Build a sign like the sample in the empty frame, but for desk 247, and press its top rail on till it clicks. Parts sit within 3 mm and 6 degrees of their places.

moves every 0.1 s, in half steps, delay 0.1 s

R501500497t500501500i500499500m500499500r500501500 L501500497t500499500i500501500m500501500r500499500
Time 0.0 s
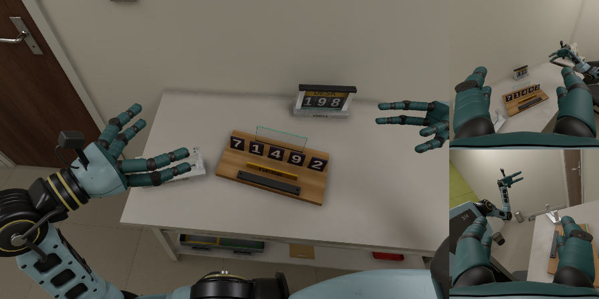C554 R596610345401507486490538592112t519434631i519566631m481566631r481434631e660647289 L473588321574507567567498426112t519566631i519434631m481434631r481566631e450654259

R495510504503502492500t500512500i500488500m500488500r500512500 L517518512499506507500t500488500i500512500m500512500r500488500
R485528514507504477500 L542546533497514517500
R476542525509508467500t500511500i500489500m500489500r500511500 L563570552494522525500t500489500i500511500m500511500r500489500
R474548530510508462500t500510499i500490499m500490499r500510499 L571582561491524528500t500489500i500511500m500511500r500489500
R474550530511510459500t500511500i500490500m500490500r500510500 L574586562491526531500t500489500i500511500m500511500r500489500
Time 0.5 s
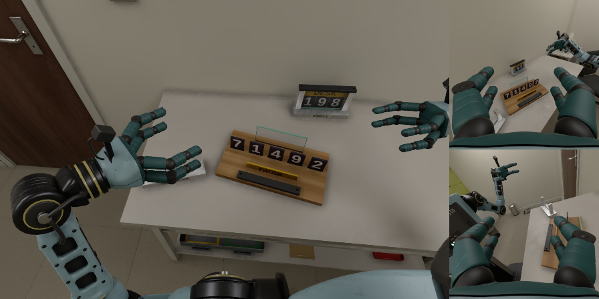C554 R593615348403521489497536593091t519447631i519554632m481554632r481446632e660646290 L481596327579516560560503420092t519554631i519446631m481446631r481554631e451654259

R474550528511510459500t500511500i500489500m500489500r500511500 L576588561491526531500t500489500i500511500m500511500r500489500
R473550526511510459500t500512500i500489500m500489500r500511500 L576588561492526530500t500489500i500511500m500511500r500489500
R472550529511508459500t500512500i500489500m500489500r500511500 L574586562492526530500t500489500i500511500m500511500r500489500
R472550529511508459500t500512500i500489500m500489500r500511500 L575584564492526530500t500489500i500511500m500511500r500489500
R472550529511510459500t500512500i500489500m500489500r500511500 L578582565491524531500t500488500i500511500m500511500r500489500
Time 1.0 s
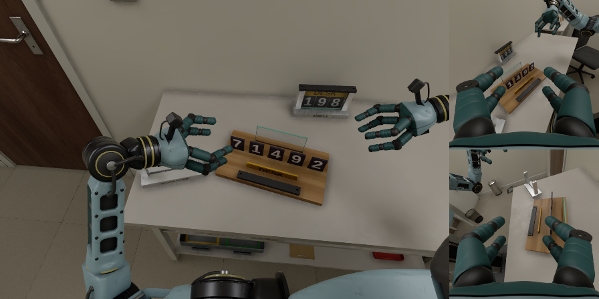C554 R587628355414550498513527595058t519464631i519539631m481539631r481461631e660641295 L498616341583538541541509409059t519537631i519461631m481461631r481539631e447650263

R472550529512510461500t500512500i500488500m500488500r500512500 L579578567491524531500t500488500i500512500m500512500r500488500
R472550529512510461500t500512500i500488500m500488500r500512500 L578570565491526533500t500487500i500512500m500512500r500488500
R472550529512510461500t500511500i500487500m500487500r500513500 L579562567491526533500t500488500i500513500m500513500r500487500
R472550529511510459500t500506500i500488500m500488500r500512500 L579554568492526535500t500494499i500512499m500512499r500488499
R472550529511508459500t500504500i500494500m500494500r500506500 L583548571492528535500t500495499i500506499m500506499r500494499
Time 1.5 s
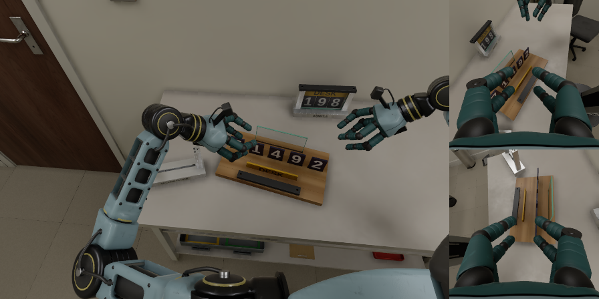C554 R581640362433574508526513596025t519482631i519523632m481523632r481477632e656636301 L515633355578559520519509402025t519519632i519477632m481477632r481523632e443637280

R471550527512508461500i500498499m500498499r500502499 L587544571492528535500t500498499i500502499m500502499r500498499
R479540521509506469500t500508497i500490496m500490496r500510496 L589542570492528535500t500491497i500511496m500511496r500489496
Rt500501500i500497500m500497500r500503500 L589540570495528536500t500500501i500501500m500501500r500499500
L589540570495528536500t500491496i500516494m500516494r500484494
L592542571492528535500t500502501i500499501m500499501r500501501
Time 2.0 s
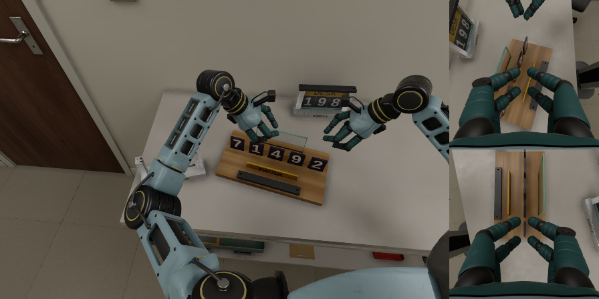C554 R577649368453587516532500595010t519487630i519514630m481514630r481486630e650633307 L534643371562578500494505400010t519513630i519486629m481486629r481514629e463634308

L572532554494522529500t500503501i500497502m500497502r500503502
L542518531
hold
hold
R496498497 L498498496
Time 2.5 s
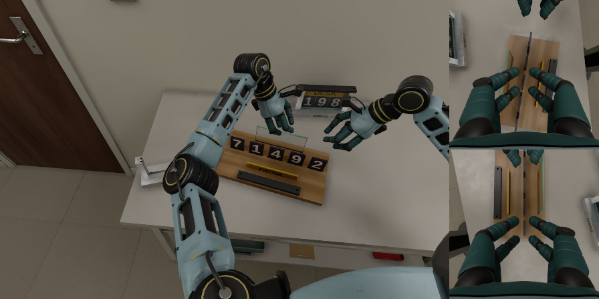C554 R577649368452586516532500595014t519485631i519515631m481515631r481485631e650633307 L545649379549587490481499402014t519515631i519485631m481485631r481515631e483625321

hold
hold
hold
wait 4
R500498496 L500498496
hold
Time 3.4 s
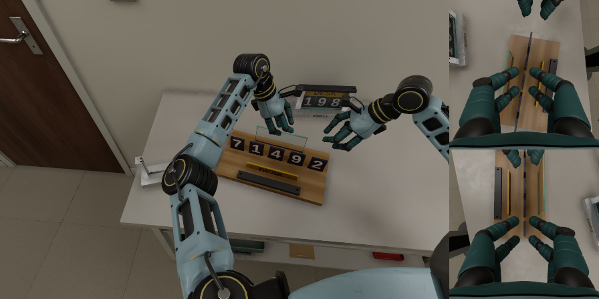C554 R577649368452586516532500595014t519485631i519515631m481515631r481485631e650633307 L545649379549587491482500402015t519515631i519484631m481484631r481516631e482625320

hold
hold
R499504498
R499530498499502498500
R499560498500502496500
R499582498500502496500
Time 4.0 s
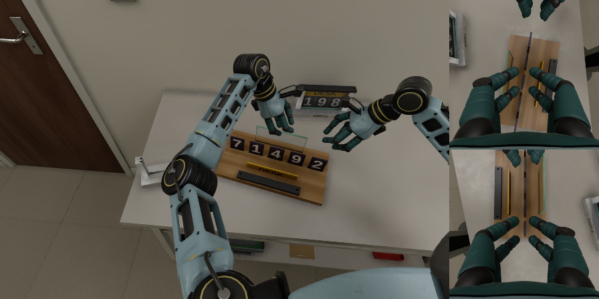C554 R577650368452587516532500595014t519485631i519515631m481515631r481485631e650634307 L545649379549587491482500402015t519515631i519484631m481484631r481516631e482625320

R499584498500502496500
R499560498
hold
hold
hold
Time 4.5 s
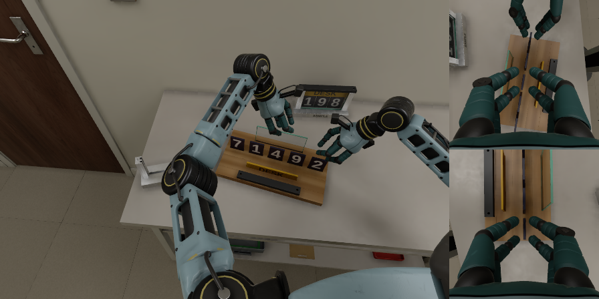C554 R577665368455588516534500594014t519485631i519515631m481515631r481485631e650639304 L545649379549587491482500402015t519515631i519484631m481484631r481516631e482625320

hold
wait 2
R499526498
R500552500501500502500
R500568500
R502564499
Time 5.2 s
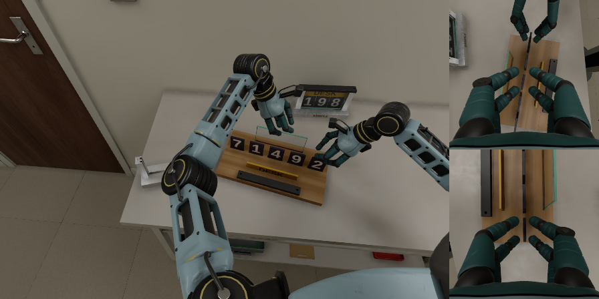C554 R577671368455588516533500594014t519485631i519515631m481515631r481485631e650641303 L545649379549587491482500402015t519515631i519484631m481484631r481516631e482625320

R501548497
R501532497
R501518497500500500500
hold
R499500498
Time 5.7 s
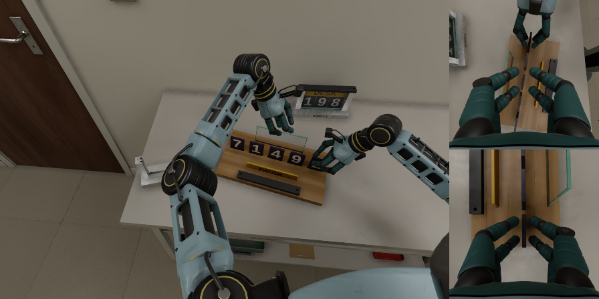C554 R577679368454588516533500594014t519485631i519515631m481515631r481485631e649644300 L545649379549587491482500402015t519515631i519484631m481484631r481516631e482625320

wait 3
Rt500505500i500494500m500494500r500506500
hold
Rt500506500i500494500m500494500r500506500
Rt500506500i500494500m500494500r500506500
Rt500506500i500494500m500494500r500506500
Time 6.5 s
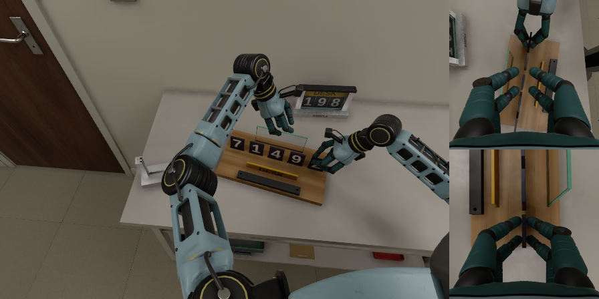C554 R577679368454587516533500594005t519489631i519511632m481511632r481490632e649645300 L545649379549587491482500402015t519515631i519484631m481484631r481516631e482625320

Rt500503498i500494497m500494497r500506497
Rt500507496i500486493m500487493r500513493
Rt500512493i500480488m500480488r500519489
R499496498r500519489
R499476498m500481490r500519490
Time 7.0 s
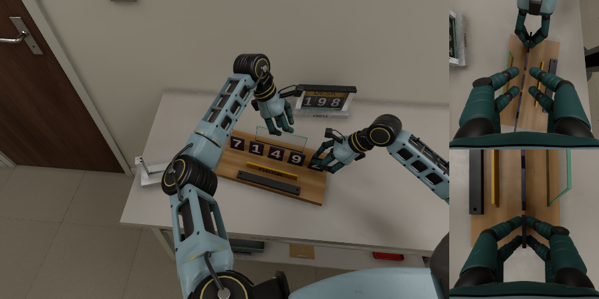C554 R577679368454587516533500594001t519491631i519508631m481509631r481492631e649645300 L545649379549587491482500402015t519515631i519484631m481484631r481516631e482625320

R499450498
R501418497e503468521
R504396494500498500500 L505498497
R516394481501492502500 L542498495
R533406467499484503500 L586498494
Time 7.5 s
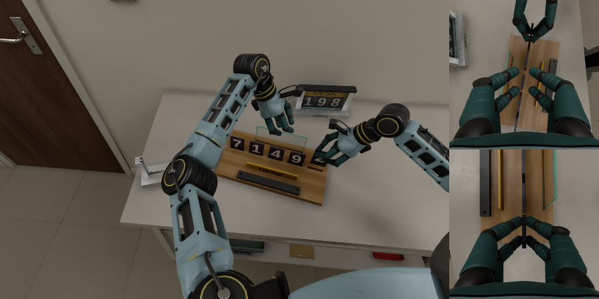C554 R577667368454587516533500594000t519492631i519508631m481508631r481492631e650640303 L545649379549587491482500402015t519515631i519484631m481484631r481516631e482625320

R555432447498472505500 L617498495e584494517
R572454432499464507500 L630496493e592488516
R581468423500458509500 L630498493502498499500
R584474420500458509500 L628498494
R581474419497456508500 L626496495
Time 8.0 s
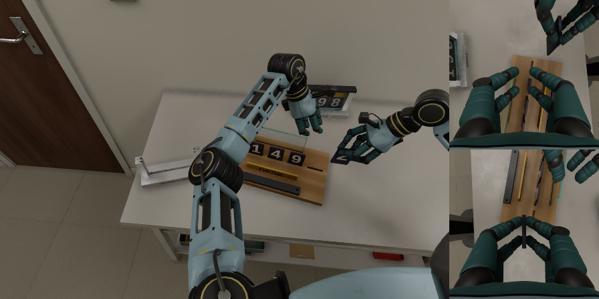C554 R588652357449585507514500599000t519492631i519508631m481508631r481492631e660636298 L568649378549587490482499402015t519515631i519484631m481484631r481516631e498623323

R581474419497456508500 L619496494502498499500
R581474419497456508500 L581498494
R581474419497456508500 L539498494
R578474418499456507500
R572476423499458507500
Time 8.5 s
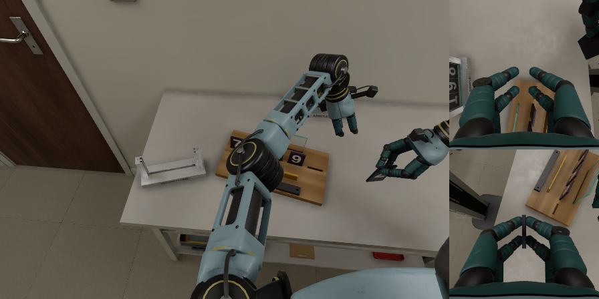C554 R606647339444582490482500598000t519492631i519508631m481508631r481492631e673632284 L590649377549587491483500402015t519515631i519484631m481484631r481516631e516616323

R550482447498470505500
R526492472
hold
hold
hold
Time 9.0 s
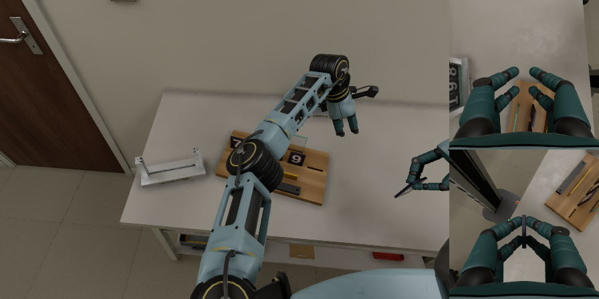C554 R616643328444580479463499593000t519492631i519508631m481508631r481492631e678629277 L590648377549587492483500401015t519515631i519484631m481484631r481516631e516616323

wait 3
L496498497
hold
hold
B500502500
B501509498
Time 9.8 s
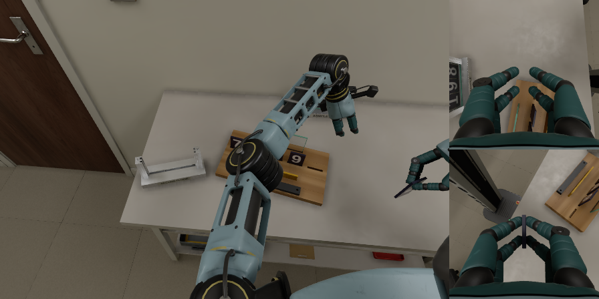C554 R616644328444580478463500593000t519492631i519508631m481508631r481492631e678629277 L590648377549587492483500401015t519515631i519484631m481484631r481516631e516616323

B502518495
B503528493
B503537492
B504546490
B505553487
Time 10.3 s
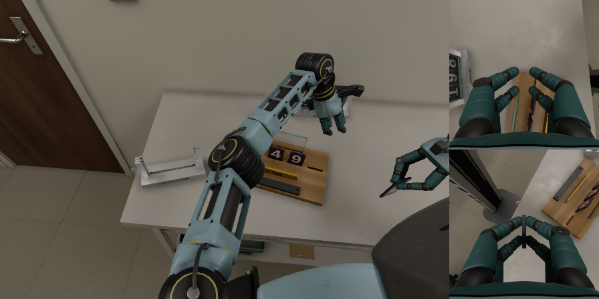C554 R607644329444580479465500594000t519492631i519508631m481508631r481492631e668629277 L582649378549587491481500402015t519515631i519484631m481484631r481516631e506617325

B506559486
B506564485
B506568484
B507570483
B507570483
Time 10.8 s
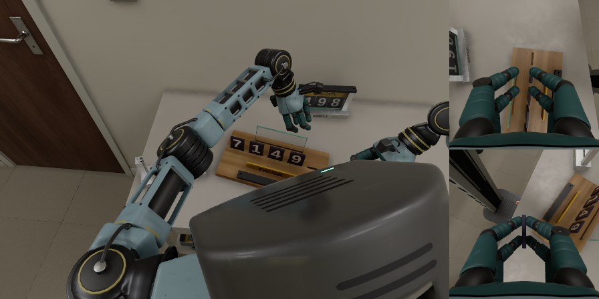C554 R580644331443580482470500595000t519492631i519508631m481508631r481492631e639629275 L558648381548587488476500403015t519515631i519484631m481484631r481516631e479617332

B507570484
B506568484
B506565485
B506560486
B505554487
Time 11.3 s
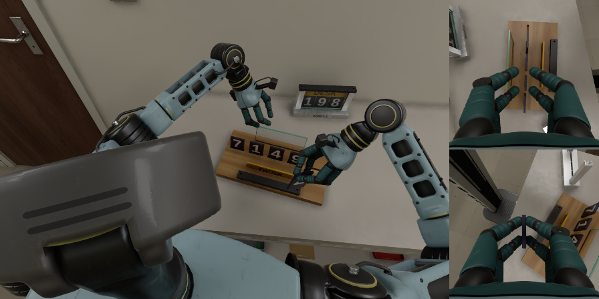C554 R547644335442580486476500597000t519492631i519508631m481508631r481492631e605629275 L527648387548587485470500405015t519515631i519484631m481484631r481516631e449616342

B504547488
B503540490
B503531493
B502521495
B501511498
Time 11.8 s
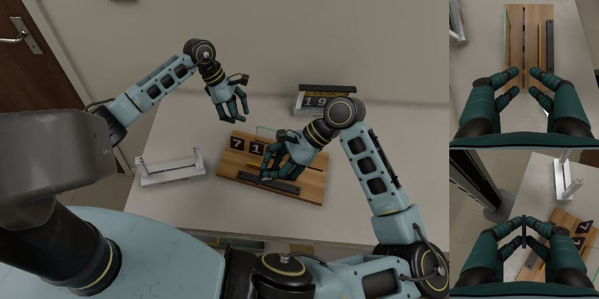C554 R529643338441580488479500598000t519492631i519508631m481508631r481492631e583629277 L511648391547587483466500406015t519515631i519484631m481484631r481516631e430616350

hold
hold
hold
hold
hold
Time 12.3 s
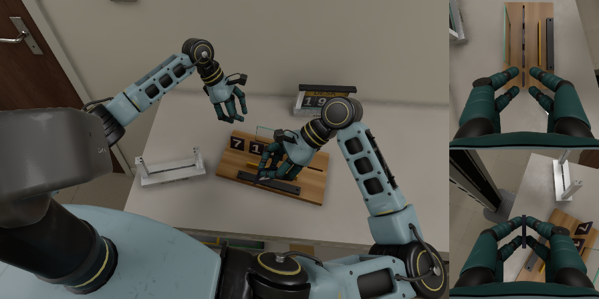C554 R528644338441580488480500598000t519492631i519508631m481508631r481492631e580629277 L511648391547587483466500406015t519515631i519484631m481484631r481516631e428616350

L497530499499500498500
L504564498498500496500
L505588497498498496500
L505588497500498496500
L501560497
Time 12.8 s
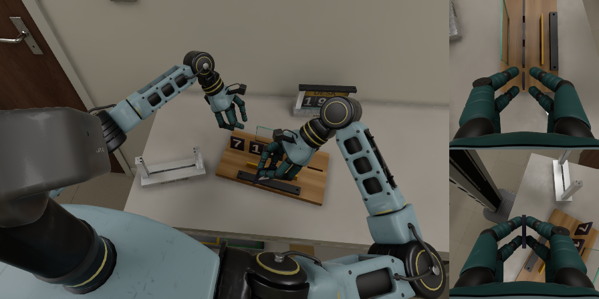C554 R528644338441580488480500598000t519492631i519508631m481508631r481492631e580629277 L511657391548586482466500406015t519515631i519484631m481484631r481516631e428620350

L499528498
hold
L496500497500500500500
hold
L496498497
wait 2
L495524498
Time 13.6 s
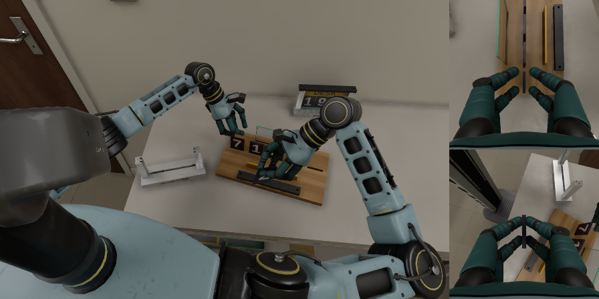C554 R528644338441580488480500598000t519492631i519508631m481508631r481492631e580629277 L512665391549585483467500406015t519515631i519484631m481484631r481516631e428624349

L493552499
L492568497
L495564498
L496548497
L496532497
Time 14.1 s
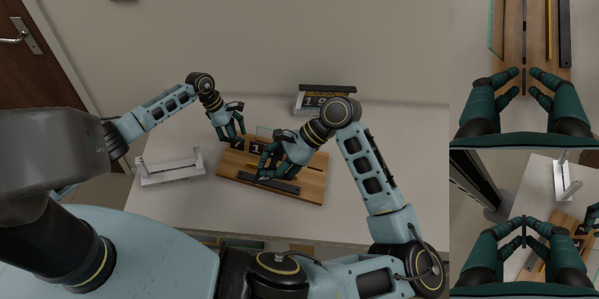C554 R528644338441580488480500598000t519492631i519508631m481508631r481492631e580629277 L511675391549585483467500406015t519515631i519484631m481484631r481516631e428627347

L496516497
hold
hold
hold
Lt500495500i500505500m500505500r500495500
hold
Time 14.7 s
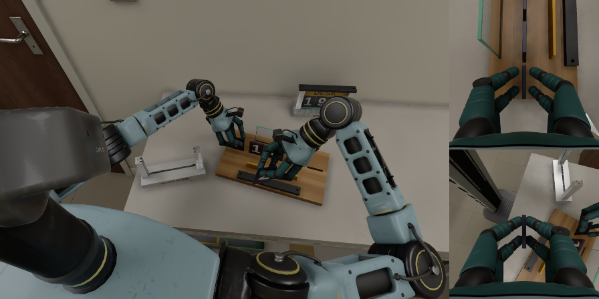C554 R528644338441580488480500598000t519492631i519508631m481508631r481492631e580629277 L511680391549585483467500406015t519515631i519484631m481484631r481516631e429629347

Li500505500m500505500r500495500
Lt500495500i500505500m500505500r500495500
Lt500495500i500505500m500505500r500495500
Lt500495500i500506500m500505500r500495500
Lt500498499i500505498m500505498r500495498
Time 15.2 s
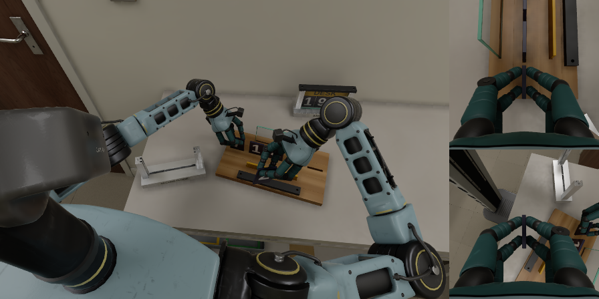C554 R528644338441580488480500598000t519492631i519508631m481508631r481492631e580629277 L511680391549585483467500406003t519509631i519490632m481490632r481510632e429629347

Lt500493496i500513494m500512494r500488494
Lt500489493i500519489m500519489r500481489
Lt500488493i500519489m500519489
L498494496
L496470497m500518490
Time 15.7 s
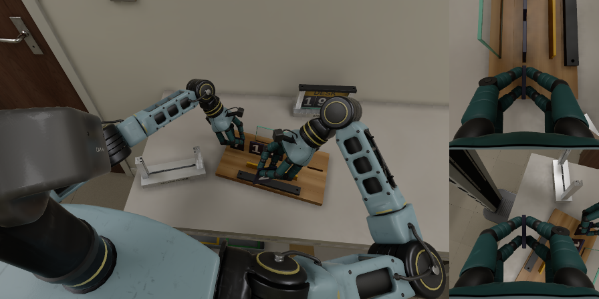C554 R528644338441580488480500598000t519492631i519508631m481508631r481492631e580629277 L511680391549585483467500406000t519508630i519492631m481492631r481508631e429629347

L496442497t500489495
L495406498
R491498500 L487386495
R457500512501500497500 L455392490499498498500e446492522
R417500526502500495500 L418416482498498496500
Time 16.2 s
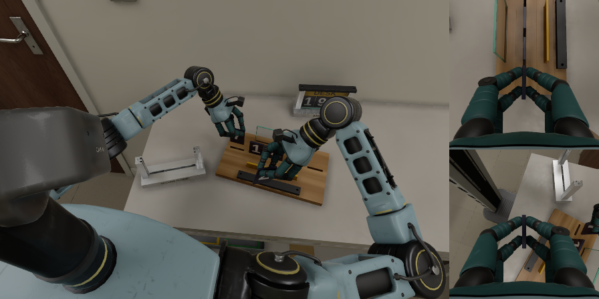C554 R528644338441580488480500598000t519492631i519508631m481508631r481492631e580629277 L511666391549585483467500406000t519508630i519492631m481492631r481508631e426625349

R388502538 L385446478498496496500
R376502542501500493500 L369466476496496497500
R377502539502500495500 L363478473496496497500
R379500538504500494500 L364482472496496497500
R380502537504500494500 L364482472496496497500e385530473
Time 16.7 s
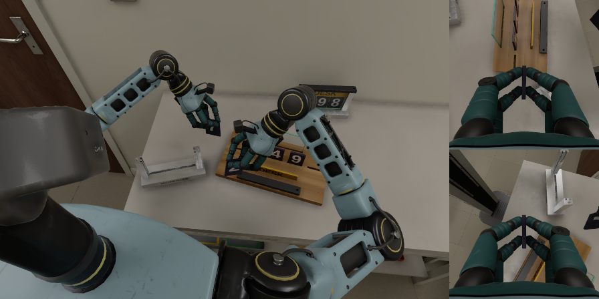C554 R506644347445582488479501598000t519492631i519508631m481508631r481492631e571634295 L488653388552584485470501404000t519508630i519492631m481492631r481508631e401631352

R379502538504502494500 L364482472496496497500
R377502539504502494500 L363482473496496497500
R378502541504500494500 L363482473498496496500
R379502540504500494500 L365482474498496496500
R379502540 L365482474496496497500
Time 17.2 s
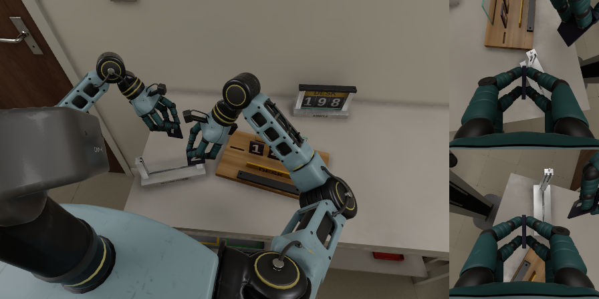C554 R480645356449585489479500598000t519492631i519508631m481508631r481492631e554635313 L458649382555582486474501403000t519508630i519492631m481492631r481508631e375636345

R381502539505502496500 L367482473496496497500
R383506538504502494500 L367480473496496497500
R397522534 L367480473498496496500
R415536527503500496500 L372482475498496496500
R451534517i500482491m500481490r500519490 L413488480
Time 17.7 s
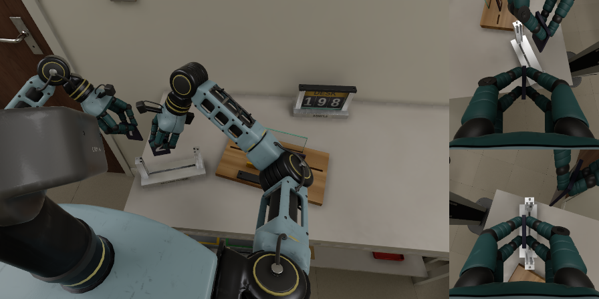C554 R454647365453588490479500598000t519492631i519508631m481508631r481492631e533630326 L429645377558581488478501402000t519508630i519492631m481492631r481508631e352631330

L459492489
R498506501 L491496495498500501500
hold
hold
hold
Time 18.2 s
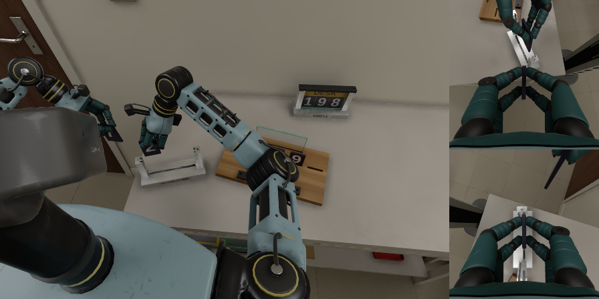C554 R447651368454588490479500598000t519492631i519508631m481508631r481492631e528630327 L418643375559580488479500402000t519508630i519492631m481492631r481508631e345626323

hold
hold
hold
hold
hold
R504498498 L503500496
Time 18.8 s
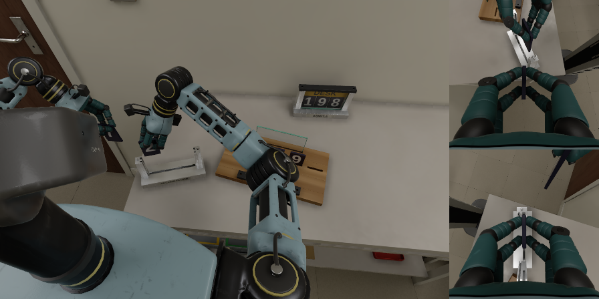C554 R447651368454588490479500598000t519492631i519508631m481508631r481492631e528630327 L417643375559580487479500402000t519508630i519492631m481492631r481508631e345626323

L505500497
hold
hold
hold
R500526496
R497554495
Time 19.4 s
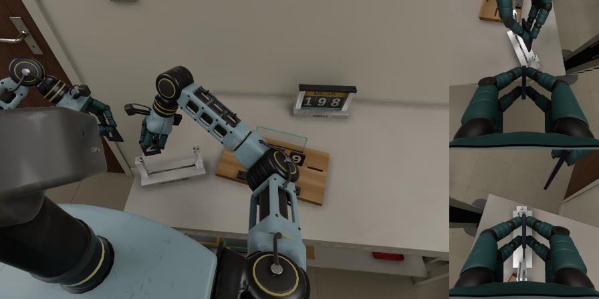C554 R447651368454588490479500598000t519492631i519508631m481508631r481492631e528630327 L418643375559580487479500402000t519508630i519492631m481492631r481508631e345627323

R497574495498502501500
R498578496
R498578496
R497574495
R496558495
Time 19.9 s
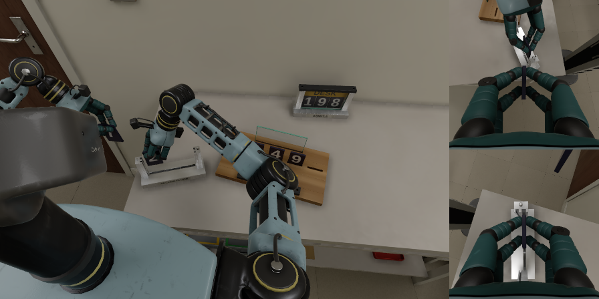C554 R446666368453588490480501598000t519492631i519508631m481508631r481492631e528637324 L418643375559580488480500402000t519508630i519492631m481492631r481508631e345627323

R496540495
R496528497
R498524496
R501524497
R501522497
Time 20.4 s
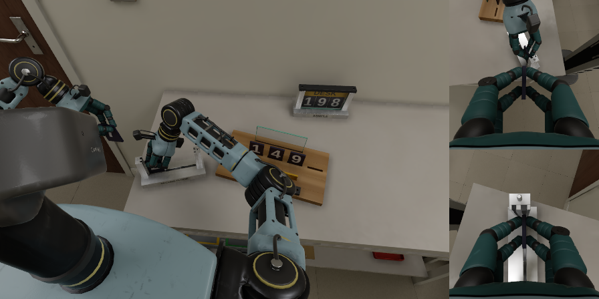C554 R445676367453588490480500598000t519492631i519508631m481508631r481492631e527641322 L418643375559580488480500402000t519508630i519492631m481492631r481508631e345627323

R503516496
hold
hold
hold
Rt500508496i500486493m500485492r500515492
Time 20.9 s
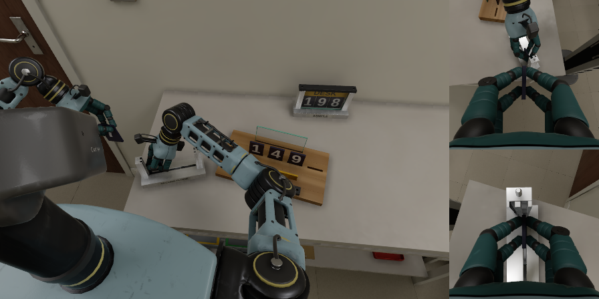C554 R445679367453588490480500598000t519492631i519508631m481508631r481492631e527642321 L418643375559580488480500402000t519508630i519492631m481492631r481508631e345627323

R502496499t500503499i500495498m500495498r500505498
R502494499t500499500i500501500m500501500r500499500
R501490497t500497500i500503500m500503500r500497500
R501474497t500495500i500505500m500505500r500495500e503486507 Lt500490496m500519490r500482490
R501454497t500494500i500506500m500506500r500494500e503478512
R504418498e502464519
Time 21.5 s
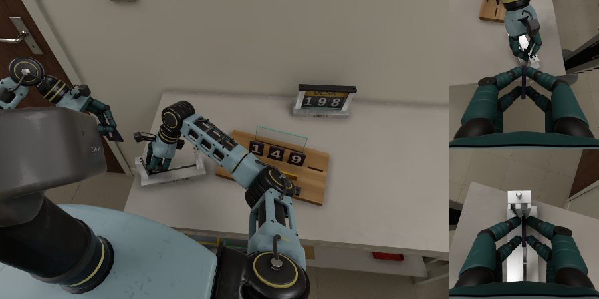C554 R445677367453588490480500598006t519489631i519511631m481511631r481489631e527641322 L418643375559580488480500402000t519508630i519492631m481492631r481508631e345627323

R511394499500502500500t500498500i500503500m500503500r500497500 L509498496500498500500
R543398502500508500500i500501500m500501500 L544500494501490502500
R580422506501514502500 L587504492502480504500
R613452510499520503500 L617504490501474506500
R630470513499524503500 L628504490502472508500
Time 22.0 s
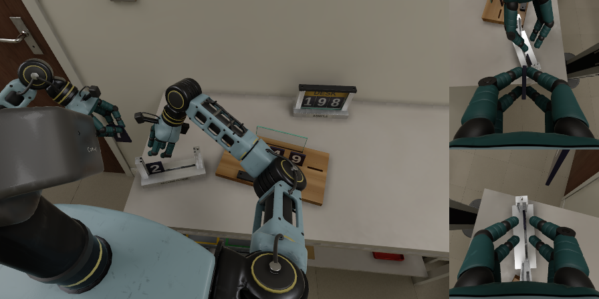C554 R451659368453588493484500599015t519484631i519516631m481516631r481484631e533635324 L424644375559580491485500401000t519509630i519492631m481492631r481508631e347628325

R637482512498526501500 L628504490503470505500
R637486512500526500500 L627504488503470505500
R636486510500526500500 L626504486503470505500
R637486512500526500500 L625508487503470505500e597524558
R637486512498526501500 L612524488504474505500
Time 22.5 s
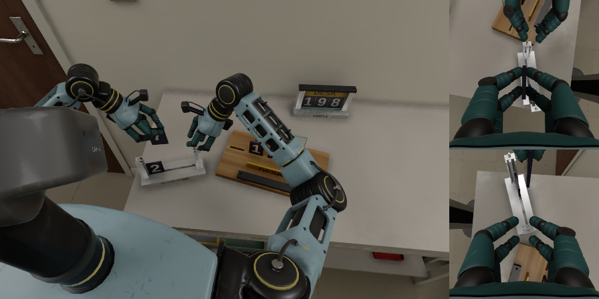C554 R483653371451587503505499600015t519484631i519516631m481516631r481484631e552635315 L454646373554584505509500400000t519509630i519492631m481492631r481508631e362634338

R637486512498526501500 L591538492504478503500
R634486511500524500500e561480451 L556532493
R634484511500524500500
R632484512500526500500 L505504497
R625486511500524500500 L499500498500498500500
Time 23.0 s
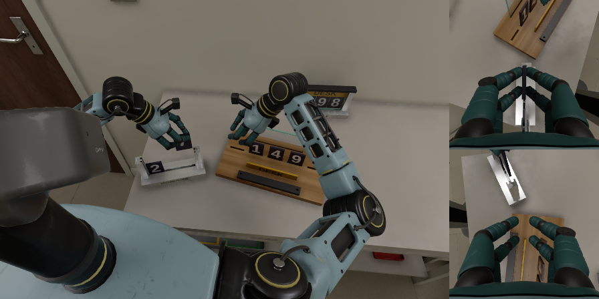C554 R511650374451587511522500597015t519484631i519516631m481516631r481484631e566632303 L469651372551585513521502402000t519509630i519492631m481492631r481508631e376638344

R586490508500518500500
hold
R509498500
R499500498501500497500
hold
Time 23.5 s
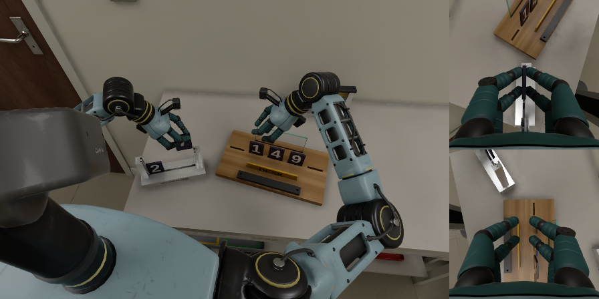C554 R528648375452586517534500594015t519484631i519516631m481516631r481484631e571630297 L470651372551585513521502402000t519509630i519492631m481492631r481508631e376638344

hold
hold
hold
R496498497
R495498498 L496500500
hold
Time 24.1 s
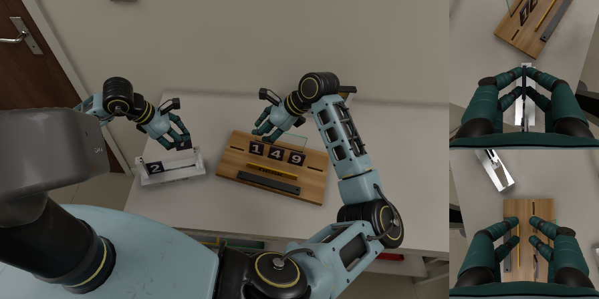C554 R528649375453587517534500594015t519484631i519516631m481516631r481484631e572630297 L469651372551585513521502402000t519509630i519492631m481492631r481508631e376638344

hold
R497498499
hold
hold
L498526496
L496554497
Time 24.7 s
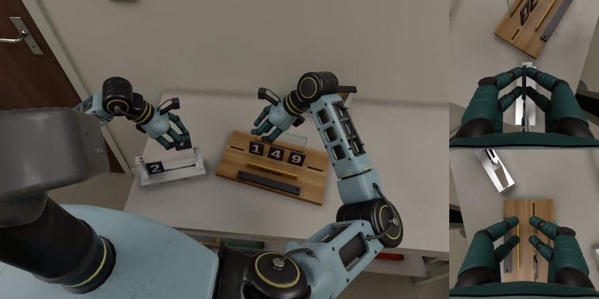C554 R527648376453587517534500594015t519484631i519516631m481516631r481484631e571630298 L469652372551585513521502402000t519509630i519492631m481492631r481508631e376638343

L496574497
L496578500
L496578497500502500500
L496576497
L501560497
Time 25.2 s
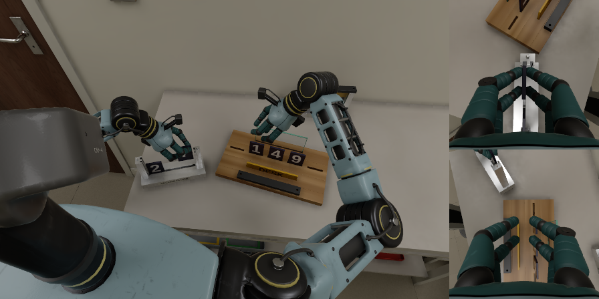C554 R527648376453587517534500594015t519484631i519516631m481516631r481484631e571630298 L469668372551585512521502402000t519509630i519492631m481492631r481508631e373643339

L503542501
L504528498
L502522499
L499522498
L499524498
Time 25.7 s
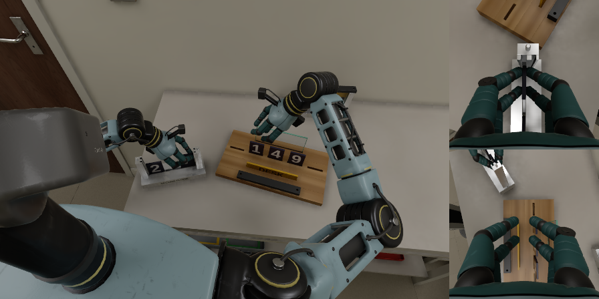C554 R527648376453587517534500594015t519484631i519516631m481516631r481484631e571630298 L469677372551585512520502402000t519509630i519492631m481492631r481508631e372646336

hold
R499500498 L499508498
hold
hold
hold
Lt500495498i500509496m500510496r500490496
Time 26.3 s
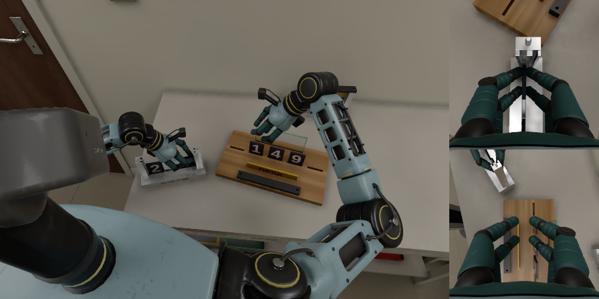C554 R527649375453587517534500594015t519484631i519516631m481516631r481484631e571630297 L469680372551585512520502402000t519509630i519492631m481492631r481508631e372647335

L499496498t500501500i500501500m500501500r500501500
L499494498t500502500i500498500m500498500r500502500
R504502498 L499488498t500504500i500496500m500496500r500504500
R527516505499500498500 L499474498t500510500i500489500m500489500r500510500
R552534511 L499456498t500523500i500476499m500476499r500523499
R571546515498500496500 L499424498t500520500i500479500m500479500r500521500e509484518
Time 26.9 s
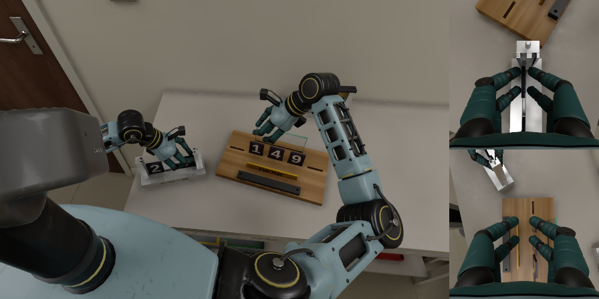C554 R530650376453587517534500594015t519484631i519516631m481516631r481484631e572630297 L469677372551585513520502402015t519516631i519485631m481485631r481515631e372646336

R577552516498500496500 L494398501
R564560514 L466396508t500505500
R546564509500500496500 L433412517
R524548504 L399442524498500501500
L381462529
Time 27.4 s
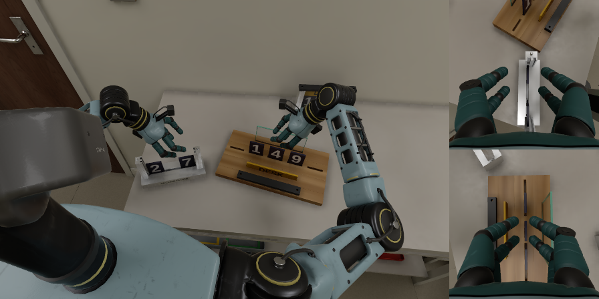C554 R544663379454588515533501594015t519484631i519516631m481516631r481484631e572631296 L462657374551585513521502402050t519534631i519467631m481467631r481533631e370640339

L371474531496500502500
L369478532497502504500
L372480533
L372480533
L372478533497500504500
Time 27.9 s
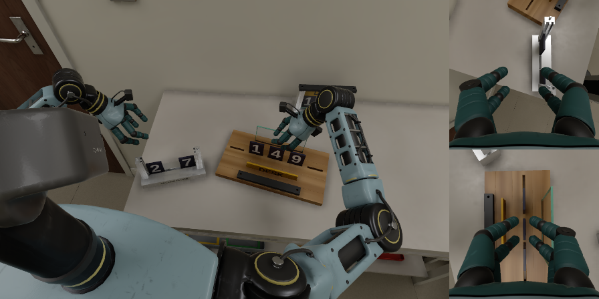C554 R545665380455588516533500594015t519484631i519516631m481516631r481484631e571632296 L435652382550586511520501402051t519534631i519467631m481467631r481533631e353631331

L377478530
L414486519
hold
R501500497 L489498501
hold
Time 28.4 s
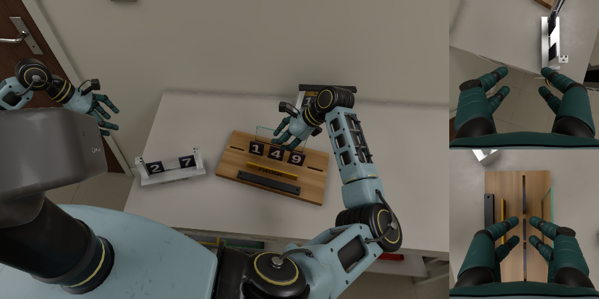C554 R544665379456588516533500594015t519484631i519516631m481516631r481484631e571632296 L416648387549586510520500402051t519534631i519467631m481467631r481533631e344623323

hold
hold
hold
R501526497
R502552499501500502500
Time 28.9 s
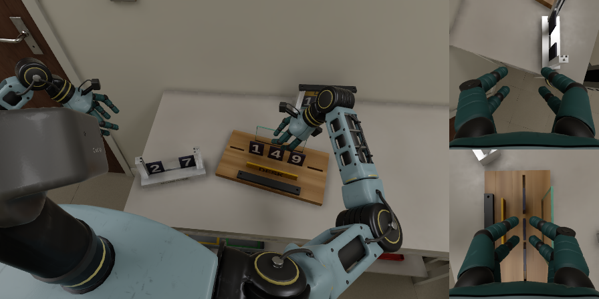C554 R545665379456588516533500594015t519484631i519516631m481516631r481484631e572632296 L416648387549587510520500402051t519534631i519467631m481467631r481533631e344623323

R501568497
R499564498
R499550498
R499534498
R501516497
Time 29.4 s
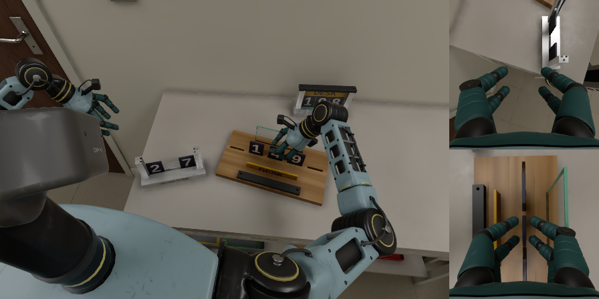C554 R545678380455588516533500594015t519484631i519516631m481516631r481484631e570636294 L416648387549587510520500402051t519534631i519467631m481467631r481533631e344623323

R501506497
hold
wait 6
Rt500505500i500495500m500494500r500506500
hold
Rt500505500i500495500
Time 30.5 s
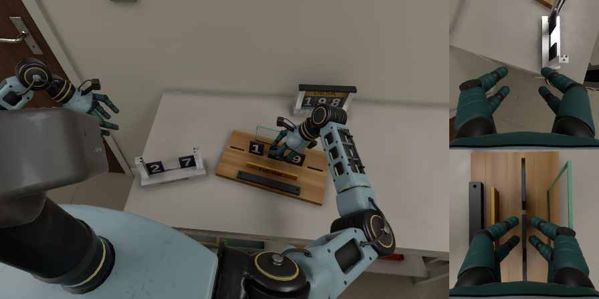C554 R545679380455588516533500594014t519485631i519515631m481515631r481485631e570637294 L416648387549587510520500402051t519534631i519467631m481467631r481533631e344623323

Rt500505500i500494500m500494500r500506500
Rt500505500i500495500m500494500r500506500
Rt500503500i500497500m500499500r500501500
Rt500504498i500492496m500492496r500508496
Rt500508495i500485492m500485492r500515492
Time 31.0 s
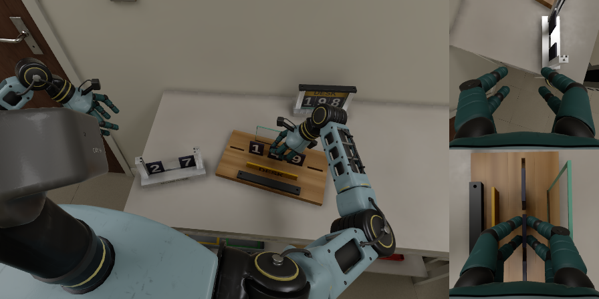C554 R545679379455588516533500594003t519491632i519510632m481510632r481490632e570637294 L416648387549587510520500402051t519534631i519467631m481467631r481533631e344623323

Rt500512494i500480489m500479489r500520489
Rt500512494
R501484497m500481490
R501458497i500482491
R499426498
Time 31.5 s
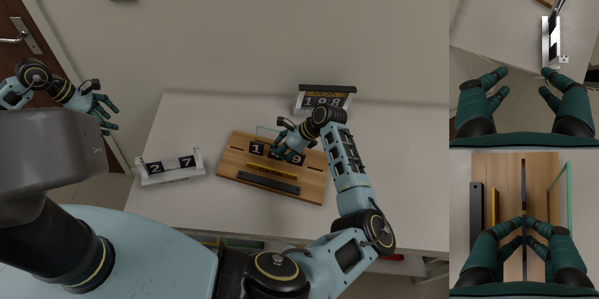C554 R545678379455588516533500594000t519492630i519508631m481508631r481492631e570637294 L416648387549587510520500402051t519534631i519467631m481467631r481533631e344623323

R497396499
R478388495499496503500e505464520
R447396492501490506500e499470525
R414420488502484508500
R388444485501480511500
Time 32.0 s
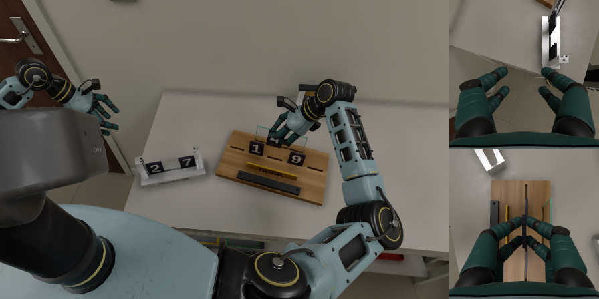C554 R539657379453587515530500595000t519492630i519508631m481508631r481492631e572631297 L416648387549587510520500402051t519534631i519467631m481467631r481533631e344623323

R377460484502478513500
R372468484502476514500
R374472483502476514500
R372474484502476514500
R371478482502476508500
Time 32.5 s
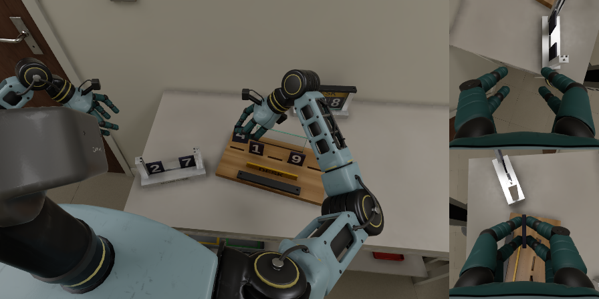C554 R512649376444582507514500599000t519492630i519508631m481508631r481492631e566632303 L416648387549587510520500402051t519534631i519467631m481467631r481533631e344623323

R370484483502476499500
R368490484501476493500
R368494484501476488500
R368496484501476488500
R370498483501476488500
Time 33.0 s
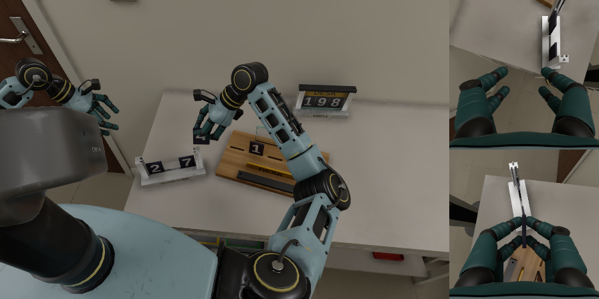C554 R486646373445583498497500600000t519492630i519508631m481508631r481492631e553633315 L416648387549587510520500402051t519534631i519467631m481467631r481533631e344623323

R379508483502478490500e420482545
R392528483500482491500e428488535 Le506508504
R422534486501486493500
R459524493
hold
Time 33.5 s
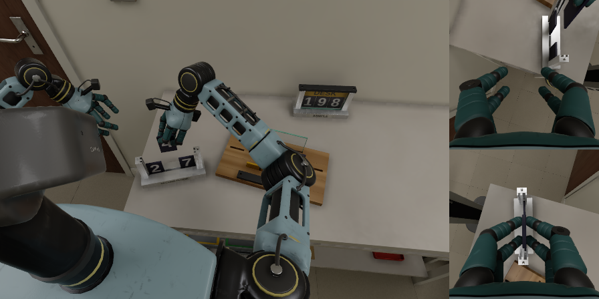C554 R459650370454588489480501598000t519492630i519508631m481508631r481492631e536629325 L415649387549587510520500402051t519534631i519467631m481467631r481533631e345624323

hold
hold
hold
hold
hold
hold
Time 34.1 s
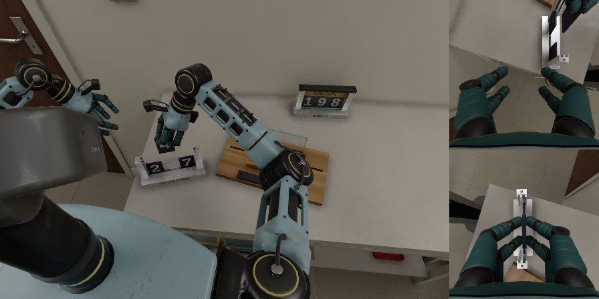C554 R458651370454588490480501598000t519492630i519508631m481508631r481492631e535630325 L415649387549587510520500402051t519534631i519467631m481467631r481533631e345624323

hold
hold
R503500496
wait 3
R502530495504500503500
R502558495506502504500
R502570495
R503560496
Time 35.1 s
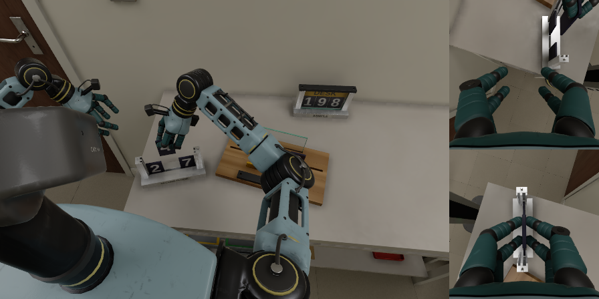C554 R458656370453588491480499598000t519492630i519508631m481508631r481492631e536632324 L415649387549587510520500402051t519534631i519467631m481467631r481533631e345624323

R503560496501500502500
R501566497
R501566497
R501556497
R503542496
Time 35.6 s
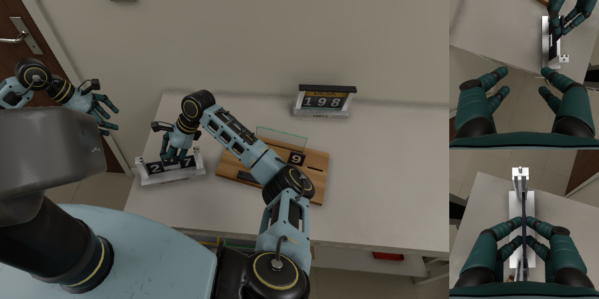C554 R458670370451587492480498598000t519492630i519508631m481508631r481492631e537639320 L415649387549587510520500402051t519534631i519467631m481467631r481533631e345624323

R503530496
R501524497
R501524497
hold
R501508497
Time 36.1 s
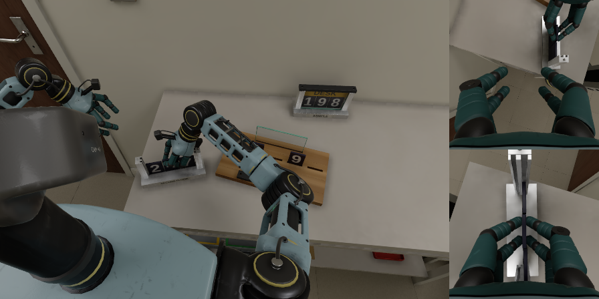C554 R458678370451587492481498598000t519492630i519508631m481508631r481492631e537642318 L415648387549587510520500402051t519534631i519467631m481467631r481533631e345624323

hold
hold
R502498499t500508496i500486493m500485492r500514493
R502496499t500503499i500495498m500495498r500505498
R502494499t500499500i500501500m500501500r500499500
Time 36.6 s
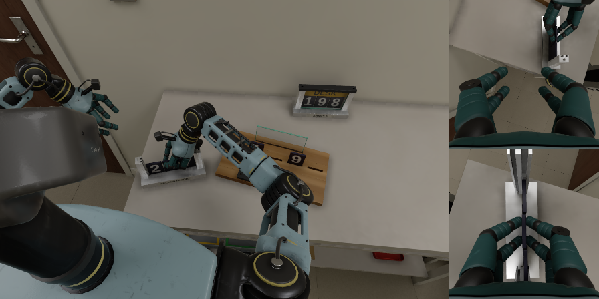C554 R458679370452587492480498598001t519492630i519508631m481509631r481492631e537642318 L415649387549587510520500402051t519534631i519467631m481467631r481533631e345624323

R501490497t500497500i500503500m500503500r500497500
R501476497t500495500i500505500m500505500r500495500
R501456497t500491500i500508500m500509500r500491500
R503426496t500493500m500507500r500493500
R507402497t500496500
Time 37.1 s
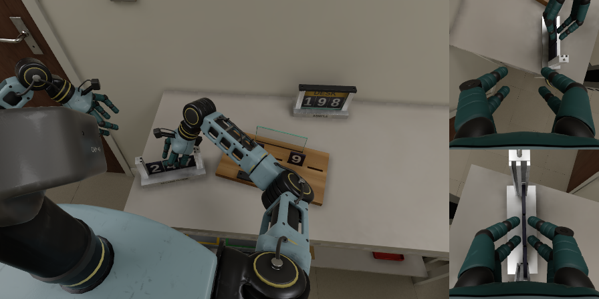C554 R458674370452587492481498598014t519484631i519515631m481515631r481485631e537641319 L415648387549587510520500402051t519534631i519467631m481467631r481533631e345624323

R532398498500506500500i500502500
R564412498498512501500
R596440496498520501500e570480480
R617460495496524502500
R628474494496526502500
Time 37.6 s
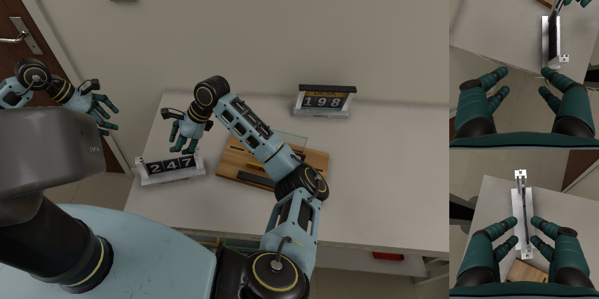C554 R470656370451587496489498599020t519482631i519518631m481518631r481482631e544635320 L415649387549587510520500402051t519534631i519467631m481467631r481533631e345624323

R628480494496526500500
R624488496497524495500
R620496496497524488500
R611506496494522478500
R602512495492522469500
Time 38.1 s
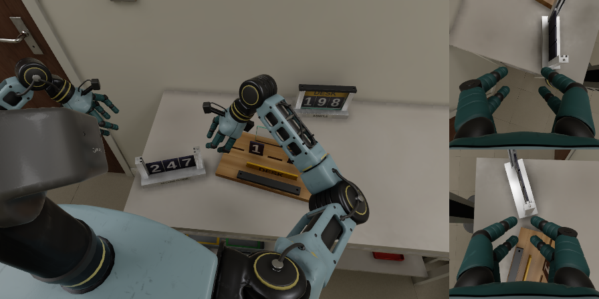C554 R497652369453588504508500600020t519482631i519518631m481518631r481482631e561633309 L416648387549587510520500402051t519534631i519467631m481467631r481533631e345624323

R598516495493520461500
R596520496492520460500
R596522496492520460500
R594524497492520460500e519468493
R588530498493518461500e519466493
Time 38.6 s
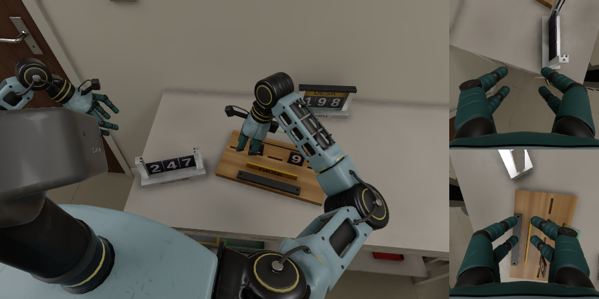C554 R519657368480598503524502597020t519482631i519518631m481518631r481482631e567629305 L416648387549587510520500402051t519534631i519467631m481467631r481533631e345624323

R579540498493518463500e514476493
R556564497497512475500e508500489
R534582497
R513566496
R505534496
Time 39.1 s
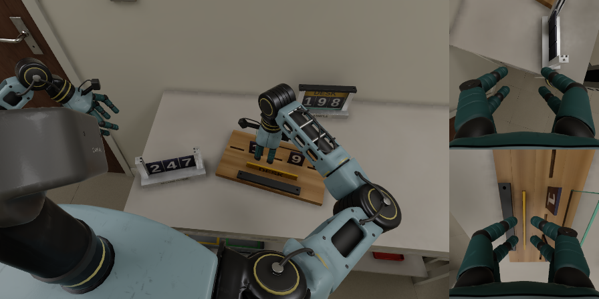C554 R532669368500600500533500594020t519482631i519518631m481518631r481482631e570626302 L416648387549587510520500402051t519534631i519467631m481467631r481533631e345624323

hold
hold
R499498498500500500500
hold
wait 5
R498526501
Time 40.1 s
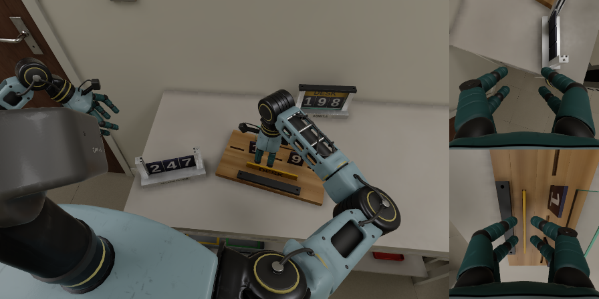C554 R533672368500600501533500594020t519482631i519518631m481518631r481482631e570627301 L416648387549587510520500402051t519534631i519467631m481467631r481533631e345624323

R498552501499500498500
R498568501
R500564500
R499548498
R501532497
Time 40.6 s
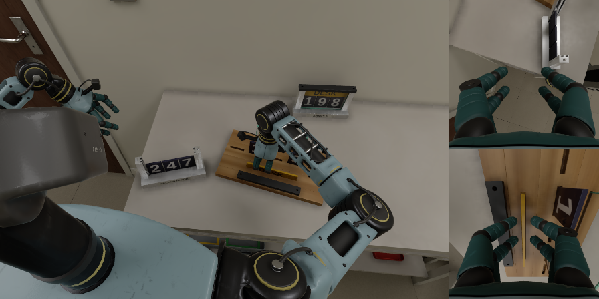C554 R532683368501600500533500594020t519482631i519518631m481518631r481482631e569631301 L416648387549587510520500402051t519534631i519467631m481467631r481533631e345624323

R501516497
hold
hold
hold
Rt500504501i500495500m500494500r500505500
hold
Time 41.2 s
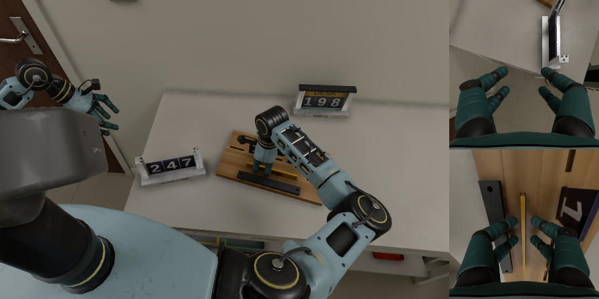C554 R532686368501600500533500594019t519482631i519518631m481518631r481482631e568632300 L416648387549587510520500402051t519534631i519467631m481467631r481533631e345624323

Rt500504500i500495500r500505500
Rt500506500i500494500m500494500r500505500
Rt500506500i500495500m500494500r500505500
Ri500495500m500494500r500505500
Rt500506500i500494500m500494500r500505500
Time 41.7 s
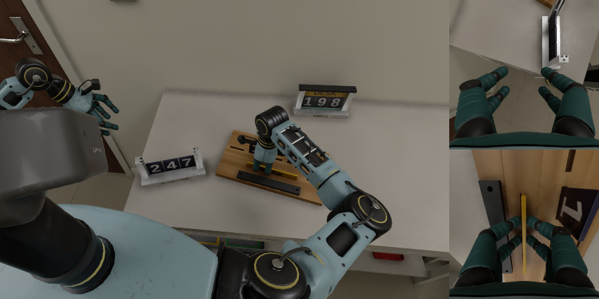C554 R532686368501600500533500594004t519490632i519510631m481510632r481489631e568632300 L416648387549587510520500402051t519534631i519467631m481467631r481533631e345624323

Rt500504498i500495498m500495498r500504498
Rt500510495i500486493m500485492r500514493
Rt500516491i500477487m500476486r500522487
R501496497t500517490i500475485m500474484r500525485
R501472497t500517491m500475485r500524486
R499442498
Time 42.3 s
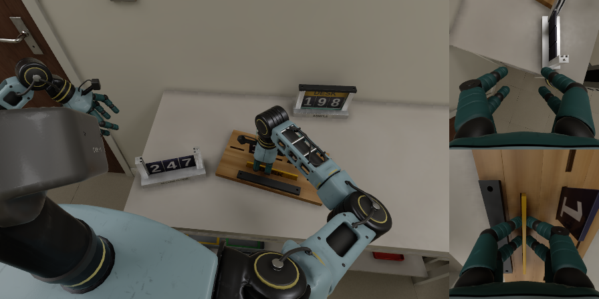C554 R532686368501600500533500594000t519492631i519508631m481508631r481492631e568632300 L416648387549587510520500402051t519534631i519467631m481467631r481533631e345624323

R496406497t500516492
R492384497501500502500
R470384497503494510500
R444394498503488521500e493472523
R414412497504482531500e487482524
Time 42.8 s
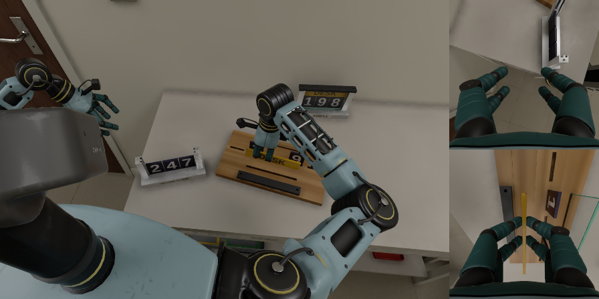C554 R529665368497600502532499595000t519492631i519508631m481508631r481492631e569627302 L416648387549587510520500402051t519534631i519467631m481467631r481533631e345624323

R399424497507480537500
R387432496508478540500
R386436497507478543500
R383442496507478543500
R381452497507478539500
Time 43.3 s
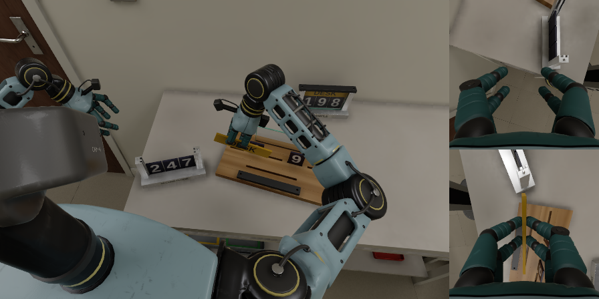C554 R506649368469595504516501599000t519492631i519508631m481508631r481492631e565625308 L416648387549587510520500402051t519534631i519467631m481467631r481533631e345624323

R377470497505476520500
R373488499503476496500
R369508499499476476500
R368522497500476467500
R368530497500474462500
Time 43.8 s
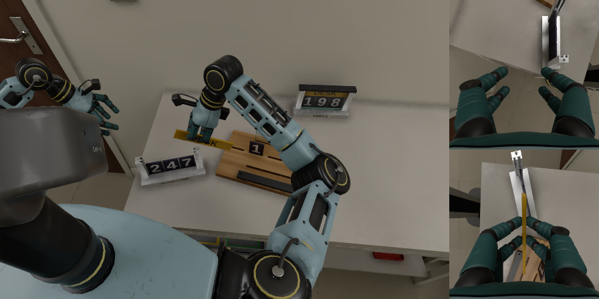C554 R478645368466594499498500600000t519492631i519508631m481508631r481492631e551625320 L416648387549587510520500402051t519534631i519467631m481467631r481533631e345624323

R369536496502474462500
R383544496502478463500
R400550495503482470500
R438538496502488481500
R472520498
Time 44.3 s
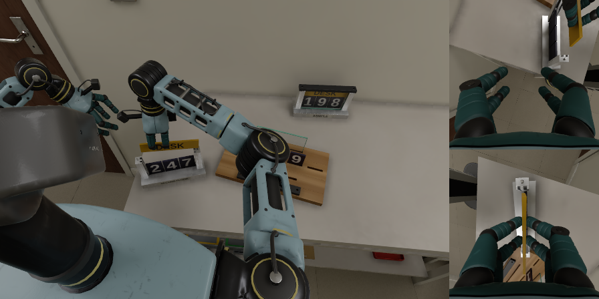C554 R452654368493600495481504598000t519492631i519508631m481508631r481492631e521618331 L415649387549587510520500402051t519534631i519467631m481467631r481533631e345624323

hold
hold
hold
hold
hold
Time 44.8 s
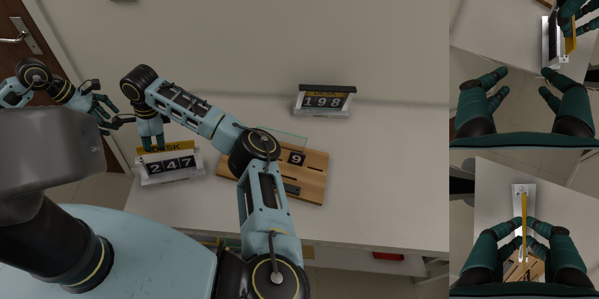C554 R451656369495600495480504598000t519492631i519508631m481508631r481492631e517618331 L416648387549587510520500402051t519534631i519467631m481467631r481533631e345624323

R501500497
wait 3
R500506496504498500500
R501512493508498498500
R501518493e504504500
R502518495e503500501
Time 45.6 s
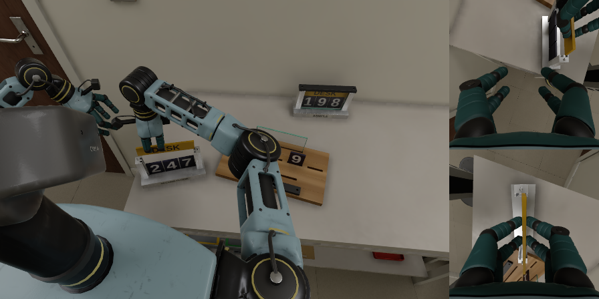C554 R450657368495600497479502598000t519492631i519508631m481508631r481492631e517618331 L415649387549587510520500402051t519534631i519467631m481467631r481533631e345624323

R504514498501500497500
R504510498500500496500
R503510496501500493500
R500514496502500490500
R498522496
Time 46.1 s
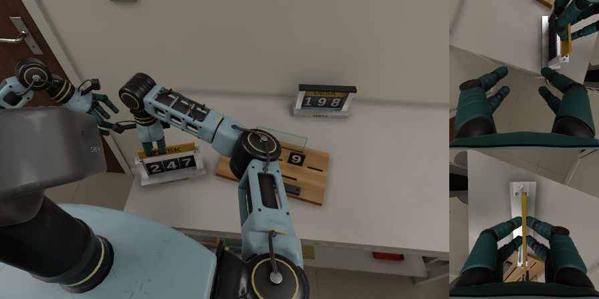C554 R451660368498600499479501598000t519492631i519508631m481508631r481492630e517618331 L415649387549587510520500402051t519534631i519467631m481467631r481533631e345624323

R498532496
R501536497
R503536496t500515493m500475484r500523487
R503524496
hold
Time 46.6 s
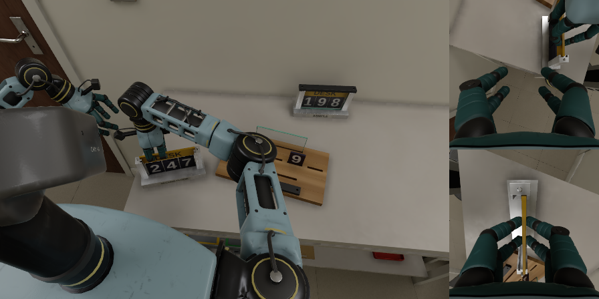C554 R450667368502600499479501598000t519492631i519508631m481508631r481492631e516621331 L415649387549587510520500402051t519534631i519467631m481467631r481533631e345624323

hold
hold
Rt500508497i500487494m500487494r500512495
R501498497t500500499i500499500m500500501r500499500
R501494497t500498500i500502500m500502500r500498500
R501490497t500496500i500504500m500504500r500496500
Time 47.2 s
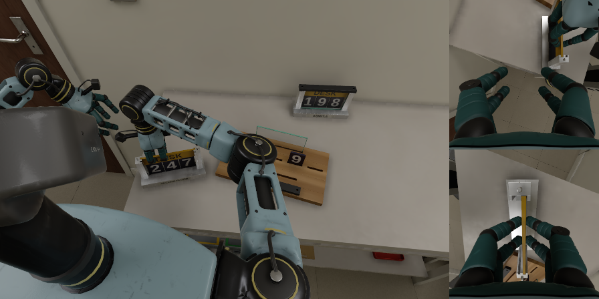C554 R450668368502600499479501598002t519491631i519509631m481509632r481490631e516622331 L415649387549587510520500402051t519534631i519467631m481467631r481533631e345624323

R501474497t500491500i500510499m500510499r500491499
R505458497t500491500i500510499m500510499r500491500
R527442505500504509500t500494500i500507500m500507500r500494500
R557438513500510518500i500503500m500503500
R589450524499514529500
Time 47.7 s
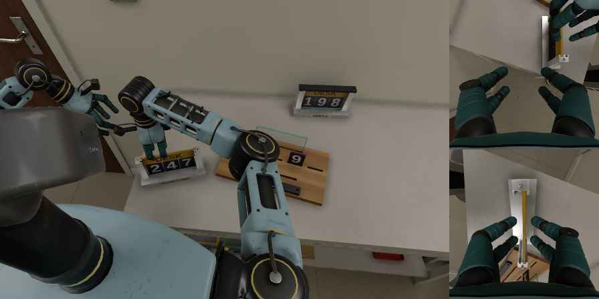C554 R452661369499600499480500598021t519481631i519519631m481519631r481482631e517619331 L415649387549587510520500402051t519534631i519467631m481467631r481533631e345624323

R612466530498518537500
R625480533497520539500
R627484534497522539500e614524456
R627484534497520539500
R626484535497520539500
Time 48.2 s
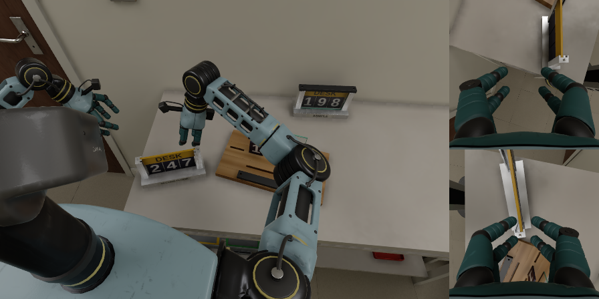C554 R477654376471596500495498600021t519481631i519519631m481519631r481481631e542624325 L416648387549587510520500402051t519534631i519467631m481467631r481533631e345624323

R626490535497520530500
R626496535497522517500
R626504535496522495500
R624508536495522476500
R621512535493522463500
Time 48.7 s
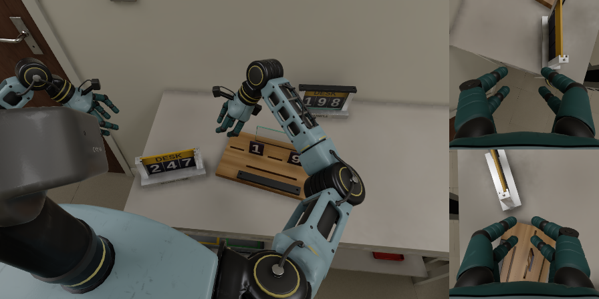C554 R504653384458591504511501599021t519481631i519519631m481519631r481481631e557626315 L416648387549587510520500402051t519534631i519467631m481467631r481533631e345624323

R621514535493522457500
R622516537493522457500
R619518536493520457500
R609528534494518459500
R593536527494516465500
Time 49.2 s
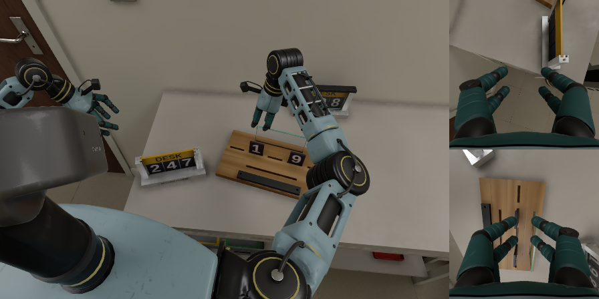C554 R532657392486599502527501596021t519481631i519519631m481519631r481481631e558619317 L416648387549587510520500402051t519534631i519467631m481467631r481533631e345624323

R561530515498512477500
R529514506
hold
R502500499501500497500
R499500498
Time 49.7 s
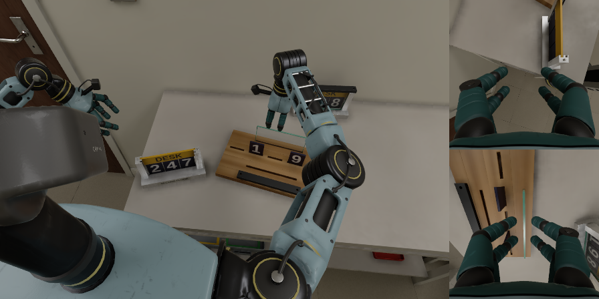C554 R542661395499600501533500594021t519481631i519519631m481519631r481481631e555617319 L416648387549587510520500402051t519534631i519467631m481467631r481533631e345624323

hold
hold
hold
R499528498
R499554498499500498500e494514501
R499562498
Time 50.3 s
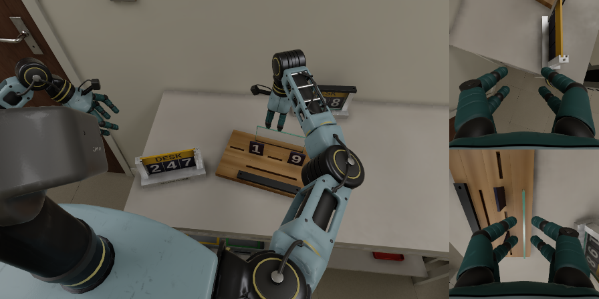C554 R542662395499600501533499594021t519481631i519519631m481519631r481481631e555618319 L416648387549587510520500402051t519534631i519467631m481467631r481533631e345624323

R499546498
R499524498
R501510497
hold
hold
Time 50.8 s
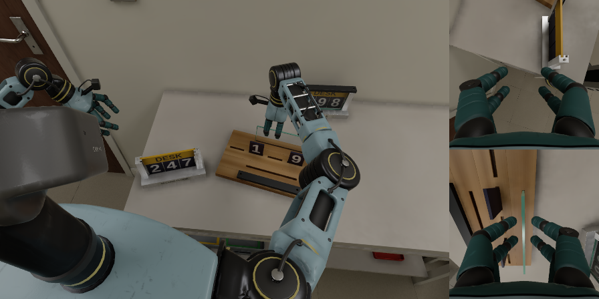C554 R542672395500600500533500594021t519481631i519519631m481519631r481481631e554620319 L416648387549587510520500402051t519534631i519467631m481467631r481533631e345624323

hold
Rt500505500i500496500m500495500r500504500
hold
Ri500496500m500495500r500505500
Rt500505500i500496500m500495500r500505500
Rt500505500i500496500m500495500r500504500
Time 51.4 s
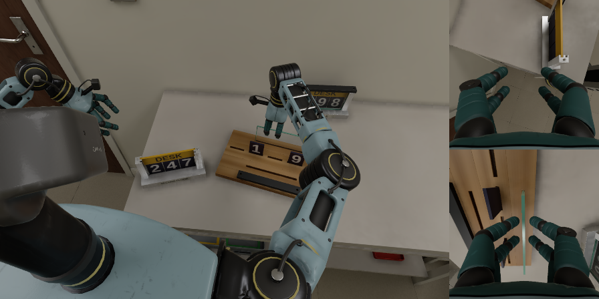C554 R542672395500600500533500594014t519486631i519516631m481515631r481485631e554621319 L416648387549587510520500402051t519534631i519467631m481467631r481533631e345624323

Rt500505500i500496500m500495500r500505500
Rt500505500i500496500m500495500r500505500
Rt500505500i500496500m500495500
Rt500501500i500496500m500499500r500505500
Ri500496500r500505500
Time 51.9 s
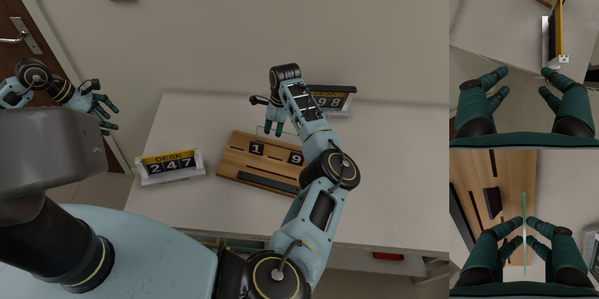C554 R542672395500600500533500594002t519492631i519511631m481509632r481491631e554621319 L416648387549587510520500402051t519534631i519467631m481467631r481533631e345624323

Rt500506497i500494497m500491496r500507497
Rt500515493i500481490m500477488r500519489
Rt500523486i500469479m500466477r500530478
Rt500524485i500467476m500464474r500533475
R501484497t500523486r500532476
R501458497r500531477
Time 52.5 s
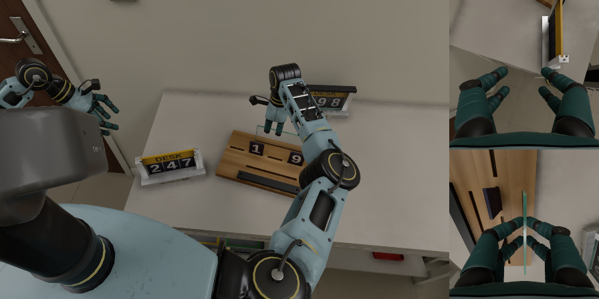C554 R542672395500600500533500594000t519494630i519508630m481508631r481494630e554621319 L416648387549587510520500402051t519534631i519467631m481467631r481533631e345624323

R499424498i500468477
R498396496
R482384491500498504500
R457388481502492514500
R429406472504486522500
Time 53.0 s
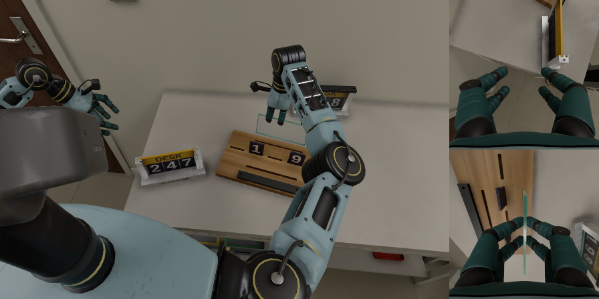C554 R541656395500600501533499594000t519495630i519508630m481508631r481494630e555614320 L416648387549587510520500402051t519534631i519467631m481467631r481533631e345624323

R409424464506484531500e511492495
R396436459505482533500
R391442457504482536500
R389444458505480538500
R389446458505480538500
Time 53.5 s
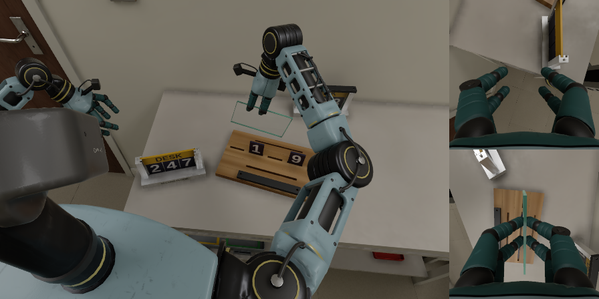C554 R524640389481598504523500597000t519495630i519508630m481508631r481494630e557613319 L416648387549587510520500402051t519534631i519467631m481467631r481533631e345624323

R386452457505480533500
R381464455504480527500
R376482455503478512500
R374500454503478492500
R372514455504478476500e438472537
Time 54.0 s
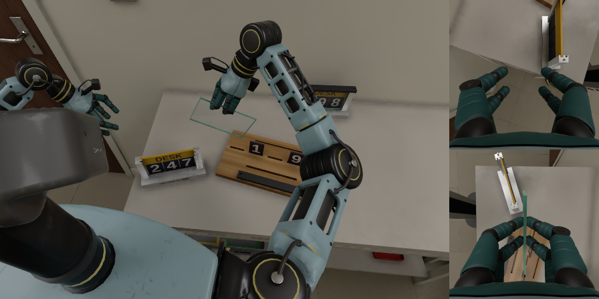C554 R495629380458591503506500600000t519495630i519508630m481508631r481494630e553616321 L416648387549587510520500402051t519534631i519467631m481467631r481533631e345624323

R372522455503478470500e428454539
R376528455504478467500
R376530455504478467500t500521487r500532476e404456535
R384536456503480470500e396460528
R394544460502482472500e400470519
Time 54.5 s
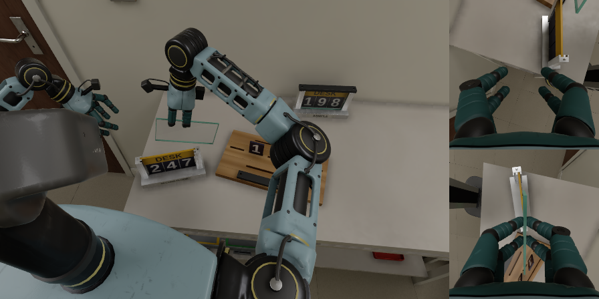C554 R467634371480598500489498599000t519495630i519508630m481508631r481494630e536608329 L415649387549587510520500402051t519534631i519467631m481467631r481533631e345624323

R423544468503488479500
R458528482
hold
hold
hold
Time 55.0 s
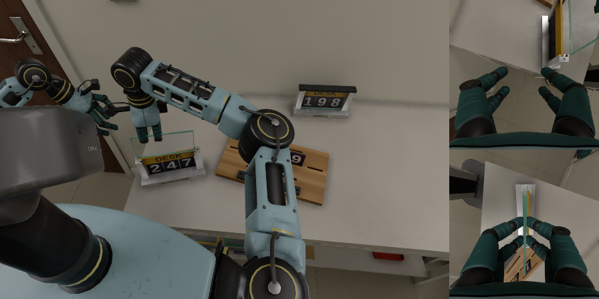C554 R452642365495600500480499598000t519495630i519508630m481508631r481494630e522605332 L415649387549587510520500402051t519534631i519467631m481467631r481533631e345624323

hold
hold
hold
hold
hold
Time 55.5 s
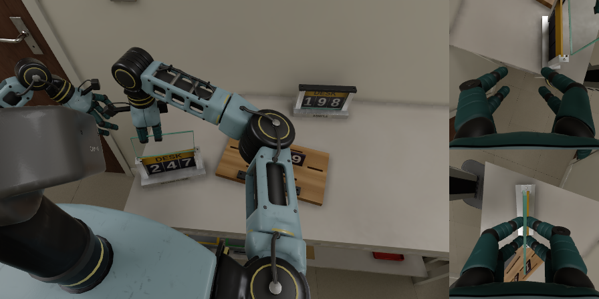C554 R452642365494600500480499598000t519495630i519508630m481508631r481494630e522605332 L415649387549587510520500402051t519534631i519467631m481467631r481533631e345624323

hold
R502506495502498499500
R502514495504496500500
R502518495506496499500
R503518496
R505514496501500497500
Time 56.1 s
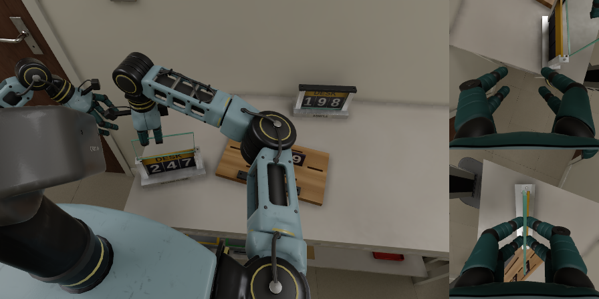C554 R452644365494600502478497598000t519495630i519508630m481508631r481494630e523606332 L415649387549587510520500402051t519534631i519467631m481467631r481533631e345624323

R504510498500500496500
R499510498501500493500
R496512495502500490500
R496516495503500492500
R496516495
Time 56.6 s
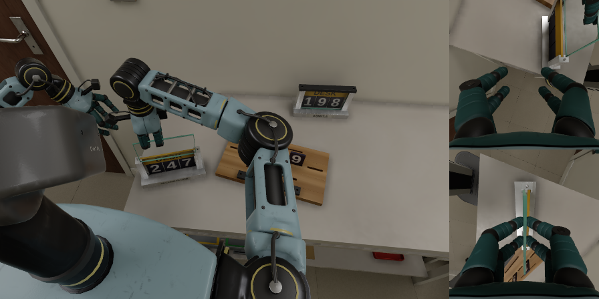C554 R452647365499600503478497598000t519495630i519508630m481508631r481494630e521607332 L415649387549587510520500402051t519534631i519467631m481467631r481533631e345624323

R498512496
Rt500521488i500467476
hold
hold
R503528496
R503556496
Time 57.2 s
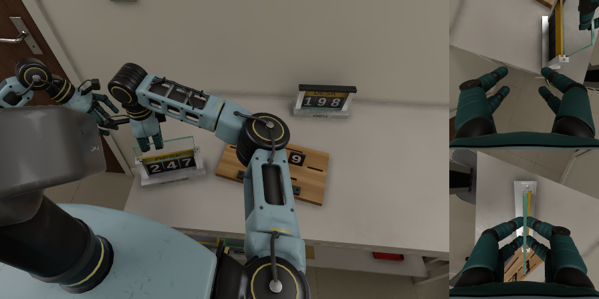C554 R451649365500600503478497598000t519495630i519508630m481508631r481494630e520607332 L415648387549587510520500402051t519534631i519467631m481467631r481533631e345624323

R502574499
R502570499
R501546497
hold
R503504496
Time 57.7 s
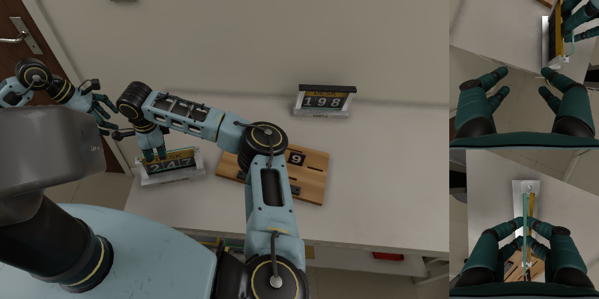C554 R451662365500600503478497598000t519495630i519508630m481508631r481494630e521614332 L415649387549587510520500402051t519534631i519467631m481467631r481533631e345624323

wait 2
R501498497
hold
Rt500501500i500502498m500499497r500499500
Rt500501500i500506499m500506499r500499500
Rt500501500r500501500
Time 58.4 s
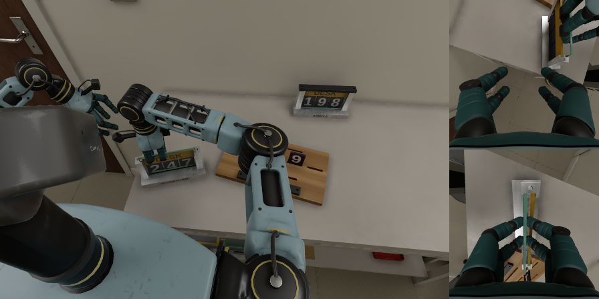C554 R451663365500600503478497598000t519494630i519508630m481508631r481494630e521614332 L415649387549587510520500402051t519534631i519467631m481467631r481533631e345624323

Ri500506499m500506499
Rt500501499i500507499m500507499
Ri500509501m500509501
Ri500511501m500511501
Ri500512501m500512501
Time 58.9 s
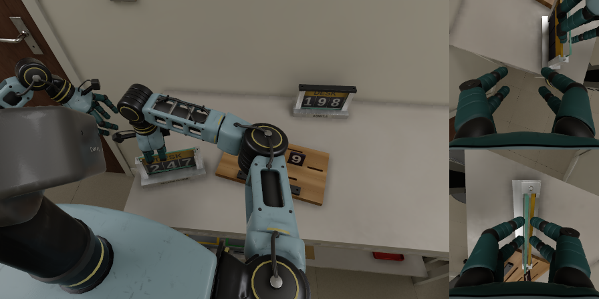C554 R451663365500600503478497598007t519494630i519517629m481516630r481493631e521614332 L415648387549587510520500402051t519534631i519467631m481467631r481533631e345624323

Ri500511501m500511501
Rm500508500
hold
Ri500502500m500503500
hold
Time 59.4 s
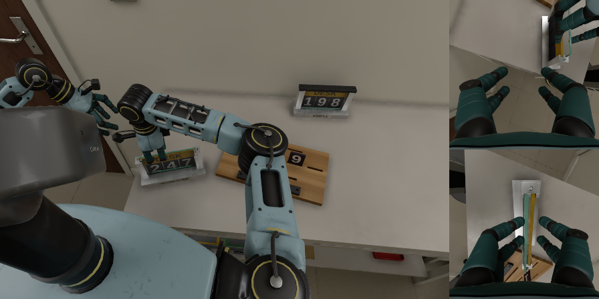C554 R451663365500600503478497598021t519494630i519531630m481531631r481493631e521614332 L415648387549587510520500402051t519534631i519467631m481467631r481533631e345624323

hold
R502506499
R502512499
R501518497
R501520497
R501520497
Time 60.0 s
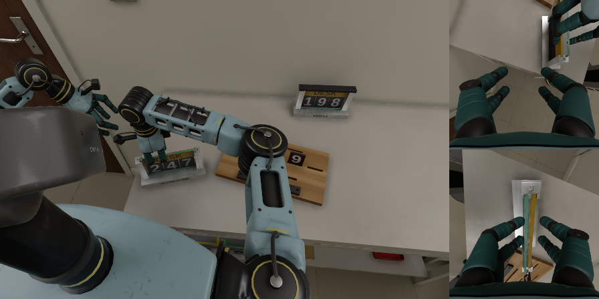C554 R451665365500600503478497598022t519494630i519532630m481532631r481493631e521615331 L415648387549587510520500402051t519534631i519467631m481467631r481533631e345624323

R502520499
hold
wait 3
R501500497r500501500
R503500496t500499500i500501500m500501500r500499500
Rt500496500i500504500m500504500r500496500
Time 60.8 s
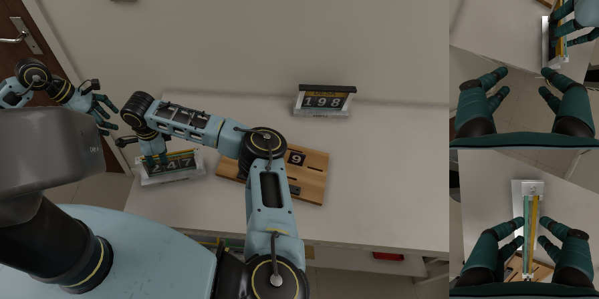C554 R451669365500600503478497598022t519494630i519532630m481532631r481493631e521617331 L415648387549587510520500402051t519534631i519467631m481467631r481533631e345624323

Rt500494500i500506500m500506500r500494500
Rt500481501i500509500m500508500r500481500
Ri500504500m500504500
Rt500486501i500499501m500499500r500486500
Ri500494501m500494500
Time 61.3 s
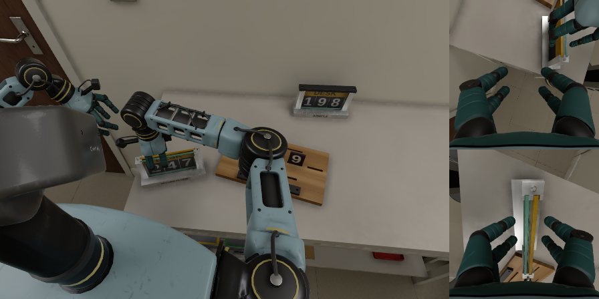C554 R451669365500600503478497598046t519477631i519539630m481539631r481478631e521617331 L415648387549587510520500402051t519534631i519467631m481467631r481533631e345624323

Ri500491501m500491500
Ri500490500m500490500
hold
hold
R501496497
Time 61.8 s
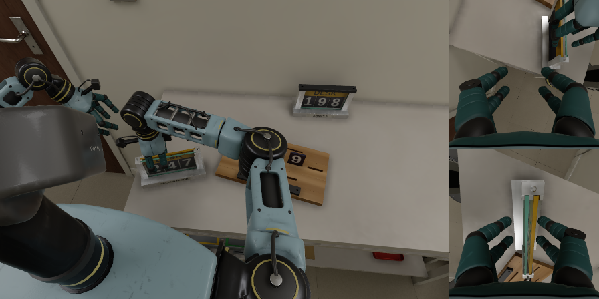C554 R451669365500600503478497598039t519473631i519528631m481528631r481473631e521617331 L415649387549587510520500402051t519534631i519467631m481467631r481533631e345624323

R501488497
R501472497e499482503
R505458497501500502500e502478504
R522444496500504509500e531478500
R547438495497508517500
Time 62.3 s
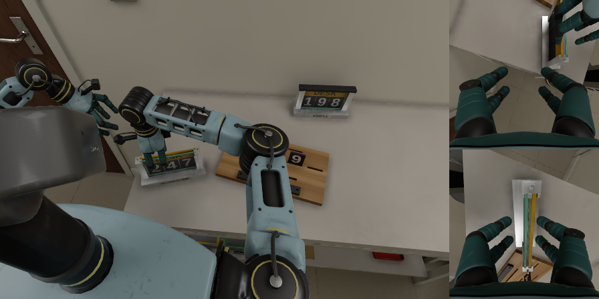C554 R451664365500600504478496598038t519473631i519527631m481527631r481473631e521615332 L415648387549587510520500402051t519534631i519467631m481467631r481533631e345624323

R574448493495514527500
R596464492492518535500
R607478491492520539500
R611484491493520541500
R610486489493520541500
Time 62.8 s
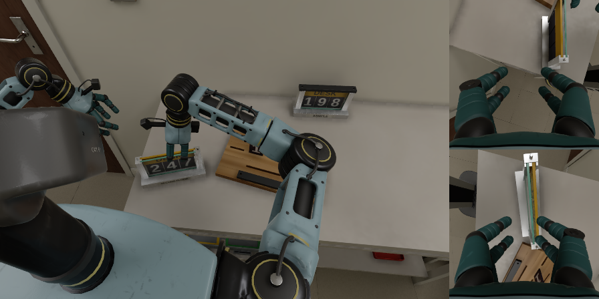C554 R468654363477597502491496599038t519473631i519527631m481527631r481473631e543616326 L416648387549587510520500402051t519534631i519467631m481467631r481533631e345624323

R610488489492520539500
R608494490492520530500e594516415
R608500490493520517500
R606506489493522495500
R604512490493522477500
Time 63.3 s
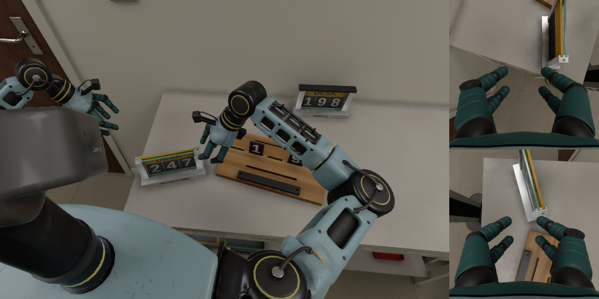C554 R489652361455589503505499600038t519473631i519527631m481527631r481473631e567622307 L416648387549587510520500402051t519534631i519467631m481467631r481533631e345624323

R600516492493520463500
R600520492494520459500
R602522491493520457500
R601524489491522458500
R593534491492520460500
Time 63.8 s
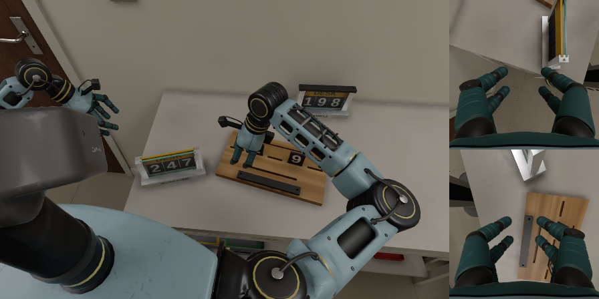C554 R515657359480598504523501597038t519473631i519527631m481527631r481473631e573618300 L416648387549587510520500402051t519534631i519467631m481467631r481533631e345624323

R581546492493518463500
R555572494497512475500
R530588497e502520490
R512570497
R504536498
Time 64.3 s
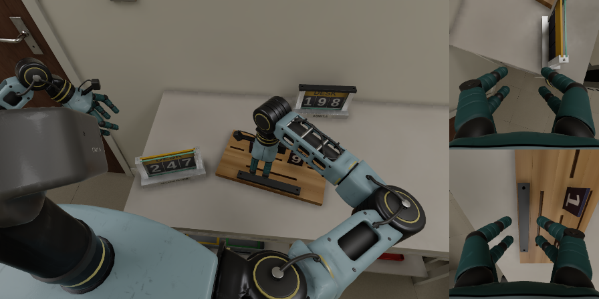C554 R529671358500600500533500595038t519473631i519527631m481527631r481473631e575619297 L416648387549587510520500402051t519534631i519467631m481467631r481533631e345624323

hold
hold
hold
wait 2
R501526497
R500552496
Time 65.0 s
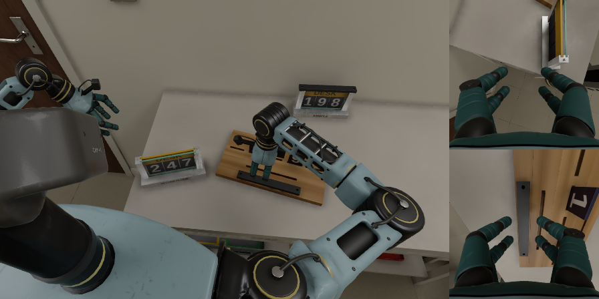C554 R529673358500600501533499595038t519473631i519527631m481527631r481473631e575620297 L416648387549587510520500402051t519534631i519467631m481467631r481533631e345624323

R500568496
R501562497
R499548498
R499532498
R499516498
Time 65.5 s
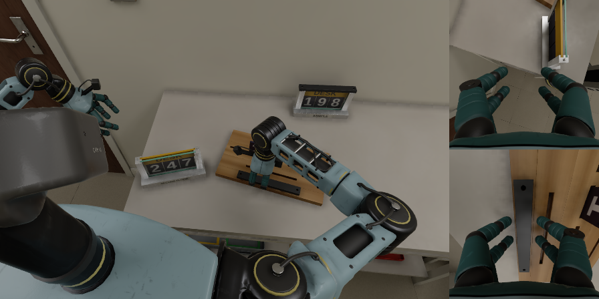C554 R529686358500600500533500595038t519473631i519527631m481527631r481473631e574625296 L416648387549587510520500402051t519534631i519467631m481467631r481533631e345624323

R501506497
hold
hold
R501500497500502500500
Rt500505500i500495500m500495500r500505500
hold
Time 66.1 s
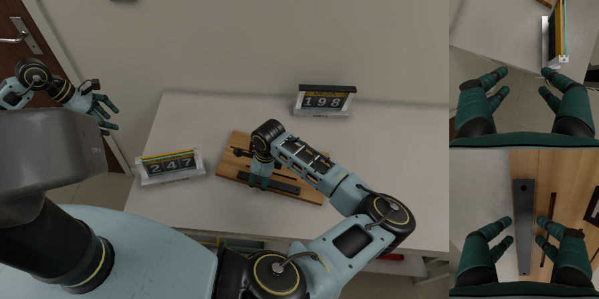C554 R529688358500600501533499594038t519473631i519527631m481527631r481473631e574625296 L416648387549587510520500402051t519534631i519467631m481467631r481533631e345624323

Rt500505500i500495500m500495500r500505500
R499500498t500505500i500495500m500495500r500505500
Rt500505500i500495500m500495500r500505500
Rt500505500i500495500m500495500r500505500
Rt500501500i500495500m500495500r500505500
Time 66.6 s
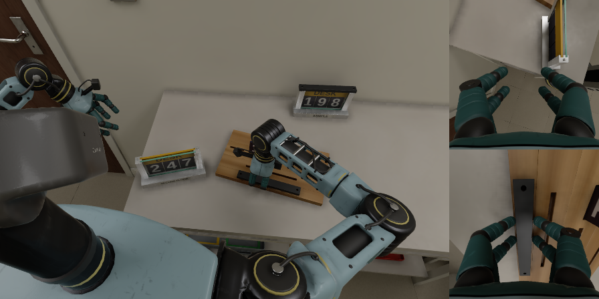C554 R529688358500600501533499594025t519480631i519521631m481521631r481480631e574625296 L416648387549587510520500402051t519534631i519467631m481467631r481533631e345624323

Rt500506498i500490497m500490497r500509497
Rt500519491i500471486m500471486r500528486
Rt500530483i500458472m500458472r500542471
R501496497t500532480i500455467m500455467r500545466
R501472497t500531482r500544468
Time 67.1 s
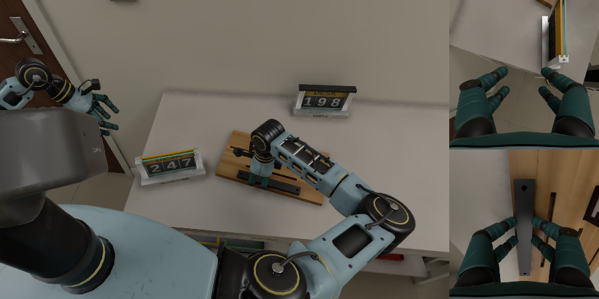C554 R529688358500600501533499594020t519483630i519519631m481519631r481483631e574626296 L416648387549587510520500402051t519534631i519467631m481467631r481533631e345624323

R499442498r500543468
R494408501t500530483
R483386502501498502500e500460518
R459386502502492513500
R432398506504484527500
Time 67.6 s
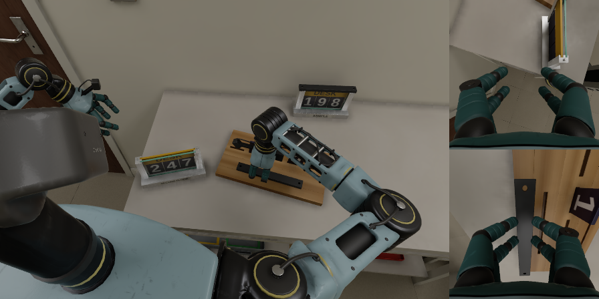C554 R528674358500600501533499594018t519484630i519519631m481519631r481484630e575621297 L416648387549587510520500402051t519534631i519467631m481467631r481533631e345624323

R409414508506480535500
R396422510506478541500
R390426511506478541500
R388430512506478541500
R386440512507478539500
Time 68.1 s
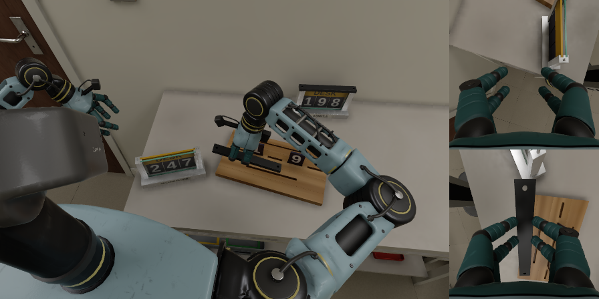C554 R508654360476597504520501598018t519484630i519519631m481519631r481484630e572618303 L416648387549587510520500402051t519534631i519467631m481467631r481533631e345624323

R384456513506478531500e454504551
R384478512504478509500e433494568
R384500512504476485500e410482581
R383518510504476467500e385472589
R381530511505478460500
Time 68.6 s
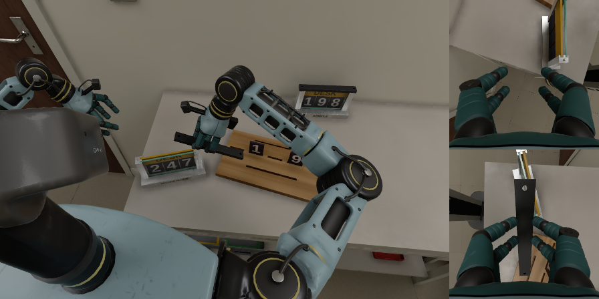C554 R485646363460592502504500600018t519484630i519519631m481519631r481484630e559618316 L416648387549587510520500402051t519534631i519467631m481467631r481533631e345624323

R381538511505478460500
R384540512505478460500
R395548508507480463500
R411554505507482468500
R444540503
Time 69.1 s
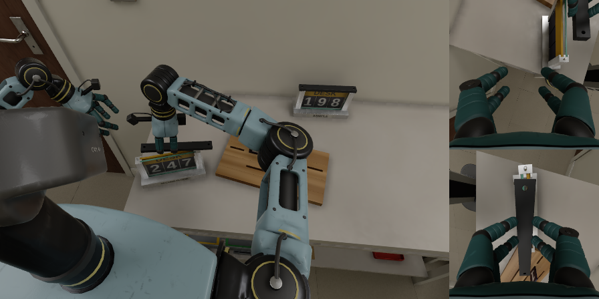C554 R458655367492600498485501599018t519484630i519519631m481519631r481484630e529612331 L415649387549587510520500402051t519534631i519467631m481467631r481533631e345624323

R474522501503494492500
R496506500
R503500496502500499500
hold
R501498497t500529484i500455467m500455467
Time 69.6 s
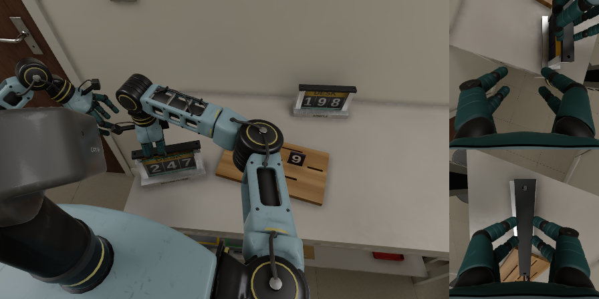C554 R451660368500600500480500598018t519484630i519519631m481519631r481484630e518612332 L416648387549587510520500402051t519534631i519467631m481467631r481533631e345624323

hold
hold
hold
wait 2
R502506495
R503512492498498501500
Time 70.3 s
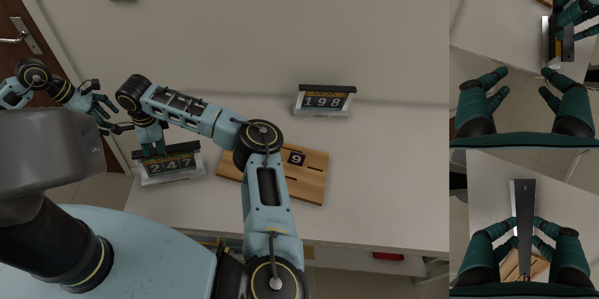C554 R451660368501600500480500598018t519484630i519519631m481519631r481484630e518612332 L415648387549587510520500402051t519534631i519467631m481467631r481533631e345624323

R503514492
R502512495
R503510496
R501510497
hold
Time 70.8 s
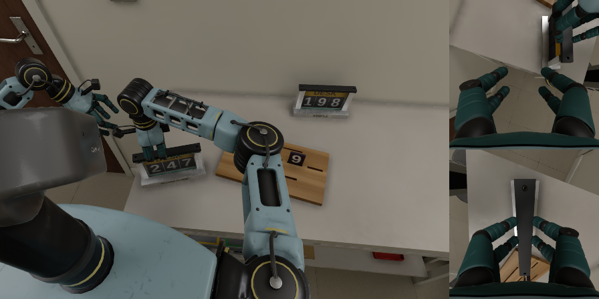C554 R451663367500600499479501598018t519484630i519519631m481519631r481484630e519613332 L415648387549587510520500402051t519534631i519467631m481467631r481533631e345624323

hold
hold
R501506497
R503514496
R503518496
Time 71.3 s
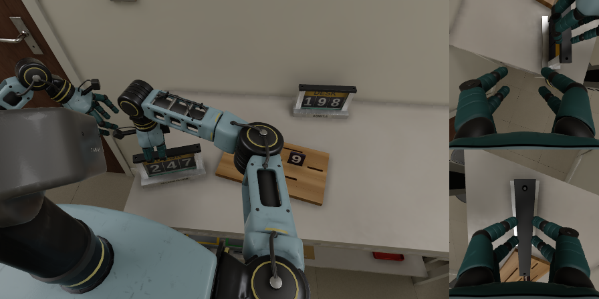C554 R451664367500600500479500598019t519484630i519519631m481518631r481483630e519614332 L415648387549587510520500402051t519534631i519467631m481467631r481533631e345624323

R503524496
R503528496
R501532497t500530482i500456468m500456468
R501534497
hold
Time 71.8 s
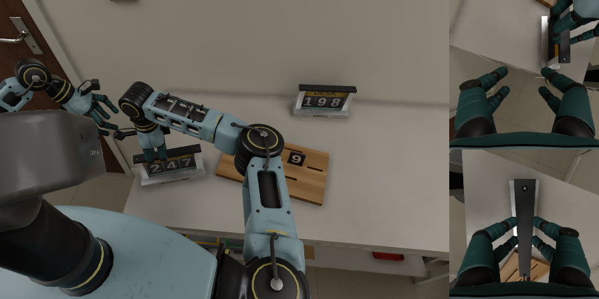C554 R451664367500600501479499598018t519484630i519519630m481518630r481484630e519614332 L416648386549587510520500402051t519534631i519467631m481467631r481533631e345624323

hold
R502524499
R502514499
R502506499
R502500499497500499500e498492501
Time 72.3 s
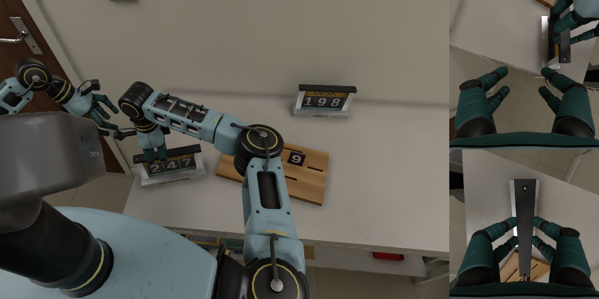C554 R451664367500600500479500598018t519484629i519519630m481519630r481484630e518615332 L415649387549587510520500402051t519534631i519467631m481467631r481533631e345624323

R501496497
R501494497
hold
R503494496
hold
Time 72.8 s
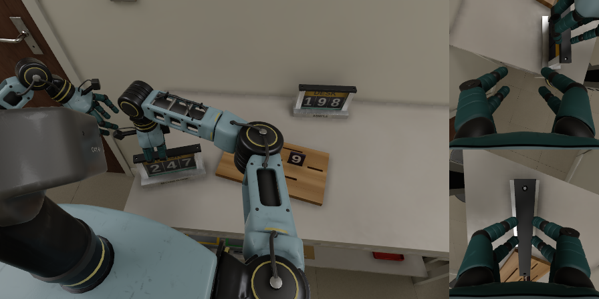C554 R451664367501600500479500598018t519484629i519519630m481519630r481484630e519613332 L415649387549587510520500402051t519534631i519467631m481467631r481533631e345624323

hold
R501498497t500523488i500464479m500464479r500535478
R501500497t500508497i500486495m500486495r500513495
Rt500499500i500501500m500501500r500499500
R501498497t500497500i500503500m500503500r500497500
R501494497t500496500i500505500m500505500r500496500
R503488496t500482501i500518500m500518500r500481500
R503470496t500470501i500529500m500529500r500469500
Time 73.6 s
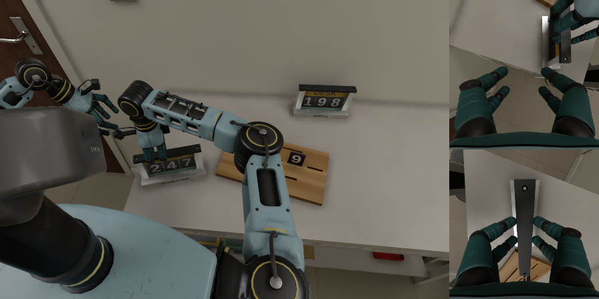C554 R451664367501600500479501598024t519481630i519522630m481521630r481481631e518613332 L415648387549587510520500402051t519534631i519467631m481467631r481533631e345624323

R509454496t500475501i500524500m500524500r500474500
R534444492498500510500i500514500m500515500r500484500
R566448484495500518500i500505500m500505500
R599454479493500528500
R618462474493502532500
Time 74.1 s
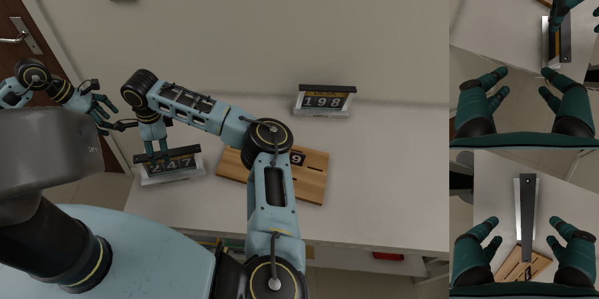C554 R455655366496600499479500598079t519452631i519547631m481548631r481453631e525611331 L415649387549587510520500402051t519534631i519467631m481467631r481533631e345624323

R628466472492502535500e645520446
R629468469492502535500
R628468470490500536500
R628468470490500536500
R628470472490500536500
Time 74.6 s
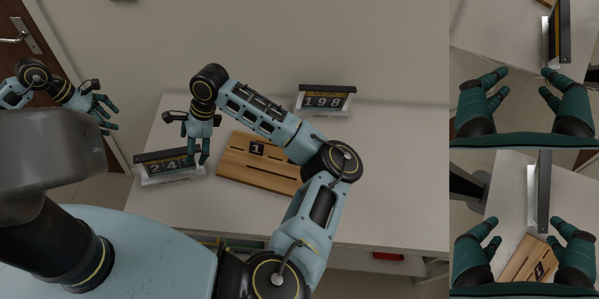C554 R481647360470595495480499598080t519452631i519548631m481548631r481452631e557616319 L416648387549587510520500402051t519534631i519467631m481467631r481533631e345624323

R622472472491500533500
R585480479493500523500
R543490488
hold
hold
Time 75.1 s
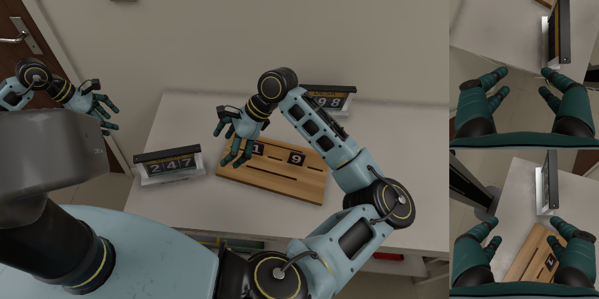C554 R503641355450586491480499598080t519452631i519548631m481548631r481452631e572619302 L416648387549587510520500402051t519534631i519467631m481467631r481533631e345624323

hold
hold
hold
hold
hold
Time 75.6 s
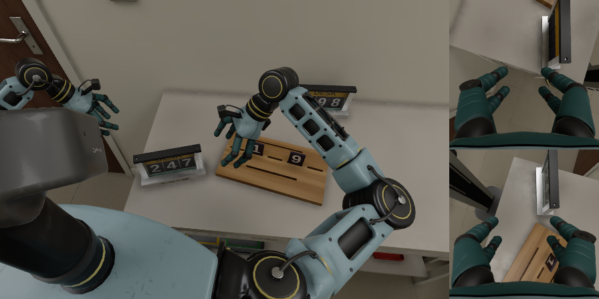C554 R503641355451586490480500598080t519452631i519548631m481548631r481452631e572619302 L416648387549587510520500402051t519534631i519467631m481467631r481533631e345624323

hold
hold
hold
hold
hold
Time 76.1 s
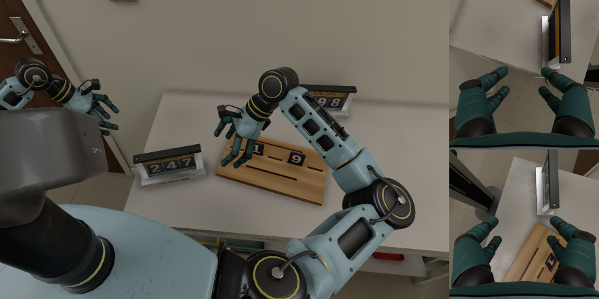C554 R503641355451586490480500598080t519452631i519548631m481548631r481452631e572619302 L416648387549587510520500402051t519534631i519467631m481467631r481533631e345624323

hold
hold
hold
hold
hold
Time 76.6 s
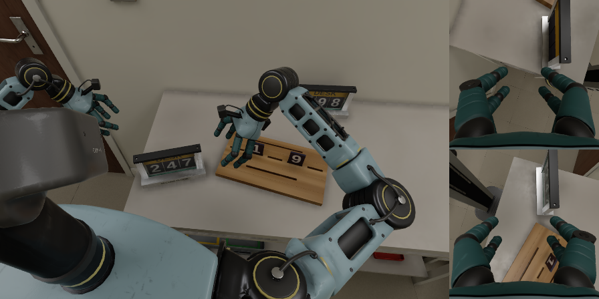C554 R503641355451586490480500598080t519452631i519548631m481548631r481452631e572619302 L416648387549587510520500402051t519534631i519467631m481467631r481533631e345624323

done
